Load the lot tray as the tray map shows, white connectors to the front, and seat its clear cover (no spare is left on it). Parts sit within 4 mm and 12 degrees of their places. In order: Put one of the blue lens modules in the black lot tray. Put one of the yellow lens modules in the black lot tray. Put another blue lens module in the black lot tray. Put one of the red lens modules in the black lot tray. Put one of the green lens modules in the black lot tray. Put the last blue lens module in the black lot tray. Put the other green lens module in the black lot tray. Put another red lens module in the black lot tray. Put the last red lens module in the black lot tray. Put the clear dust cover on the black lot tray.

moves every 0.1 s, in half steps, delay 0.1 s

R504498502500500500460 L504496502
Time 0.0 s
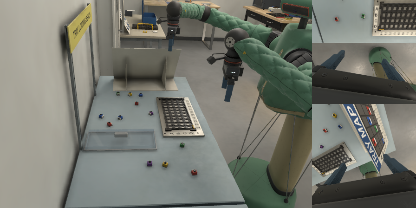C530 R530616615500600500515500599110e596580722 L577620475500600500515500599110e661607391

R509494506499498502460
R514490512501494503460
R520486519500484506460
R523486522499470513460
R526484526499458519476
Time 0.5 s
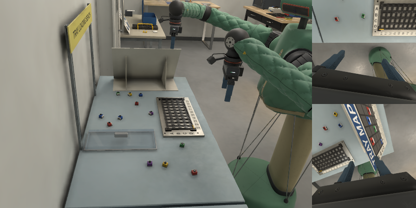C530 R532615618497600500507500600049e598580724 L578620475500600500515500599110e661607391

R530482527499446523500
R531478530496440524500
R532480533492436525500e547526558
R532478533488438523500e553528561 L501498503
R535480531486438523500
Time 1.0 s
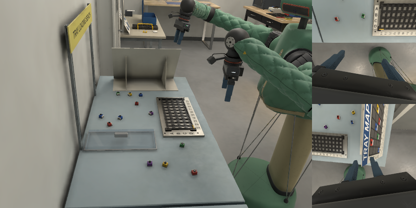C530 R540610625478597490457500590035e608583738 L578620475500600500515500599110e661607391

R532482528485444520500
R525484523488454514500
R520486519489466511500
R519488516493476506500
R516490513497488503500
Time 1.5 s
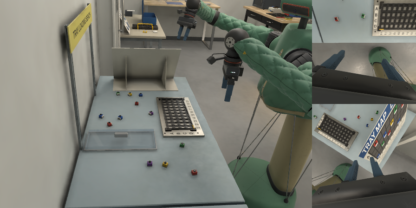C530 R546607630473591469424500565035e622592751 L577620475500600500515500599110e661607391

R511492509
R508494506
R505496504
hold
hold
hold
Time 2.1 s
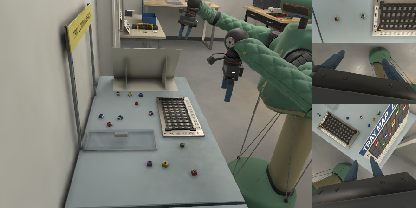C530 R548606632473591467422500563035e625593753 L577620475500600500515500599110e661607391

hold
hold
R505496504
R505494504
hold
hold
R504498502
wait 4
L502498501
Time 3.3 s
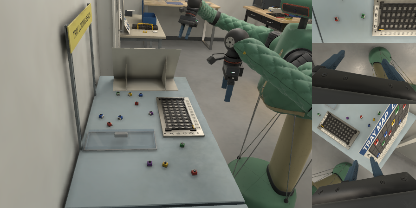C530 R548605632473591467422500563035e625593753 L577620475500600500515500599110e661607391

hold
L503500499
hold
L503500499502498501500
L502500501
L502502501
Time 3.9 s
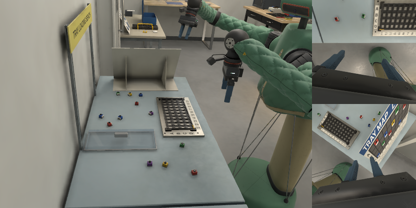C530 R548605632473591467422500563035e625593753 L577620475500600500515500599110e661608391

L502502501503500499500
L503504499
L503504499
Re491504494 L503504499502498501500e496506500
L502504501e497508503
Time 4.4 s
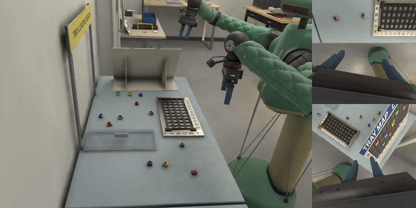C530 R548605632473591467422500563035e625593753 L577622474501600502514498599110e663609391

L500504500502500501500e495506502
L500506500503500499500e495504502
L500508500
L500506500504500500500
L502508501
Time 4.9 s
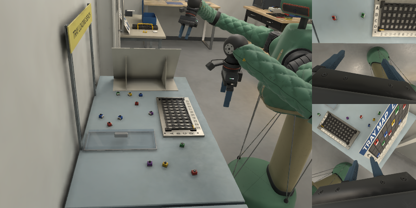C530 R548605632473591467422500563035e625593753 L577624474501600504513496599110e663612391

L502508501504498502500e497510503
L501510503e492512503
L498510504504500500500e496510500
L498510504e493508501
L498512504504500500500
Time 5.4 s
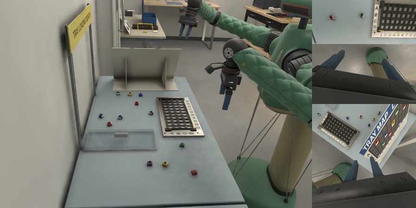C530 R548605632473591467422500563035e625593753 L576627474501600508513492599110e664616391

L498510506504500500500
L498512506504500500500e496508500
L497512507504500500500e490512503
L496512509504502500500e491514501
L496512509504502500500e488508504
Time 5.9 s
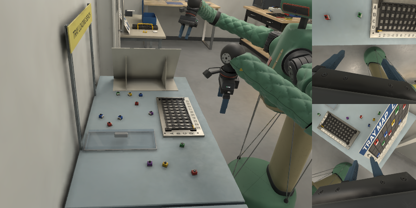C530 R548605632473591467422500563035e625593754 L575631475501599512513488598110e663622391

L495514511506502500500e493508501
L497514514506502500500e493508501
L496514516504502500500e486510503
L493512517504502500500e481508505
L493514517504502500500e483508504
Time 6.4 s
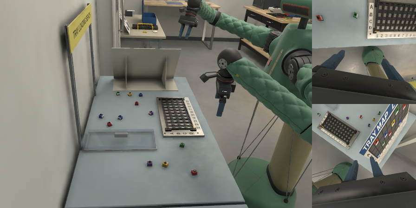C530 R548605632473591467422500563035e625593754 L573636477502599516515484598110e661627392

L492514519506504500500e483508506
L494514521506504500500e480506507
L493512523504504500500e479504504
L493514523504504500500e475504507
L490512524506504500500e478506506
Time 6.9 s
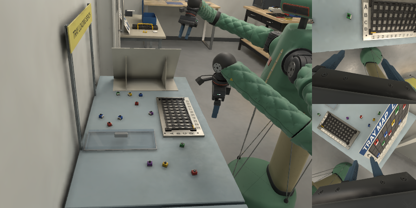C530 R548605632473591467422500563035e625593753 L570640482503598521518479596110e657633394

L491512527506504502500e477508508
L491512529504506502500e470506509
L492510531504506502500e470506509
L492510531504506500500e468510511
L492508531504506500500e467514512
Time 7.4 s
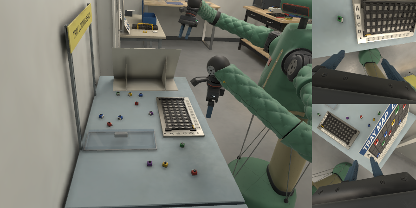C530 R548605632473591467422500563035e625593753 L567644489504597524522475594110e651636396

L491508533504508502500e463520515
L490506535504508502500e461518516
L491508537504506502500e461520516
L489506537504506502500e458516519
L490504539504508502500e458518519
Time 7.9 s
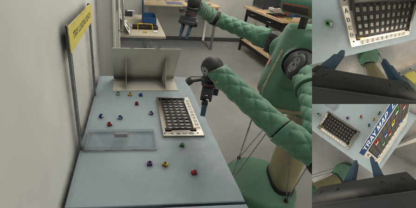C530 R548605632473591467422500563035e625593753 L564647498505596527528472592110e644637399

L491504537502508501500e454516522
L490504539502508501500e455514520
L490502539501508503500e455510520
L490500539501508503500e454508522
L493500538501508503500e457506521
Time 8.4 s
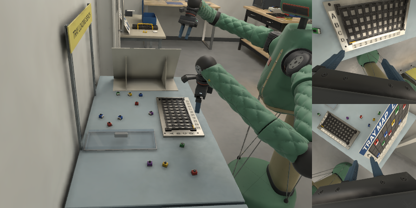C530 R548605632473591467422500563035e625593753 L561649507507596528535471589110e635638402

L493500538499510502500e455502520
L493500538499510502500e454500522
L491498537499508502500e453498524
L494498536499508502500e456494523
L494498536499508502500e460492518
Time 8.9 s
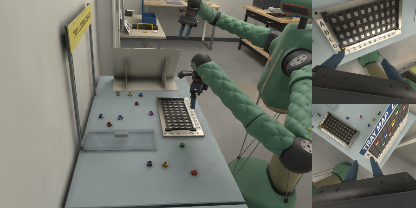C530 R548605632473591467422500563035e625593753 L558650517508596527542472586110e625637406

L495498534498508504500e459488522
L495498534497508503500e459492520
L495496533497508503500e459490522
L496496531497508503500e461486521
L497496529497506503500e464484520
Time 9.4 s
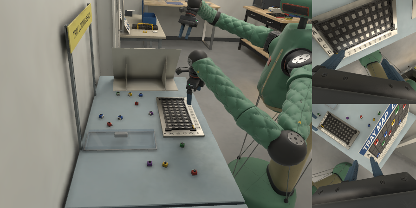C530 R548605632473591467422500563035e625593753 L556650526508597525549475583110e616633410

L495496528497506503500e464480520
L496496526495506502500e465480518
L496494524495508502500e463478522
L498494525495506502500e466480519
L497496523497506503500e472480517
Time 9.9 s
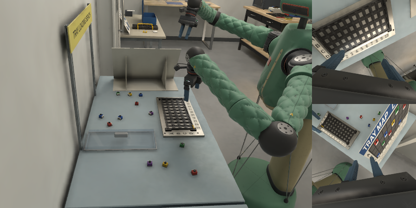C530 R548605632473591467422500563035e625593753 L554650533507598520555479581110e608626414

L498496521497506503500e470476520
L497494518495506502500e471476518
L498494516495506502500e474476517
L498494516494504504500e473476519
L498496514494504504500e476478516
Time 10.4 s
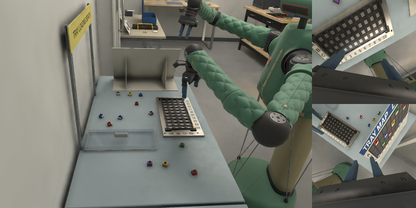C530 R548605632473591467422500563035e625592753 L553649537506599516559484579110e603619417

L499496513495504502500e479478515
L498494510495504502500e478476517
Re495506496 L498496510495504502500e480476518
L498496510495504502500e478480517
Re496500498 L497492507495502502500e483474515
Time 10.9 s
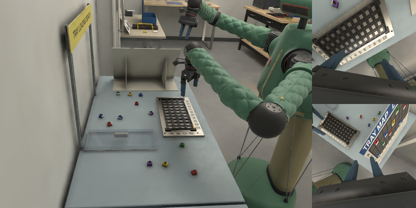C530 R548606632474591467422500563035e625593753 L552649540505599510562489577110e599613420

L498496506495502502500e485480511
L498492506495502502500e482476512
L500498504495502502500e487482512
L498496504495502502500e487480510
L498494504497502503500e487484512
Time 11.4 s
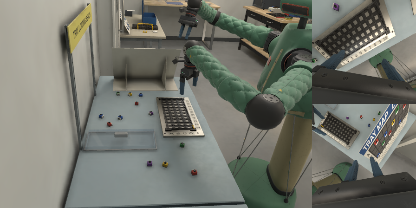C530 R548605632473591467422500563035e625592754 L551649542503600506564493576110e596606422

L498494504497502503500e489486511
L499496502497502503500e489482511
L500498500e488494513
L499490502497500501500e490486509
L502498501496500500500e490488509
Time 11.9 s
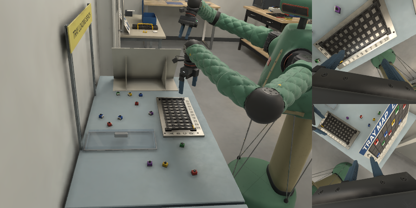C530 R548605632473591467422500563035e625592754 L550648542501600503565497576110e595601423

L500498500497502501500e492494510
L497492501497502501500e490492509
Le490496509
hold
L504500502499500502500
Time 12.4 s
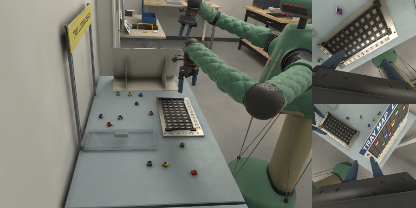C530 R548605632473591467422500563035e625592753 L549648542501600501566499575110e594598424

L502496501
hold
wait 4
L504496502
L504494502
hold
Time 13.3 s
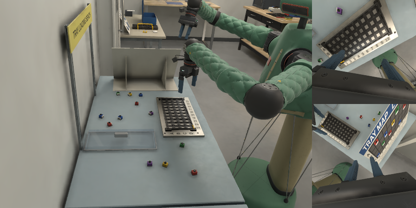C530 R548605632473591467422500563035e625592754 L549648542500600500566500575110e594598424

hold
hold
L494500509500500500460
L482504517500500500460
L464510531500504500460e461500538
L448516542500508500460e448502552
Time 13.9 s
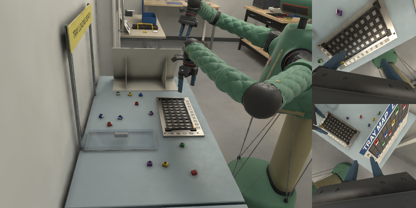C530 R548605632473591467422500563035e625592754 L548648544500600500566500575093e592598426

L432520556500516500464e435508569
L419524566499524502500e428514581
L414526568499528502500e430510586
Re494510498 L412524568499528502500
L412522568500528500500
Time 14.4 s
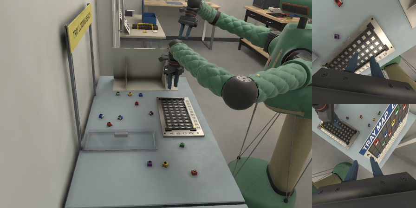C530 R548605632473591467422500563035e625592753 L529654558501600500577500564035e578599441

L413520570502528501500
L413528570501528503500
L409526569501528503500
L410528567499528502500
L415530565499526502500
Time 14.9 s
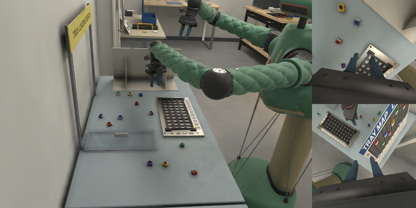C530 R548605633473591467422500563035e625592754 L506661576501600500590499543035e564602463

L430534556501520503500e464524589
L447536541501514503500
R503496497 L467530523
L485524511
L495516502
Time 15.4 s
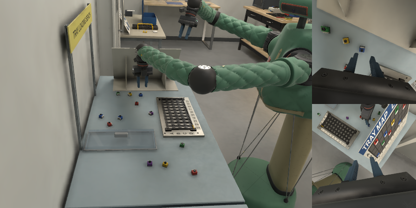C530 R548605633473591467422500563035e625592754 L489671589501600499596499528035e557607482

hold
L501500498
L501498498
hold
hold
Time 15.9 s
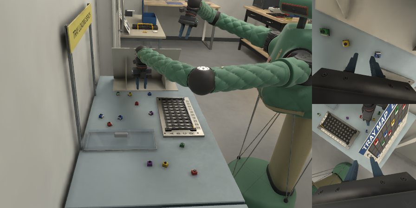C530 R548605633473591467422500563035e625592754 L488673590500600500596500528035e556608483

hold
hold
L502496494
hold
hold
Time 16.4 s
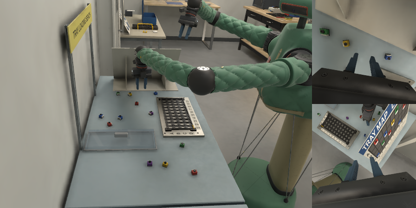C530 R548605633473591467422500563035e625592754 L488673589500600500596500528035e556608482

hold
L505488498
L511478500
L528474505500496500500
L550476514500492500500e499494502
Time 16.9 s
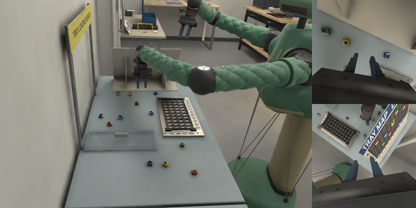C530 R548605633473591467422500563035e625592754 L489671589500600500596500528035e557607482

L573480521500488500500e501496498
Re493504495 L587484525500486500500e501498498
L578500521500486500500e500508500
L560514516500488500500e498516504
L534522507e497518507
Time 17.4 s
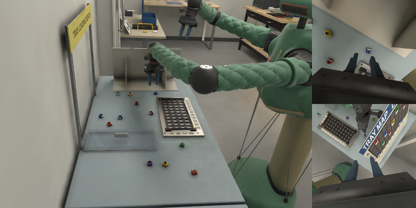C530 R548605633473591467422500563035e625592754 L507669595499600499592501539035e558605479

L516524502501498498500
L504514500
L503506499
hold
hold
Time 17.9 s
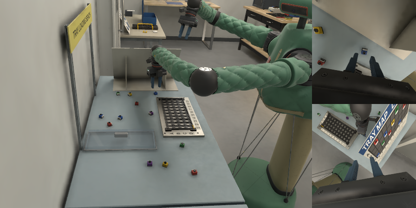C530 R548605633473591467422500563035e625592754 L510673596500600500591500540035e558607479

hold
hold
L501510498
L502524501
L501538503502502501500
L502540501
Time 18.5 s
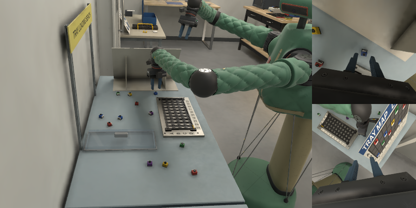C530 R548605633473591467422500563035e625592754 L510677596500600500592500540035e557609479

L503532499
L501518498
L501504498
hold
hold
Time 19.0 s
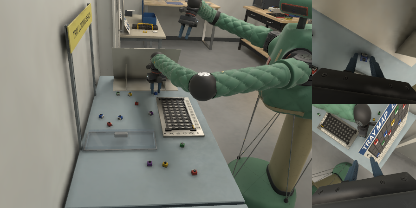C530 R548605633473591467422500563035e625592754 L510683596500600500592500539035e557613479

hold
L503498499500500500478
hold
hold
L501496498
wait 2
L503490497500500500492
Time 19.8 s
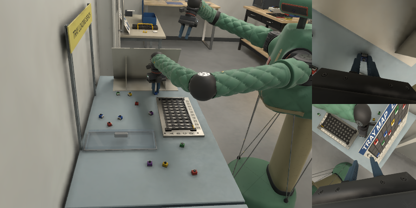C530 R548605633473591467422500563035e625592754 L510683596500600500592500539019e557613479

L503476497e498490506
L507462483500502500500
L517450464500506500500
L528452438500520500500
L538460418500540500500
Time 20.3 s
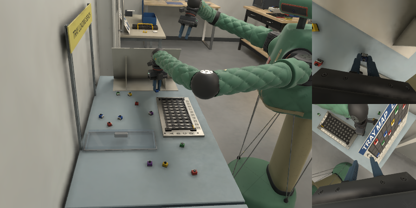C530 R548605633473591467422500563035e625592754 L512675592500600500593500536019e559609476

L543476405500556500500e537492420
L545488406501560498500e539498421
L543492405499562497500e543500422
L542494409498560499500e545504426
L542492407500562500500e551500428
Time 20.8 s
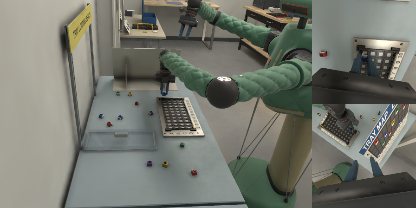C530 R548605633473591467422500563035e625592754 L523671568500600500599500487018e570606454

L544494408500562500500
L544494408498562499500
L542492407498562499500
L543494410500560500500
L543496410500560500500e568500433
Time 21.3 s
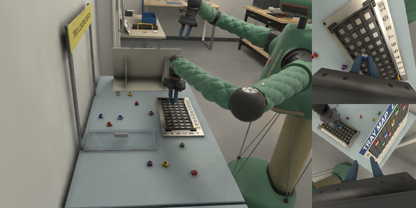C530 R548605632473591467422500563035e625592754 L533670544500600500577500437018e586606432

L544496408500562500500e572500434
L542494409498562499500e573500439
L543496410498562499500e576504440
L543498410500560500500e582504443
L542504413500552500500e579506450
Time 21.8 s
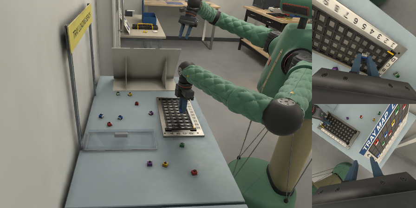C530 R548605632473591467422500563035e625592754 L544669520500600500532500405018e607606414

L539510421498538499500
L529516439498522499500
L520518463
L510518480
L505510493
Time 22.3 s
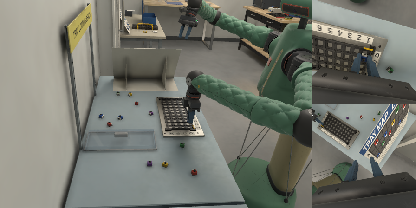C530 R548605632473591467422500563035e625592754 L552673504500600500509500400019e625607403

L503504499
hold
hold
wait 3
L503496503
L502496505
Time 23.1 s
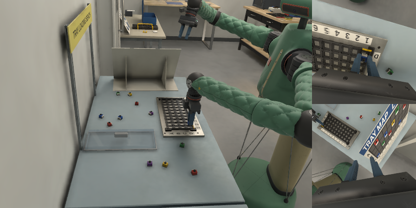C530 R548605632473591467422500563035e625592754 L552675503500600500509500400019e626608402

L502496505
hold
hold
L501504503500502500500
L501510503
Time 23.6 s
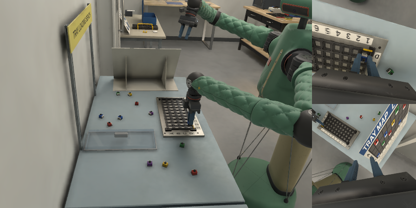C530 R548605632473591467422500563035e625592754 L552675504500600500509500400019e626608402

L501514503500502500500
L502514501
L502512501
L499506502
L501502503
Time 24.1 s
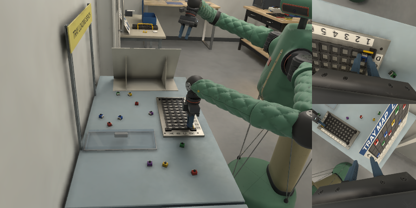C530 R548605632473591467422500563035e625592754 L552679504500600500508500400019e626609402

hold
hold
L502496501
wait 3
L501496503500500500517
hold
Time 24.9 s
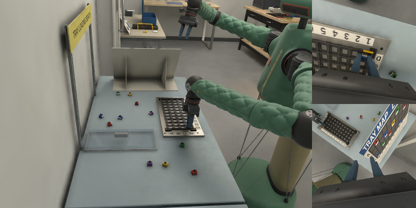C530 R548605632473591467422500563035e625592754 L551679504500600500508500400019e625609403

hold
L504498502
hold
L504488502
L502476501
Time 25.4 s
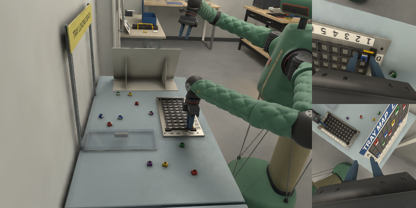C530 R548605632473591467422500563035e625592754 L551679504500600500508500400035e625609403

L495460487500496500500
L487448469500492500500
L474452442500478500500
L461468421500462500500
L454482406500450500500
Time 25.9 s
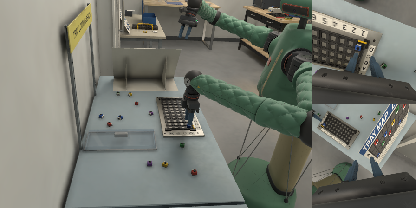C530 R548605632473591467422500563035e625592754 L547669495500600500519500402035e629607401

L453490403500448500500
L453492403499448502500
L453492403497448501500
L455494404498448499500e503496497
L451494402500446500500e498496499
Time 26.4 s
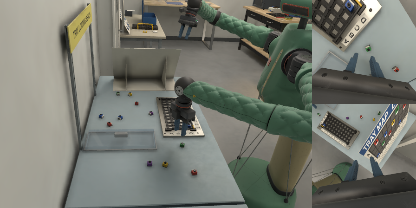C530 R548605632473591467422500563035e625592754 L534668470500600500561500421035e637608397

L452496405499446502500e496498500
L453498403497448501500e490502503
L458504412497456501500e486502503
L464512425500466500500e483504506
L475518449500480500500e480506507
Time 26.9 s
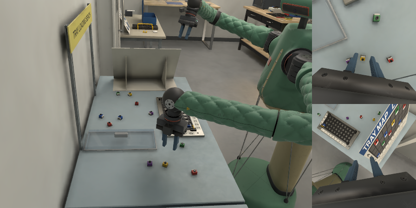C530 R548605632473591467422500563035e625592754 L522669445500600501589500455035e639607397

L487520473e483504506
L496516490
L501508498
hold
L502498501
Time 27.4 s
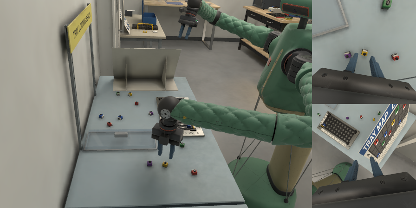C530 R548605632473591467422500563035e625592754 L519673440500600501592500460035e638608397

hold
hold
L504508500499502502500
L504522500497504501500
L505534498497504501500
L502538501500504500500
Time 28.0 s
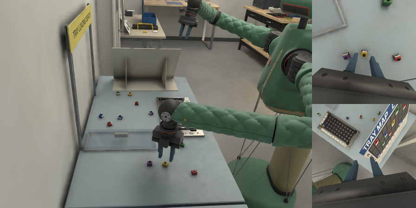C530 R548605632473591467422500563035e625592754 L519677439500600500591500458035e638608397

L504532500
L504518502
L502504501
hold
hold
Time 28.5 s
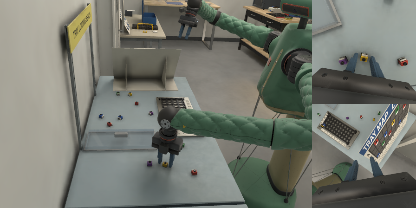C530 R548605632473591467422500563035e625592754 L519683439500600500590500457035e638609397

hold
L501496503499500502478
hold
L504496502500500500500
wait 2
L502496501500500500492
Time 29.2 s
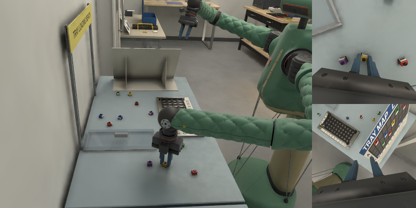C530 R548605632473591467422500563035e625592754 L519683439500600500590500457019e638610397

L502488501
L501476503
L505462515
L507452535500504500500
L510450565500512500500
L513460594500524500500e462492513
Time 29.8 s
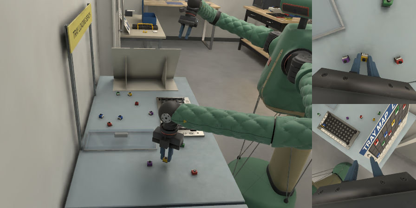C530 R548605632473591467422500563035e625592754 L520677442500600500590500456019e638609397

L516472615500534500500e452494517
L517482622500538500500e448496522
L519490618500538500500e444502525
L518492620500540500500e437500526
L516494619500540500500e435500532
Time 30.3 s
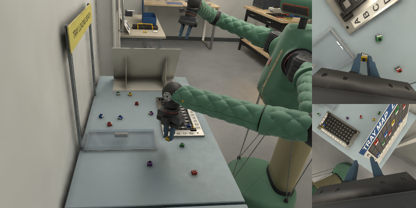C530 R548605632473591467422500563035e625592754 L523671469500600499574500433019e630607401

L517492622500542500500e429500536
L518492620500540500500e430500538
L518494620501540498500e425498545
L517494617501538498500e425500545
L517494617502540501500e426500550
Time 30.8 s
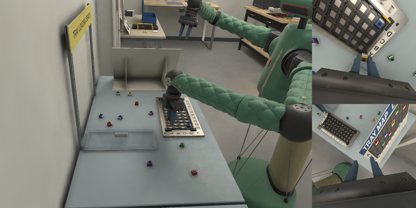C530 R548605632473591467422500563035e625592754 L527671500500600499545499411019e614607409

L518496620502540501500e420502558
L517498617500538500500e418504564
L517504613500534500500e422504563
L515510595500522500500
L512516570502510501500
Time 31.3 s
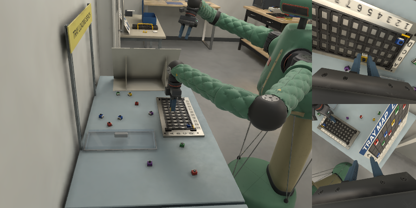C530 R548605632473591467422500563035e625592754 L531671530500600499513499401019e596606422

L507518540502504501500
L505516519
L504510506500500500500
L503504503
hold
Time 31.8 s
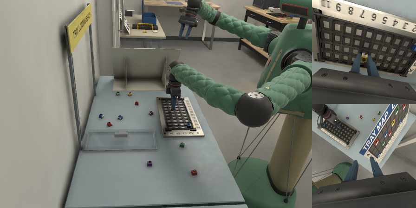C530 R548605632473591467422500563035e625592754 L533676540500600500508500400019e590608428

L502498501
hold
hold
L502496501
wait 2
L502502501
L502508501
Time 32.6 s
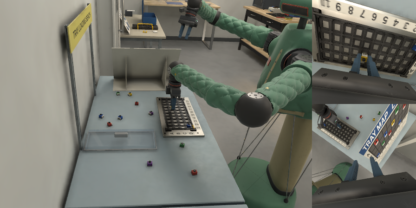C530 R548605632473591467422500563035e625592754 L533676540500600500508500400019e590609428

L503514499
L503514499
L502510501
L502506501
hold
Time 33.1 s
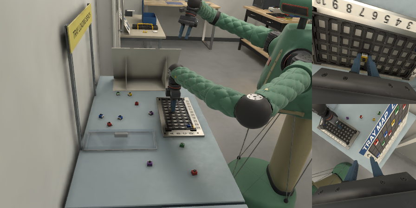C530 R548605632473591467422500563035e625592754 L533679540500600500508500400019e590610428

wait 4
L503500499
hold
hold
hold
L502500501500500500517
hold
hold
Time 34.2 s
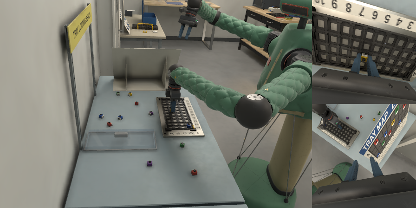C530 R548605633473591467422500563035e625592754 L533680540500600500508500400019e590610428

hold
L502488501
L502476501
L493462497500498500500e490484509
L474450494500494500500
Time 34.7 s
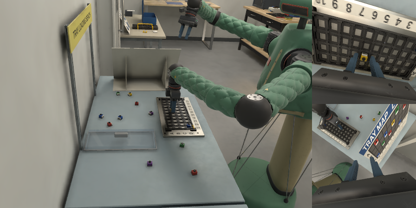C530 R548605632473591467422500563035e625592754 L533678540500600500508500400036e590610428

L447448487500482500500
L418460479500464500500
L403478473500452500500
L397486471500448500500e466498536
L397492471500448500500e464498539
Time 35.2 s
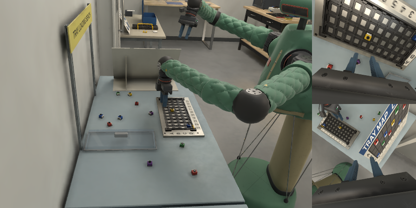C530 R548605633473591467422500563035e625592753 L517669536500600500530500405036e587606431

L397492471499448502500e460500544
L397496471499448502500e459508548
L395492472499446502500e457504552
L399496472499448502500e456506555
L399496472499448502500e453506561
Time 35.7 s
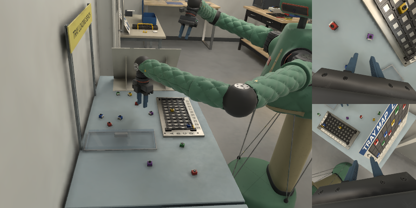C530 R548605632473591467422500563035e625592754 L489668528501600500570500429036e580605439

L405500474499454502500e455508562
L418508477499466502500e458510561
L440516482499478502500
L465522490
L484518496
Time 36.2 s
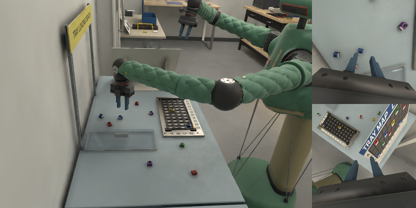C530 R548605633473591467422500563035e625592754 L466670522501600501591499458036e572606450

L496512498
L500504500499500502500
hold
L502498501
hold
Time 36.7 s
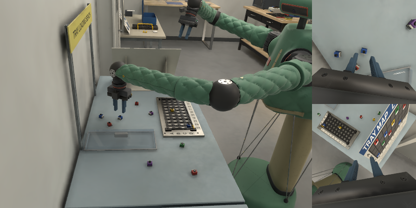C530 R548605632473591467422500563035e625592754 L464673521500600500591500458036e571608452

hold
L503508503
L502522505
L502536505
L501540503
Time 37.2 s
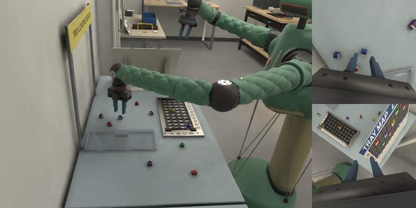C530 R548605633473591467422500563035e625592754 L464676522500600500591500458036e570609452

L502532501
L502518501
L502502501
hold
hold
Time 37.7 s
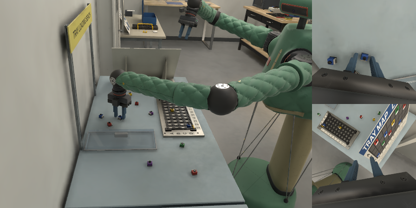C530 R548605632473591467422500563035e625592754 L464683522500600500591500458036e570613453

hold
L502498501500500500478
hold
hold
hold
hold
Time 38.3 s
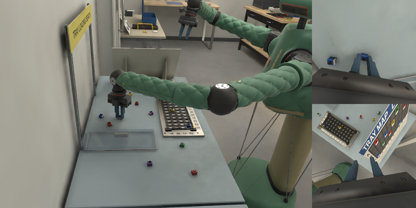C530 R548605632473591467422500563035e625592754 L464683522500600500591500458019e570613453

hold
L504494500499500502492
L504484500
L506470502500498500500e492490514
L522456509500494500500e493482508
L541448517498486499500
L561456525500468500500
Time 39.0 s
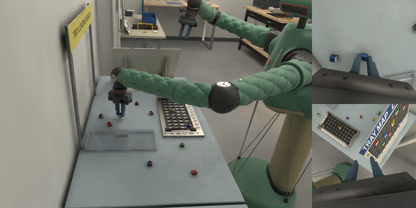C530 R548605632473591467422500563035e625592754 L465679523499600500592501460019e571609452

L571466533501452498500
L578482532501444498500
L579486534501440498500e508500486
L576490531500440500500e510500487
L575492533500440500500e506502490
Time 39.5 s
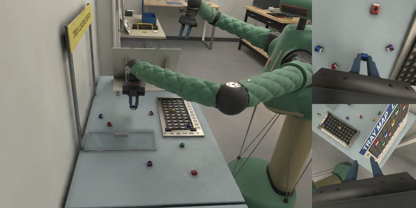C530 R548605633473591467422500563035e625592754 L483672530500600499600500500019e576607444

L576496531501440498500e506506491
L575494533501440498500e507502492
L575496533500440500500e504502495
L576496531500440500500e505506493
L576494531500440500500e504502495
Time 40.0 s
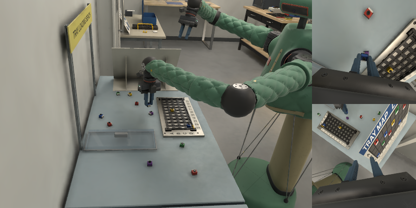C530 R548605632473591467422500563035e625592754 L502671538500600499586501551019e580606439

L577494534501440498500
L575494533501442498500
L576496531500440500500
L576496531500438500500
L576496531500440500500
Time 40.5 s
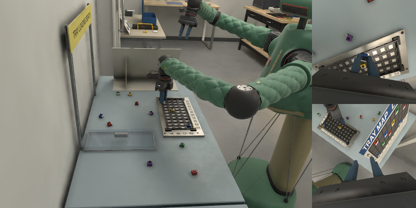C530 R548605633473591467422500563035e625592754 L521670546500600499547501588019e583606436

L576498531500442500500e494504504
L576502531500444500500e493502506
L572508530503454499500e493506508
L567514527503468499500e492512510
L546518519500484500500
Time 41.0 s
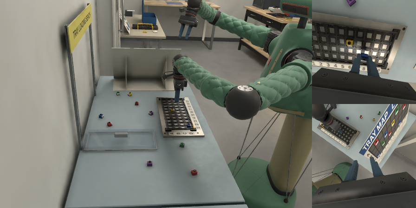C530 R548605633473591467422500563035e625592754 L541671554500600499499501600019e583606435

L528518511
L513516505
L506508500
hold
hold
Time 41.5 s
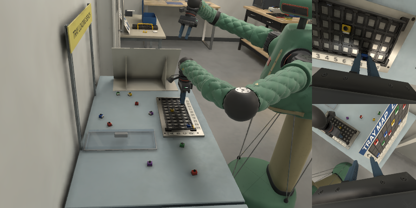C530 R548605633473591467422500563035e625592754 L547676557500600499492501600019e582609436

hold
L502504501
L500510500
L501512498
L501512498502500501500
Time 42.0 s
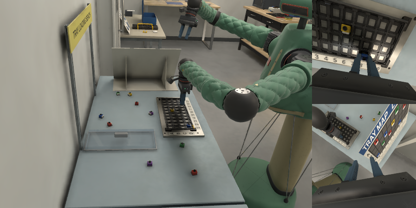C530 R548605633473591467422500563035e625592754 L547678556500600499492501600019e582609436

L502510501
L502506501
hold
hold
hold
L502498501500500500517
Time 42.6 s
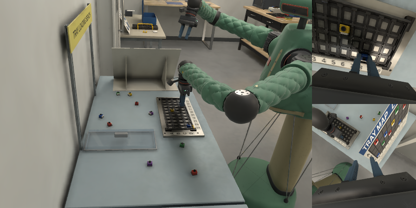C530 R548605633473591467422500563035e625592754 L547680556500600500492500600019e582611436

hold
hold
hold
L503490499
L503478499
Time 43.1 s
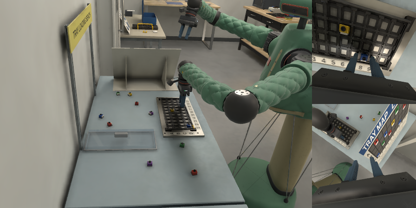C530 R548605633473591467422500563035e625592754 L547680556500600500492500600036e582611436

L491464501500496500500
L475450503500490500500
L453450504500476500500e481480520
L433462505500456500500e478486528
L424478506500444500500e474492532
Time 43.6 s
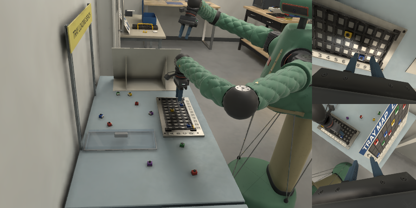C530 R548605633473591467422500563035e625592754 L540670557500600500480500598036e581607437

L420488506500438500500
L418490505500438500500
L422496505500440500500
L420494506499438502500
L422494507499440502500e468500547
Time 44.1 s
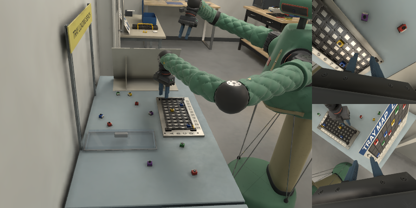C530 R548605633473591467422500563035e625592754 L518668558501600500431501573036e576606444

L420494506499440502500e468500547
L422494507499440502500e470502548
L420496504499438502500e468506552
L422500505499438502500e471506551
L422502505501444503500
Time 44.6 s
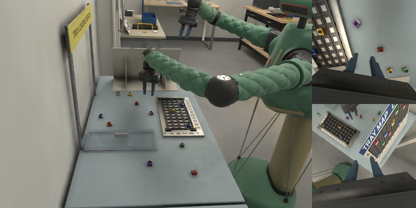C530 R548605633473591467422500563035e625592754 L497668560501600500403501526036e569605454

L431510504501456503500
L447516502499472502500
L467522502499486502500
L487518501
L496514498
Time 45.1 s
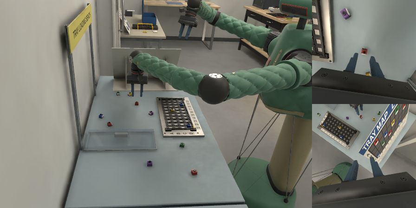C530 R548605633473591467422500563035e625592754 L483672561500600500400500497036e564607463

L501504498
hold
hold
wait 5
L503508499
L503522499500502500500
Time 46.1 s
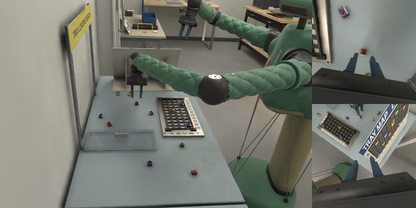C530 R548605633473591467422500563035e625592754 L483674561500600500400500497036e564608464

L503536499e494522515
L502540501e493522517
L504532502e494516515
L504520500e491518518
hold
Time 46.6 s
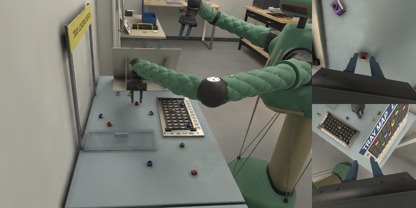C530 R548605633473591467422500563035e625592754 L483683561500600500400500498036e564612464

L503498499
hold
hold
L503498499500500500477
hold
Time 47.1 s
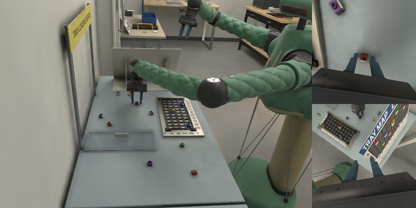C530 R548605633473591467422500563035e625592753 L483683561500600500400500498036e564612464

hold
hold
L502494501
L502484501500500500492
L504468500500504500500
L516454498500514500500
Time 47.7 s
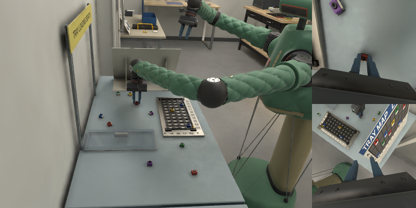C530 R548605633473591467422500563035e625592753 L483682561500600500400500498019e564612464

L530446499500528500500
L548454500500544500500
L562468502501558498500e508492481
L571482501501568498500e514494477
L573488502501568498500e511500479
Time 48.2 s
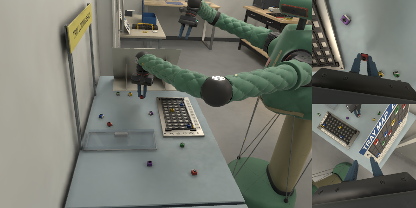C530 R548605633473591467422500563035e625592754 L492672561500600500404500528019e567608459

L575492502500568500500e513504479
L573490502500566500500e513500479
L575496502501568498500e509508482
L573492502501566498500e511504485
L575494502501568498500
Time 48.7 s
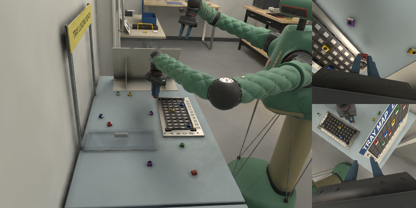C530 R548605633473591467422500563035e625593753 L511670562500600500438500578019e571607451

L575500501500566500500
L566502501500556500500
L558510502500546500500
L539518501500528500500
L523522501
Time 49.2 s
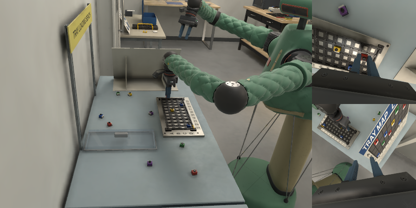C530 R548605633473591467422500563035e625592754 L528671562500600500486500599019e575607445

L513518501499504497500
L504510500
L502502501500500500500
Le493498508
hold
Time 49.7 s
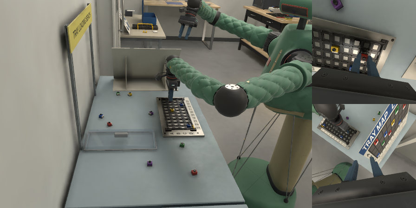C530 R548605633473591467422500563035e625592753 L531676562501600500492500600019e576610445

hold
Re494498498 L503502499e496498509
L503510499
L502514501
L502516501
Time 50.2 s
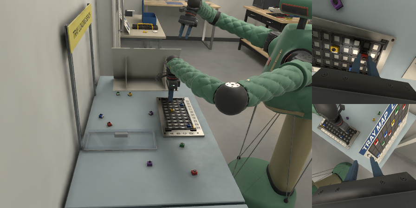C530 R548605633473591467422500563035e625592754 L531676562501600500492500600019e575608445

L500510500
L501506498
hold
hold
hold
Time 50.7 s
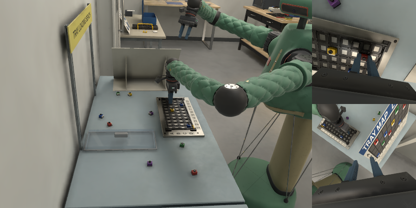C530 R548605633473591467422500563035e625592754 L531679562501600500492500600019e575609445

L502498501499498502517
hold
L502496501500500500500
hold
hold
L503484499
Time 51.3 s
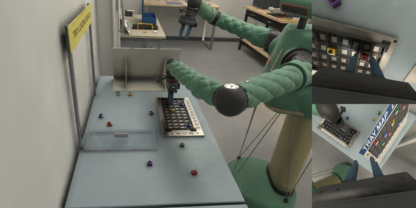C530 R548605633473591467422500563035e625592754 L531679562500600500492500600036e575609445

L499470502
L482456508500504500500
L459450516500512500500
L430458523500528500500e467486549
L410470530500544500500e459490563
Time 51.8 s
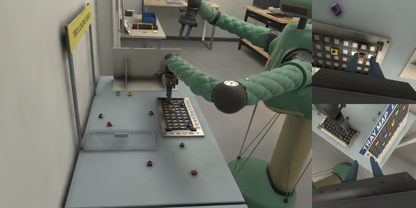C530 R548605633473591467422500563035e625592754 L527672564500600500495500600036e574607447

L402484533500554500500e458496571
L401492535499558502500e456506577
L401494535501558503500e457510580
L402490533501556503500e460502581
L404496530499556502500e461506585
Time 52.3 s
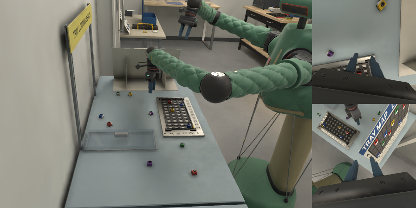C530 R548605633473591467422500563035e625591754 L501668573501600500540500592036e564604463

L403496532499556502500e460514592
L401492535501556503500e463510595
L403500532501556503500e466514599
L400498533501558503500e466514609
L401500531499556502500e469514617
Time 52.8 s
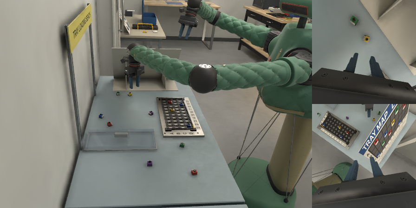C530 R548606633473591467422500563035e625592754 L476668581501600500579499561036e556605483

L413508529499544502500e475518615
L427516524499530502500e482524607
L453518513501516503500e487524579
L474520506
L490518498
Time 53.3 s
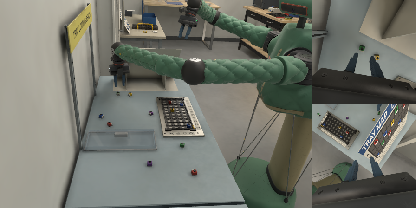C530 R548605633473591467422500563035e625591754 L455670589501600500595499531036e551607505

L498508499
hold
hold
hold
hold
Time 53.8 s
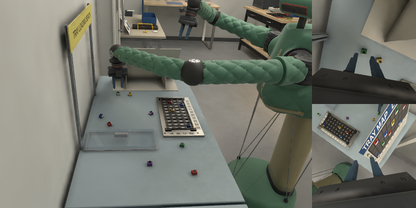C530 R548605633473591467422500563035e625591754 L453673589500600500595500530036e551609507

L501510498
L500524500
L502538501500498500500
L502542501
L502534496
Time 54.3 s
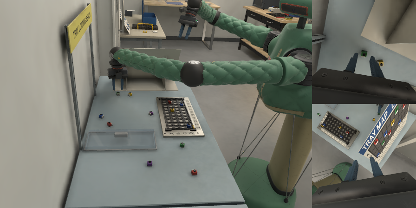C530 R548605633473591467422500563035e625592754 L453678590500600500595500531036e551611508

L502518496
L503504497499500502500
hold
hold
hold
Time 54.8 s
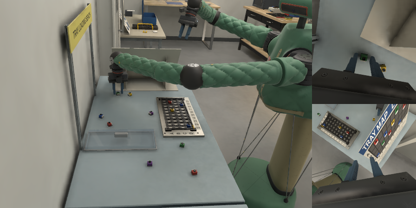C530 R548605633473591467422500563035e625591754 L453683590500600500595500531036e551614508

L501498498500500500478
hold
hold
hold
L503494497
L503484497500500500492
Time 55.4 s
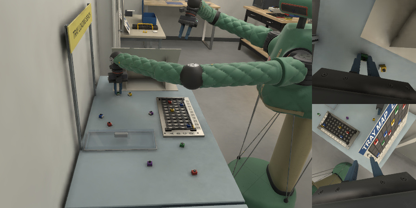C530 R548605633473591467422500563035e625592754 L453683590500600500595500531019e551614508

L506470496
L521454487500494500500e500484496
L541446474500486500500e507476462
Re493504495 L567450458502470501500e512480429
L587466447501456498500e518488414
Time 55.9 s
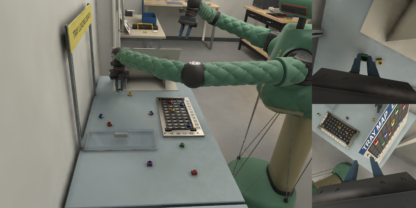C530 R548606633474591467422500563035e625592754 L457676587499600499594501535018e552610501

L596482440501446498500
L594488445502444496500
L596494444501444498500
L596496444501444498500e530504421
L594494443501444498500e534502423
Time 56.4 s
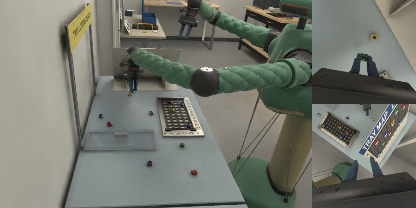C530 R548605633473591467422500563035e626591754 L480671573499600500569501573018e559607474

L597494442501444498500e536502428
L597496442501444498500e538506427
Re490512494 L594496444501444498500e539504432
L597496442501442498500e542506433
L594502445501446498500e545508436
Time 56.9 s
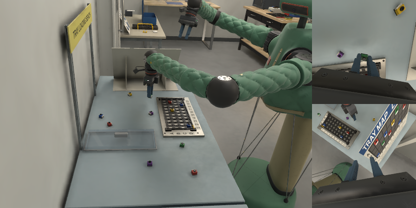C530 R548605633473591467422500563035e625591754 L504670559499600500525500597018e571605451

L585506450501456498500e541510443
L570514460501470498500e533514457
L548518472e519510475
L530522484499494497500
L513516495
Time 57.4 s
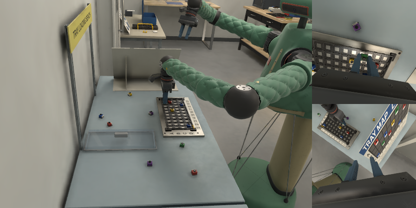C530 R548605632473591467422500563035e625592754 L523673547500600500493500600018e582606436

L505508498500500500500
hold
hold
hold
hold
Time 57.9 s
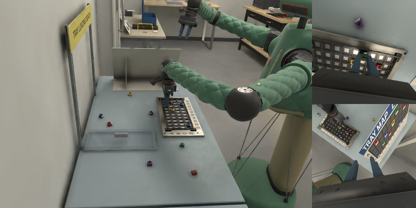C530 R548605632473591467422500563035e625592754 L524675546500600500492500600018e583607435

L502498501
hold
L503498503
L503498503
hold
hold
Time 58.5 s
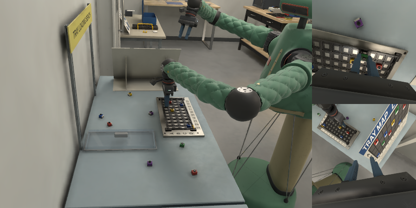C530 R548605633473591467422500563035e625592754 L524676547500600500492500600018e583608435

L502502501
L500508500
L500514500
L502514501
L502510501
L502504501
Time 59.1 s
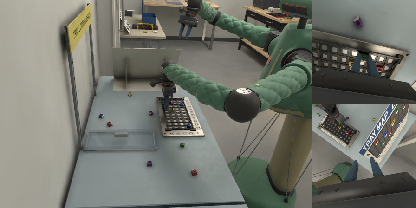C530 R548605633473591467422500563035e625592754 L524679547500600500492500600018e583609435

hold
L504498502
hold
hold
L503498499500500500517
hold
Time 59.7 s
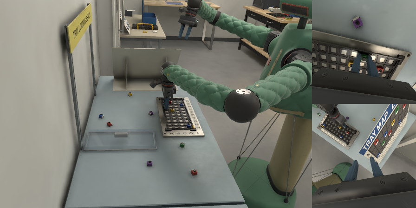C530 R548605633473591467422500563035e625592754 L524680547500600500492500600018e583609436

hold
hold
L502496501
L502486501
L498472499
L483456495
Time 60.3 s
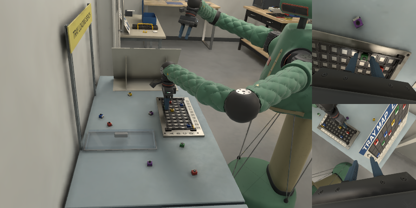C530 R548605633473591467422500563035e625592754 L524678547500600500492500600035e583609435

L461448490500502500500
L430456482500508500500e479486526
L405470474500514500500e474486532
L391482471499518502500
L391488471499518502500
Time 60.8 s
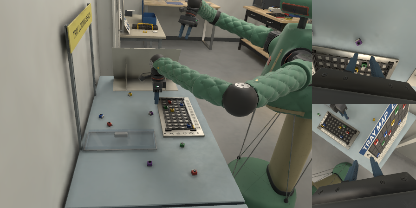C530 R548605633473591467422500563035e625592754 L508669542501600500499500600035e581605438

L387490469499518502500
L389494470499518502500e461506553
L389496470499520502500e458502561
L385494468499520502500e455504568
L387496469499520502500e452512575
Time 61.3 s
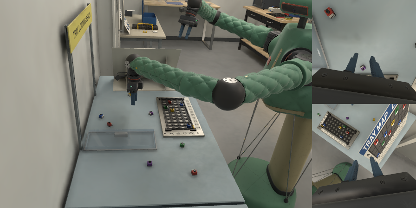C530 R548605632473591467422500563035e625591754 L478668534501600500516500599035e573605448

L387494469499520502500e451512582
L389498470499518502500e451512592
L391500471499518502500e449514603
L405508474499514502500e451516605
L428514481498508504500
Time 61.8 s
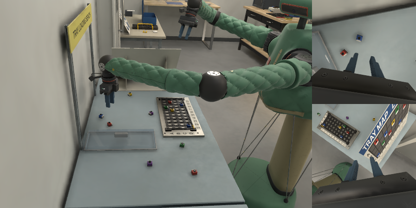C530 R548605633473591467422500563035e625592754 L449668527501600501532499595035e563606466

L452520485498504504500
L477520493
L491514496
L498506499
hold
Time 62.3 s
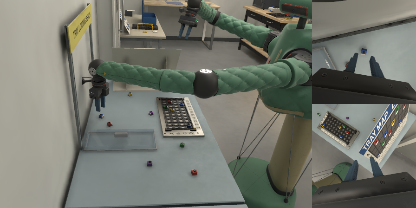C530 R548605633473591467422500563035e625592754 L439673524500600500535500594035e558609477

hold
L504498502
hold
L503500499
L503508499
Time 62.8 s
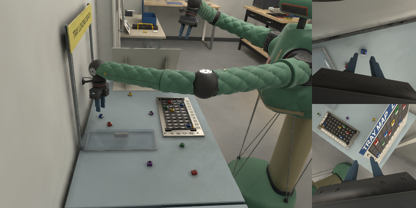C530 R548605633473591467422500563035e625592754 L439674524500600500535500594035e558609477

L504522500
L504536500500502500500
L504542500
L503532499
L503516499
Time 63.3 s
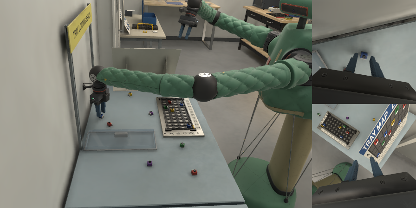C530 R548605633473591467422500563035e625592754 L439682524500600500535500594035e558613478

hold
L504500502
hold
hold
L503496499500500500478
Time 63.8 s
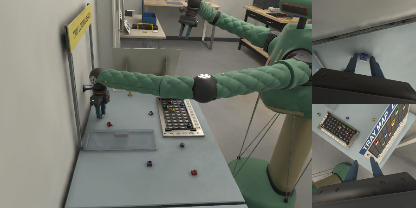C530 R548605633473591467422500563035e625592754 L439683524500600500535500594035e558614478

hold
hold
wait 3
L504494502500500500492
L504484500
L507470499e494492521
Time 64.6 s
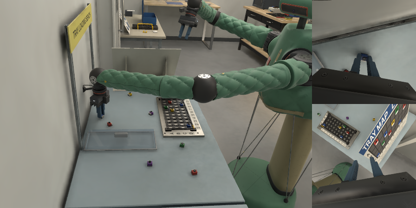C530 R548605633473591467422500563035e625592754 L439683524500600500535500594019e558614478

L526456500500498500500e502484496
L551446501500496500500e514480467
L584454500500492500500e529484434
L610464500500486500500e541488415
L626482500501482498500e545502417
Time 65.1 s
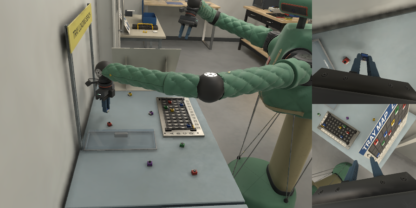C530 R548605633473591467422500563035e625591754 L449674524499600500533501595019e563608466

L631488502502480496500e549504418
L628492503502480496500e545500432
L631494502501480498500e547504433
L631492502501480498500e546506439
L629494501501482498500e546504445
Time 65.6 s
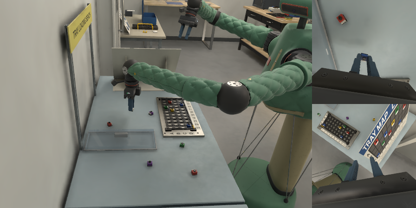C530 R548605633473591467422500563035e625592754 L481671525499600500516501599019e578606441

L629496501501482498500e544502451
L628494503501480498500e546504452
L630496504501480498500e543508457
L628500503501482498500e545506458
L611508502501486498500e538508466
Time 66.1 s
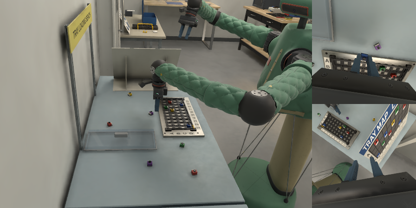C530 R548605632473591467422500563035e625592754 L514670525499600500499500600019e593606425

L590514502501490498500e526510478
L559520503
L532520502
L514516502
L506508500
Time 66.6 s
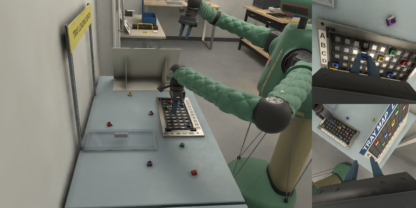C530 R548605632473591467422500563035e625592754 L534674525500600500492500600019e601607418

hold
hold
hold
hold
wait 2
L502502501
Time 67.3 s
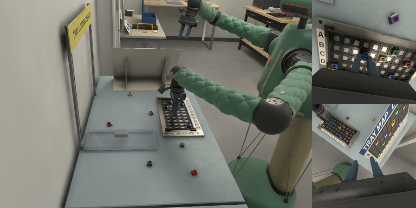C530 R548605632473591467422500563035e625592754 L534676525500600500492500600019e601608418

L502508501
L501514503
L501514503
L502510501
L502506501
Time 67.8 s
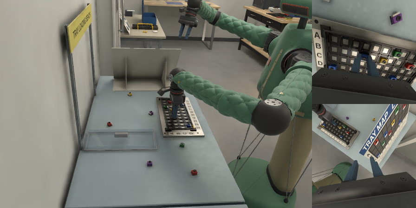C530 R548605632473591467422500563035e625592754 L534679525500600500492500600019e601609418

hold
hold
hold
L504498502498500499517
hold
hold
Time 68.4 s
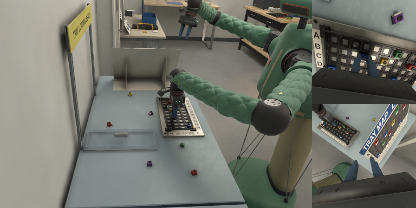C530 R548605632473591467422500563035e625592754 L534680525500600500492500600019e601609418

hold
hold
L502484501
L503472499
L503456488500494500500
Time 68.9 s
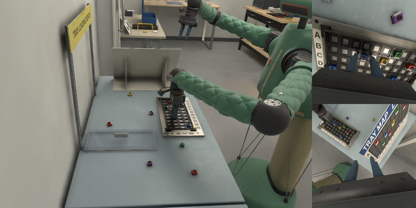C530 R548605632473591467422500563035e625592754 L534678525500600499492501600036e600609418

L505446472500484500500
Re493504495 L509452447500466500500e534484475
L511468431500452500500e547490465
L511482420500446500500e551500465
L511490420500444500500e552502467
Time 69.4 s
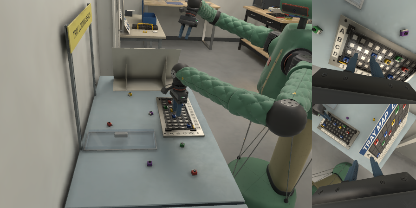C530 R548605632473591467422500563035e625592754 L535669513500600500466500594036e609606412

L510494418500442500500e551502469
L509494419499442502500e550504473
L511492420499444502500e549504475
L513494421500444500500e550502477
L512494418500444500500
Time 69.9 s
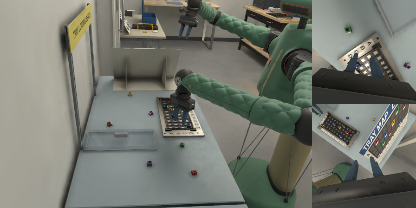C530 R548605632473591467422500563035e625592754 L537668491500600500424500565036e625606403

L510498422498446499500
L509506430498454499500
L509514441500464500500
L507520462500480500500
L504520480
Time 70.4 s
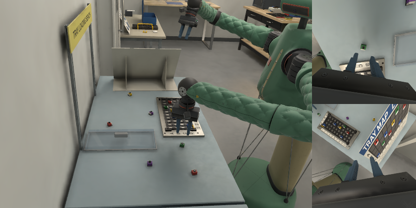C530 R548605632473591467422500563035e625592754 L540670473500600500404500529036e639607397

L502514494
L502506501499500502500
hold
L504498502
hold
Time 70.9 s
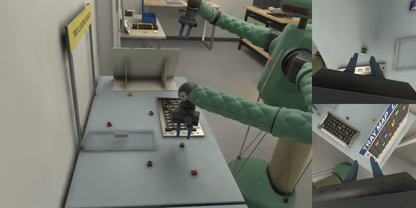C530 R548605632473591467422500563035e625592754 L540673471500600500404500528036e641608396

hold
hold
hold
L501496503
L501494503
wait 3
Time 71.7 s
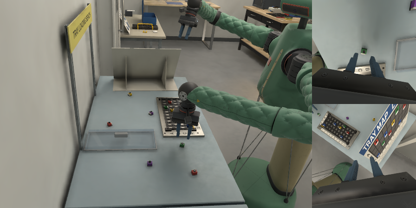C530 R548605632473591467422500563035e625592754 L540673472500600500404500528036e641608396

L503510499
L503524499500502500500
L502536496
L501540498500502500500
L502532501
L503518503
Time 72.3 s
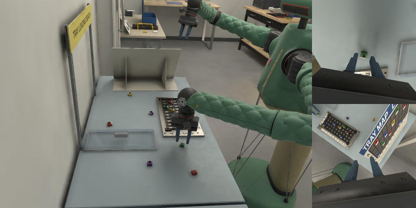C530 R548605632473591467422500563035e625592754 L539680471500600500404500529036e641609396

L503504503
L504500502
hold
hold
L502496501500500500477
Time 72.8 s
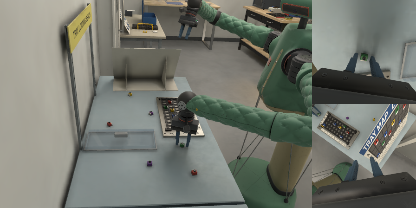C530 R548605632473591467422500563035e625592754 L540683471500600500404500529036e640609396

hold
hold
hold
L502494501
L501484503500500500492
L502470505500502500500
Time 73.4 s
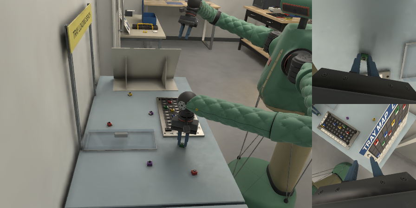C530 R548605632473591467422500563035e625592754 L540683471500600500404500529019e640609396

L504452517500512500500
L503444534500526500500
L505452556500542500500e457490515
L506466576500556500500e442492520
L506480585500564500500e436494526
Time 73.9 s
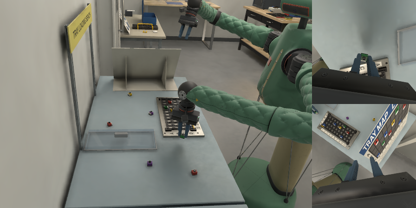C530 R548605632473591467422500563035e626592754 L540673477500600500411500545018e638608397

L506488587500564500500e435500527
L508490587500564500500e433498533
L509492590500564500500e430498534
L507492589500564500500e428498538
L506494585500562500500e430498540
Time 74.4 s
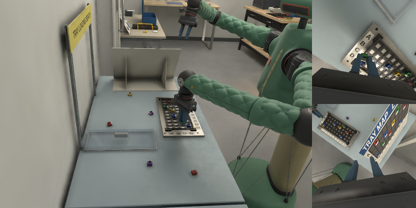C530 R548605632473591467422500563035e625592754 L541670499500600500450500587018e623607404

L508502577500554500500
L506512565502544501500
L506520543502526501500
L504522523500510500500
L503516510500502500500
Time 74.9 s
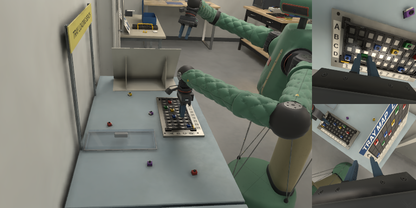C530 R548605632473591467422500563035e625592754 L542673517500600500491500600018e611607411

L502508505
hold
L504498502
hold
hold
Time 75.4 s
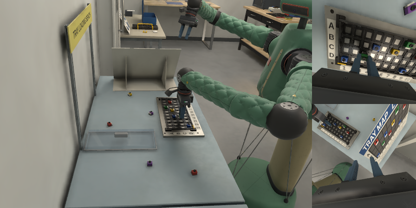C530 R548605632473591467422500563035e625592754 L542676518500600500492500600018e610608412

L501502503
L499508502
L500514500
L502514501
L502510501
L501504503
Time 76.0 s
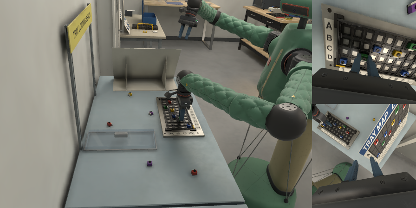C530 R548605632473591467422500563035e625592754 L542679518500600500492500600018e609609412

hold
hold
L502498501
hold
L502498501500500500517
hold
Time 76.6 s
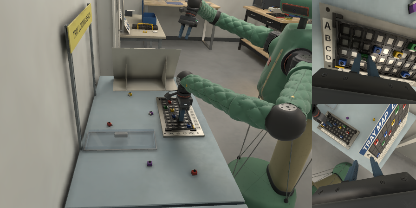C530 R548605632473591467422500563035e625592754 L542680518500600500492500600018e609609412

hold
hold
L504494502
L504484502
L503472499
L503456482500504500500
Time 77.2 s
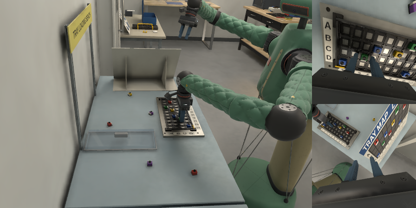C530 R548605632473591467422500563035e625592754 L542679518500600500492500600035e609609412

L504448458500510500500e525484482
L507456429500524500500e548486472
L507470408500540500500e565492464
L509482400500550500500e566502464
L506488401500552500500e564502470
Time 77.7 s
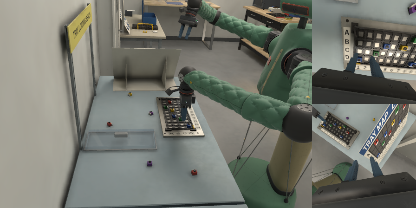C530 R548605632473591467422500563035e625591754 L543669504500600500509500600035e621606405

L506492401498552499500
L506494401497552501500
L508494402497554501500
L509494400500554500500
L508494402500552500500
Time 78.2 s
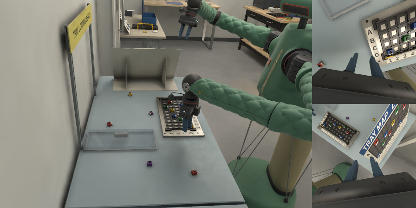C530 R548605632473591467422500563035e625592754 L544668478500600500553500585035e641607396

L509496400500552500500
L508496402498552499500
L507494403497554501500
L505496403499554502500
L508500402500550500500
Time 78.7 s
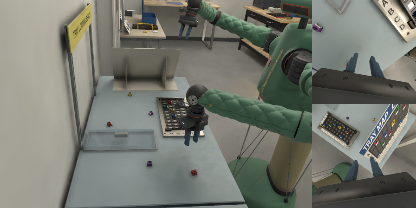C530 R548605632473591467422500563035e625592754 L545667452500600500586500551035e657608392

L508508411500538500500
L506514427499526502500
L504518452
L504518474498504499500
L502512490
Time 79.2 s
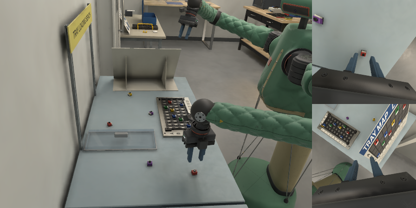C530 R548605632473591467422500563035e625592754 L547671431500600501597500523035e666607390

L502506496
hold
L504498502
hold
hold
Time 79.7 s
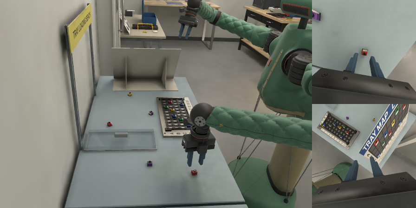C530 R548605632473591467422500563035e625592754 L547673429500600500597500523035e667607390

L504508502
L506522502
L506536500
L504540502499502502500
L502530501
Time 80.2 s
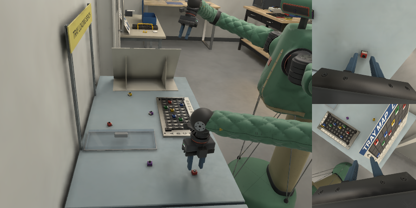C530 R548605632473591467422500563035e625592754 L547679429501600500597499523035e666608390

L502518501
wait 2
L501496503
hold
L502496501500500500478
hold
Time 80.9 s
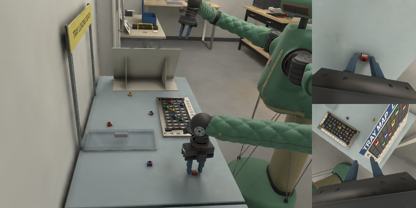C530 R548605632473591467422500563035e625592754 L547683429500600500598500522035e666608390

hold
L503496503
hold
hold
L502496501
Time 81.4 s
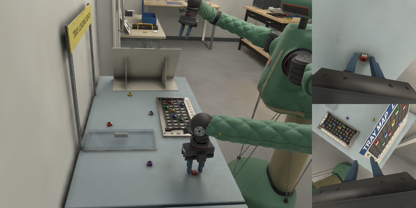C530 R548605632473591467422500563035e625592754 L547683429500600500598500522032e666608390

hold
L502494501
L501484503
L501470507500500500492
L500456526500504500500
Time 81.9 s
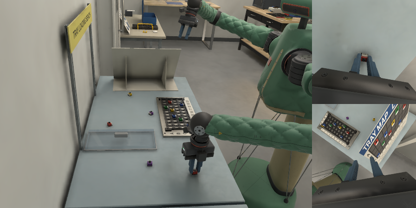C530 R548605632473591467422500563035e625592754 L547682430500600500598500522019e666608390

L499448549500510500500
L499456577500526500500
L497468598500542500500
L495480608500552500500
L495486608500556500500
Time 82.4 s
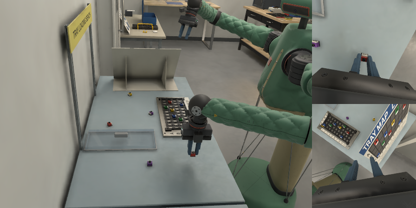C530 R548605632473591467422500563035e626592754 L546672447500600500600500500018e661607391

L496492604500556500500
Re495504496 L496492604500556500500e425496519
L494492604502556501500
L494490614502562501500
L495492619500562500500
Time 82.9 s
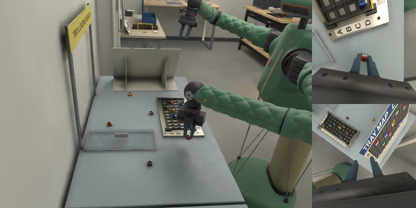C530 R548605632473591467422500563035e625592754 L544671474499600500587501451018e646608394

L496494606501556498500
L496494604500554500500
L498494605500556500500e412496542
L497494602500556500500e411492548
L494494604502554501500
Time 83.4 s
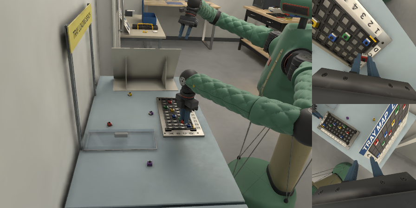C530 R548605632473591467422500563035e625591754 L543670501500600500552500414018e625607403

L495498606502554501500
L496500604500552500500
L496506594500540500500e417498559
L497512581500524500500
L499516556500510500500
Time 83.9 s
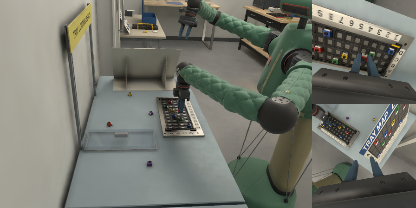C530 R548605632474591467422500563035e625592754 L541671527500600500511500401018e604606416

L502518533
L501514513
L501506503502500501500
L502500501
hold
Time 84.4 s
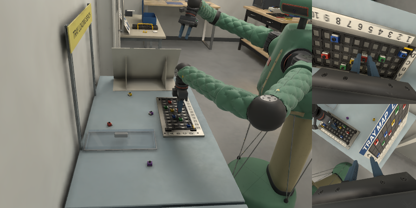C530 R548605632473591467422500563035e625592754 L541675533500600500508500400018e598607421

hold
hold
L502504501
L502510501499500502500
L502514501
L504514502
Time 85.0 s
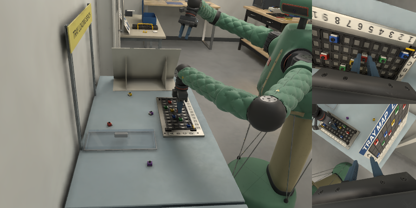C530 R548605632473591467422500563035e625592754 L541677533500600500508500400018e598608421

L504512502
L502506501
L502502501
hold
hold
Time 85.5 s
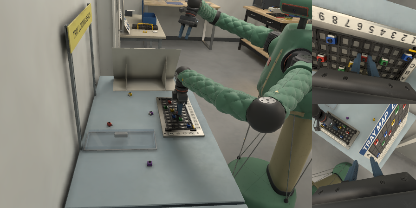C530 R548605632473591467422500563035e625592754 L541680533500600500508500400018e597609421

hold
L502496501498500499517
hold
hold
hold
L502490501
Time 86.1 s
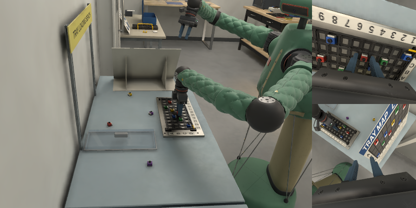C530 R548605632473591467422500563035e625592754 L541680533500600499508499400035e597609421

L502478501
L493464497
L473452493
L442452483500494500500e483484515
L411464474500486500500e476484521
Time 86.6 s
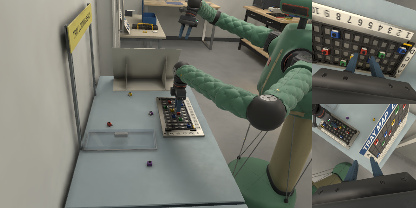C530 R548605632473591467422500563035e625592754 L537672532500600500509500400035e597607421

L392476469500482500500
L384486466500480500500
L386488466499478502500
L384492466499476502500e457500543
L383492465499478502500e456500545
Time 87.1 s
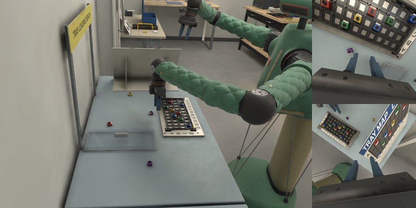C530 R548605632473591467422500563035e625592754 L508668523501600500526500403035e591605427

L383492465499478502500e450500553
L385494464499478502500e449502557
L384496466499478502500e446508562
L386496466499478502500e443508570
L386500466499478502500e443510576
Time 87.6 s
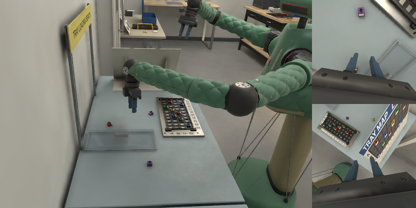C530 R548605632473591467422500563035e625591754 L477667514501600500545500410035e581604438

L396504468498482504500e445514577
L409508474498486504500e447516578
L437516481499492502500e456520566
L463520489e469518550
L484516496
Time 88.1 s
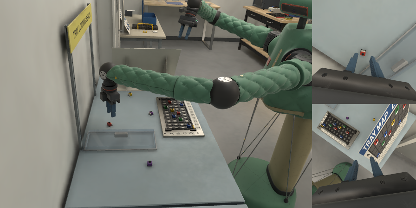C530 R548605632473591467422500563035e625591754 L454671507501600500555500417035e570606453

L494508498
L500504500
hold
L503498503
hold
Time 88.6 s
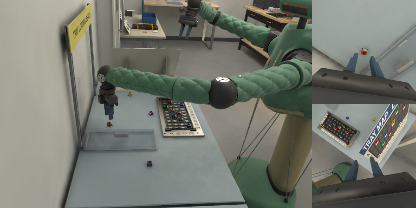C530 R548605632473591467422500563035e626591754 L453673507500600500555500417035e569607455

hold
hold
hold
L504496500
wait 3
L504508500
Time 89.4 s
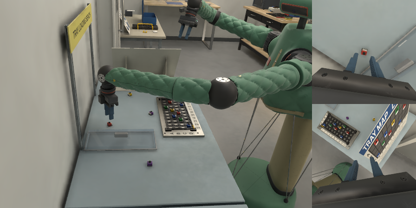C530 R548605632473591467422500563035e625591754 L453673507500600500555500417035e569607454

L504522500
L504536500500498500500
L503542499
L503532499
L502518501
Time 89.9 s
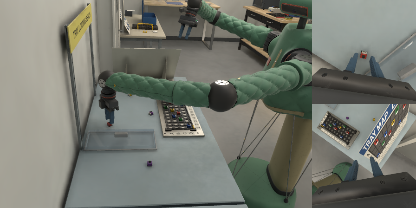C530 R548605632473591467422500563035e625591754 L453680506500600500556500417035e569611454

hold
L504498502
hold
hold
L502496501499500502478
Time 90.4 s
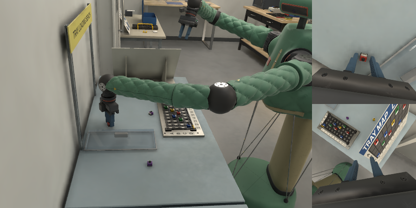C530 R548605632473591467422500563035e625591754 L453683506500600500556500417035e569612454

hold
L502494501500500500500
hold
hold
L504484502500500500492
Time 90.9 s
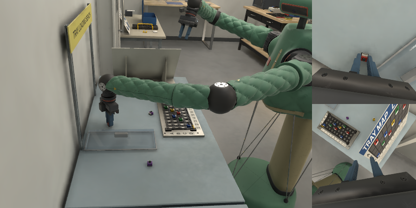C530 R548605632473591467422500563035e625591754 L453683506500600500556500417019e569612454

L506470500
L521454502500502500500e499484502
L542448502500506500500e509478484
L575452502500512500500e526480457
L602466505500520500500
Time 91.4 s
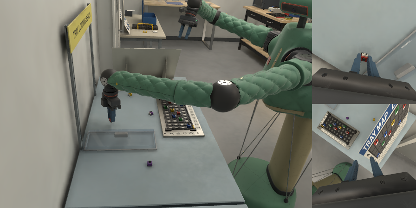C530 R548605632473591467422500563035e626591754 L457676506500600500554500416019e572608450

L614478506500524500500
L616486506501526498500
L623492507501526498500e551502443
L621494506501526498500e549496449
L621494506499526497500
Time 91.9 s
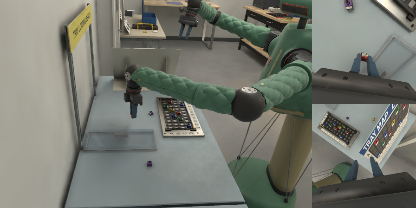C530 R548605632473591467422500563035e626591754 L485671508499600500536500407019e587606431

L623494507499526497500
L618496507501526498500
L614500506501524498500e545504464
L602508505501520498500
L582514505501512498500
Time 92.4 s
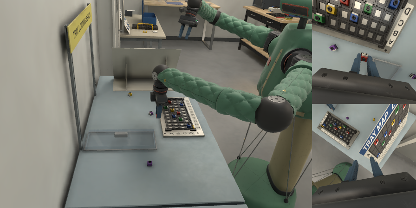C530 R548605632473591467422500563035e625591754 L515670509499600500514500401019e603606417

L554522505499506497500
L529522503
L512516503
L504508500
L502500501
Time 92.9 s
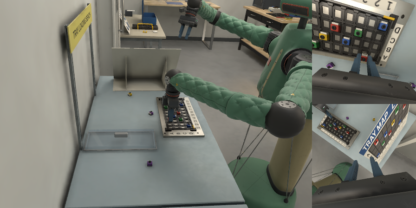C530 R548605632473591467422500563035e625592754 L528675509500600499508499400019e608607413

hold
hold
hold
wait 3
L501498503
hold
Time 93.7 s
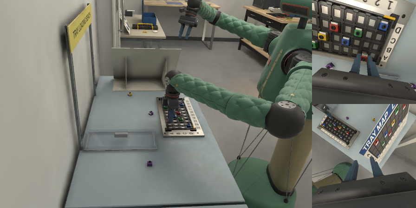C530 R548605632473591467422500563035e625591754 L527676509500600499508499400019e608608413

hold
hold
L502502501
L504508502502502501500
L504512502
L502512501
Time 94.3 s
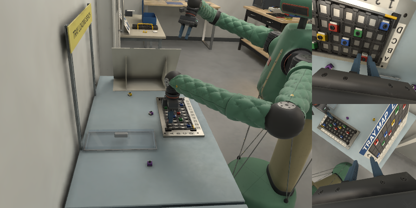C530 R548605632473591467422500563035e625591754 L527677509499600500508500400019e608608413

L502508501
L504504502
L504500502
hold
hold
L502498501499500497523
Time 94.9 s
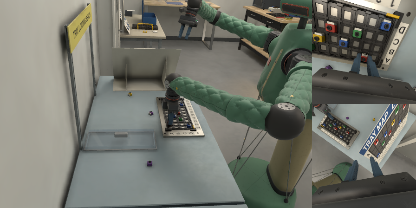C530 R548605632473591467422500563035e625591754 L528680509499600500508500400019e608609412

hold
L502498501500500500500
hold
L504490502
L503478503
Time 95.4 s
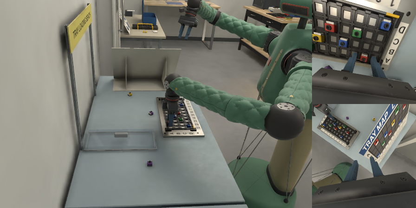C530 R548605632473591467422500563035e625592754 L527680509500600500508500400042e608609413

L494462498e489488506
L483448489e487484510
L460444475e485484511
L436452461500498500500e479488515
L414462446e473494519
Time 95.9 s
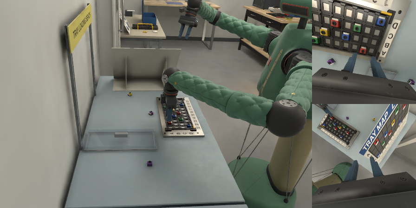C530 R548605632473591467422500563035e625591754 L523671507500600500507500400042e608606413

L406472440e466496525
L407478442e463494528
L405478442499498502500
L409478441
L408482441499498502500
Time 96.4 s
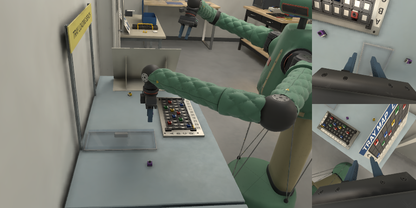C530 R548605632473591467422500563035e625592754 L499664492500600501509501400042e602604417

L414490446
L426500455
L446510467497498501500e459500537
L472516484e472506525
L490516494e479508520
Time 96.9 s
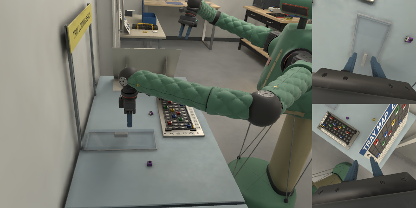C530 R548605632473591467422500563035e625592754 L479664479501600501510501401042e594604424

L501510498
L502504501
hold
hold
hold
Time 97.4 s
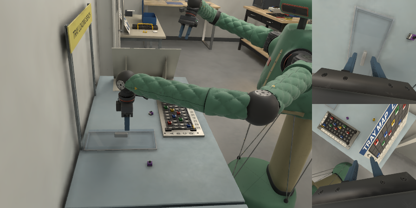C530 R548605632473591467422500563035e626592754 L477666478500600500511500401042e593604425

hold
L492484499500502500500
L483474495
L474478496500504500500
L473492493
L482506497
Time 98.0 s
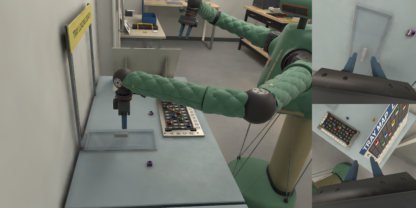C530 R548605632473591467422500563035e626592754 L473664477500600500509500400042e591604427

L494512500499502502500
L502510501
L504504500
hold
hold
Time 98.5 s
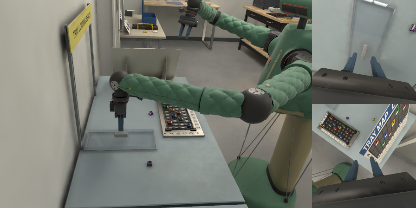C530 R548605632473591467422500563035e625592754 L471666476500600500508500400042e589605428

L501496503
hold
L502498501
L504510502
L504524502
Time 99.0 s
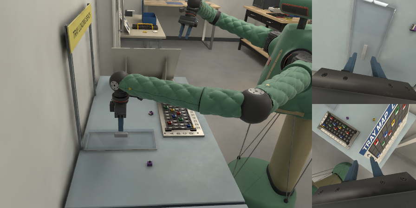C530 R548605632473591467422500563035e626592754 L471667476500600500508500400042e589605429

L502538501500498500500
L502542501e482516517
L502532501
L504516502500500500500
L504506502
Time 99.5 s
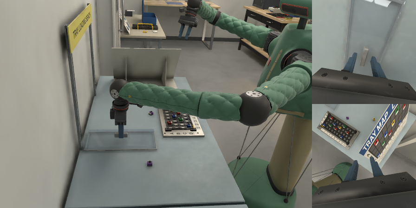C530 R548605632473591467422500563035e625592754 L471676476500600500508500400042e589608429

hold
hold
hold
L501496503500500500460
L501496503500500500460
L504496502500500500462
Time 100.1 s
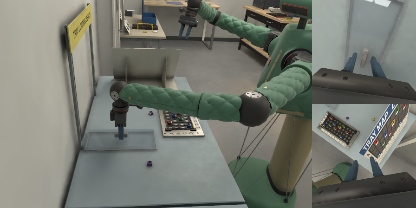C530 R548605632473591467422500563035e625592754 L471677476500600500508500400038e589608429

hold
hold
hold
L502490501
L502478501
L506462507
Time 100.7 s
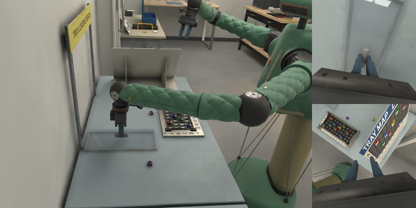C530 R548605632473591467422500563035e626592754 L471677476500600500508500400013e589608429

L515444515500498500500
L532440528500490500500
L550446546500474500500
L561464557500462500500e507486494
L565478559500456500500
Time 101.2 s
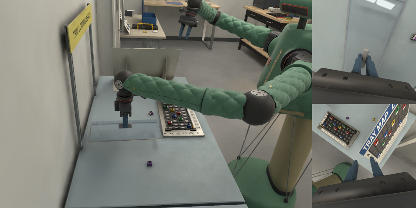C530 R548605632473591467422500563035e626592754 L477666481500600500517500402013e592605426

L565484559500452500500
L565490559501452498500
L565492559501452498500
L565494559501454498500
L565494559500454500500
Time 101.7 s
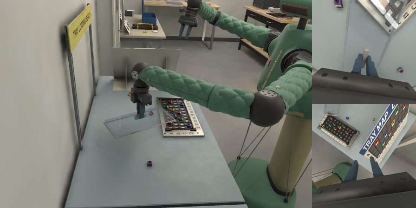C530 R548605632473591467422500563035e625592754 L493663496500600500556500417013e596603422

L565494559500452500500e493496506
L565494559500452500500
L563492558501454498500
L563494558501454498500
L564492561500452500500
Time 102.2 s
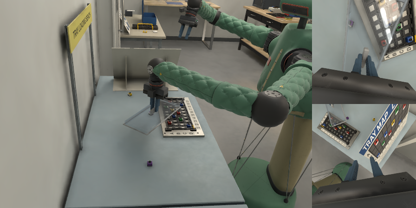C530 R548605632473591467422500563035e625591754 L509663511500600500585500448013e598603420

L563494558500454500500
L565494559500452500500e483500515
L565496559501454498500e484494513
L568498562500454500500
L563504558500464500500
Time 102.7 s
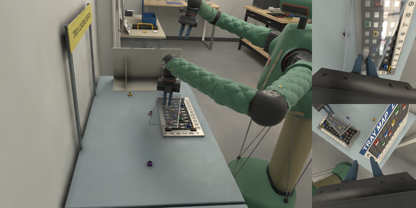C530 R548605632473591467422500563035e625591754 L525662526500600500599500489013e597602421

L556512553500478500500
L541518538501490498500
L522522520
L510518506
L504510500
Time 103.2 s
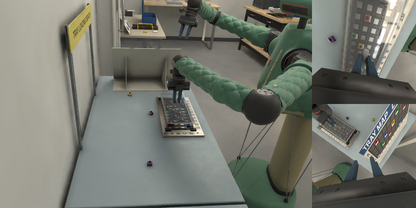C530 R548605633473591467422500563035e625591754 L537667537500600500600500508013e594604424

hold
L502498501
hold
hold
hold
L502500501
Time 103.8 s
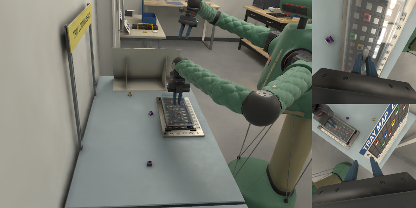C530 R548605632473591467422500563035e625591754 L537669537500600500600500508013e594605424

L503506499499500497500
L503508499
L504504500
L504502500
L502502501
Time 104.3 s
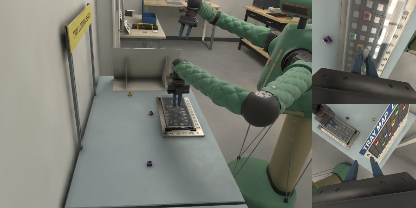C530 R548605632473591467422500563035e625591754 L537671536502600500600498508013e594605424

L498500506
L496498509
L497500507499500502500
L500500504501500503500
L503500503501500503500
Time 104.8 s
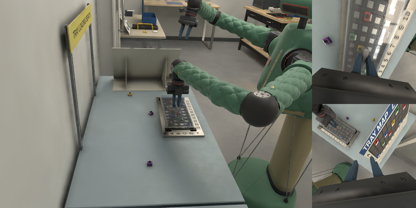C530 R548605632473591467422500563035e625591754 L537672537501600500600499508013e593606425

L504500500501500503500
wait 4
L502496501
hold
hold
hold
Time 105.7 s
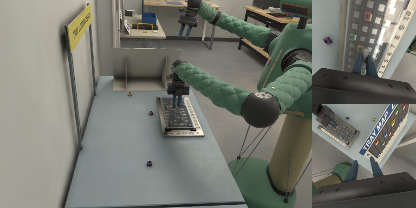C530 R548605632473591467422500563035e625591754 L537672537500600500600500508013e594606424

hold
hold
hold
hold
L502496501500500500528
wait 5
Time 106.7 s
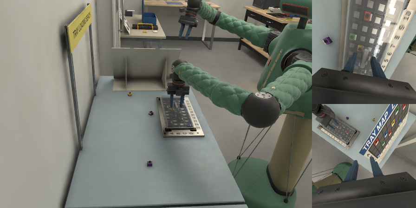C530 R548605632473591467422500563035e625591754 L537672537500600500600500508041e594606424

L504496502
L504486502
L504472502
L504450502
L504430502
L502406501
L502396501e491464511
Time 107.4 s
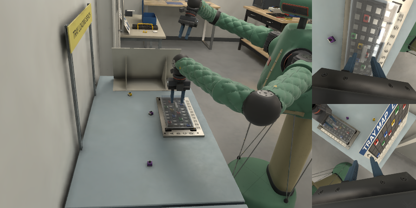C530 R548605632473591467422500563035e625591754 L537663537500600500600500508041e594603424

L502404501e491464511
L502422501e491472511
L501444503e492480510
L504464502e493490508
L504482502
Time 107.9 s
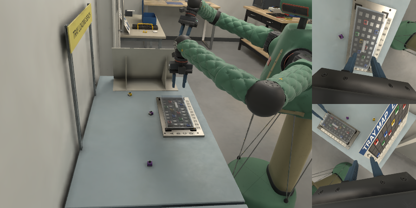C530 R548605633473591467422500563035e625592754 L537642537500600500600500508041e595595424

hold
hold
hold
hold
hold
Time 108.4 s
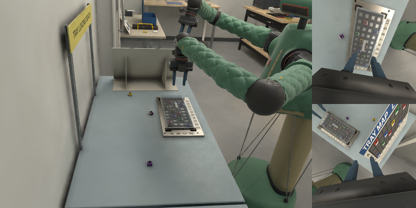C530 R548605632473591467422500563035e625592754 L537640537500600500600500508041e595594424

hold
hold
hold
hold
hold
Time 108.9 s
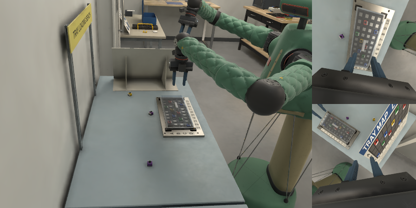C530 R548605632473591467422500563035e625592754 L537640537500600500600500508041e594594424

done
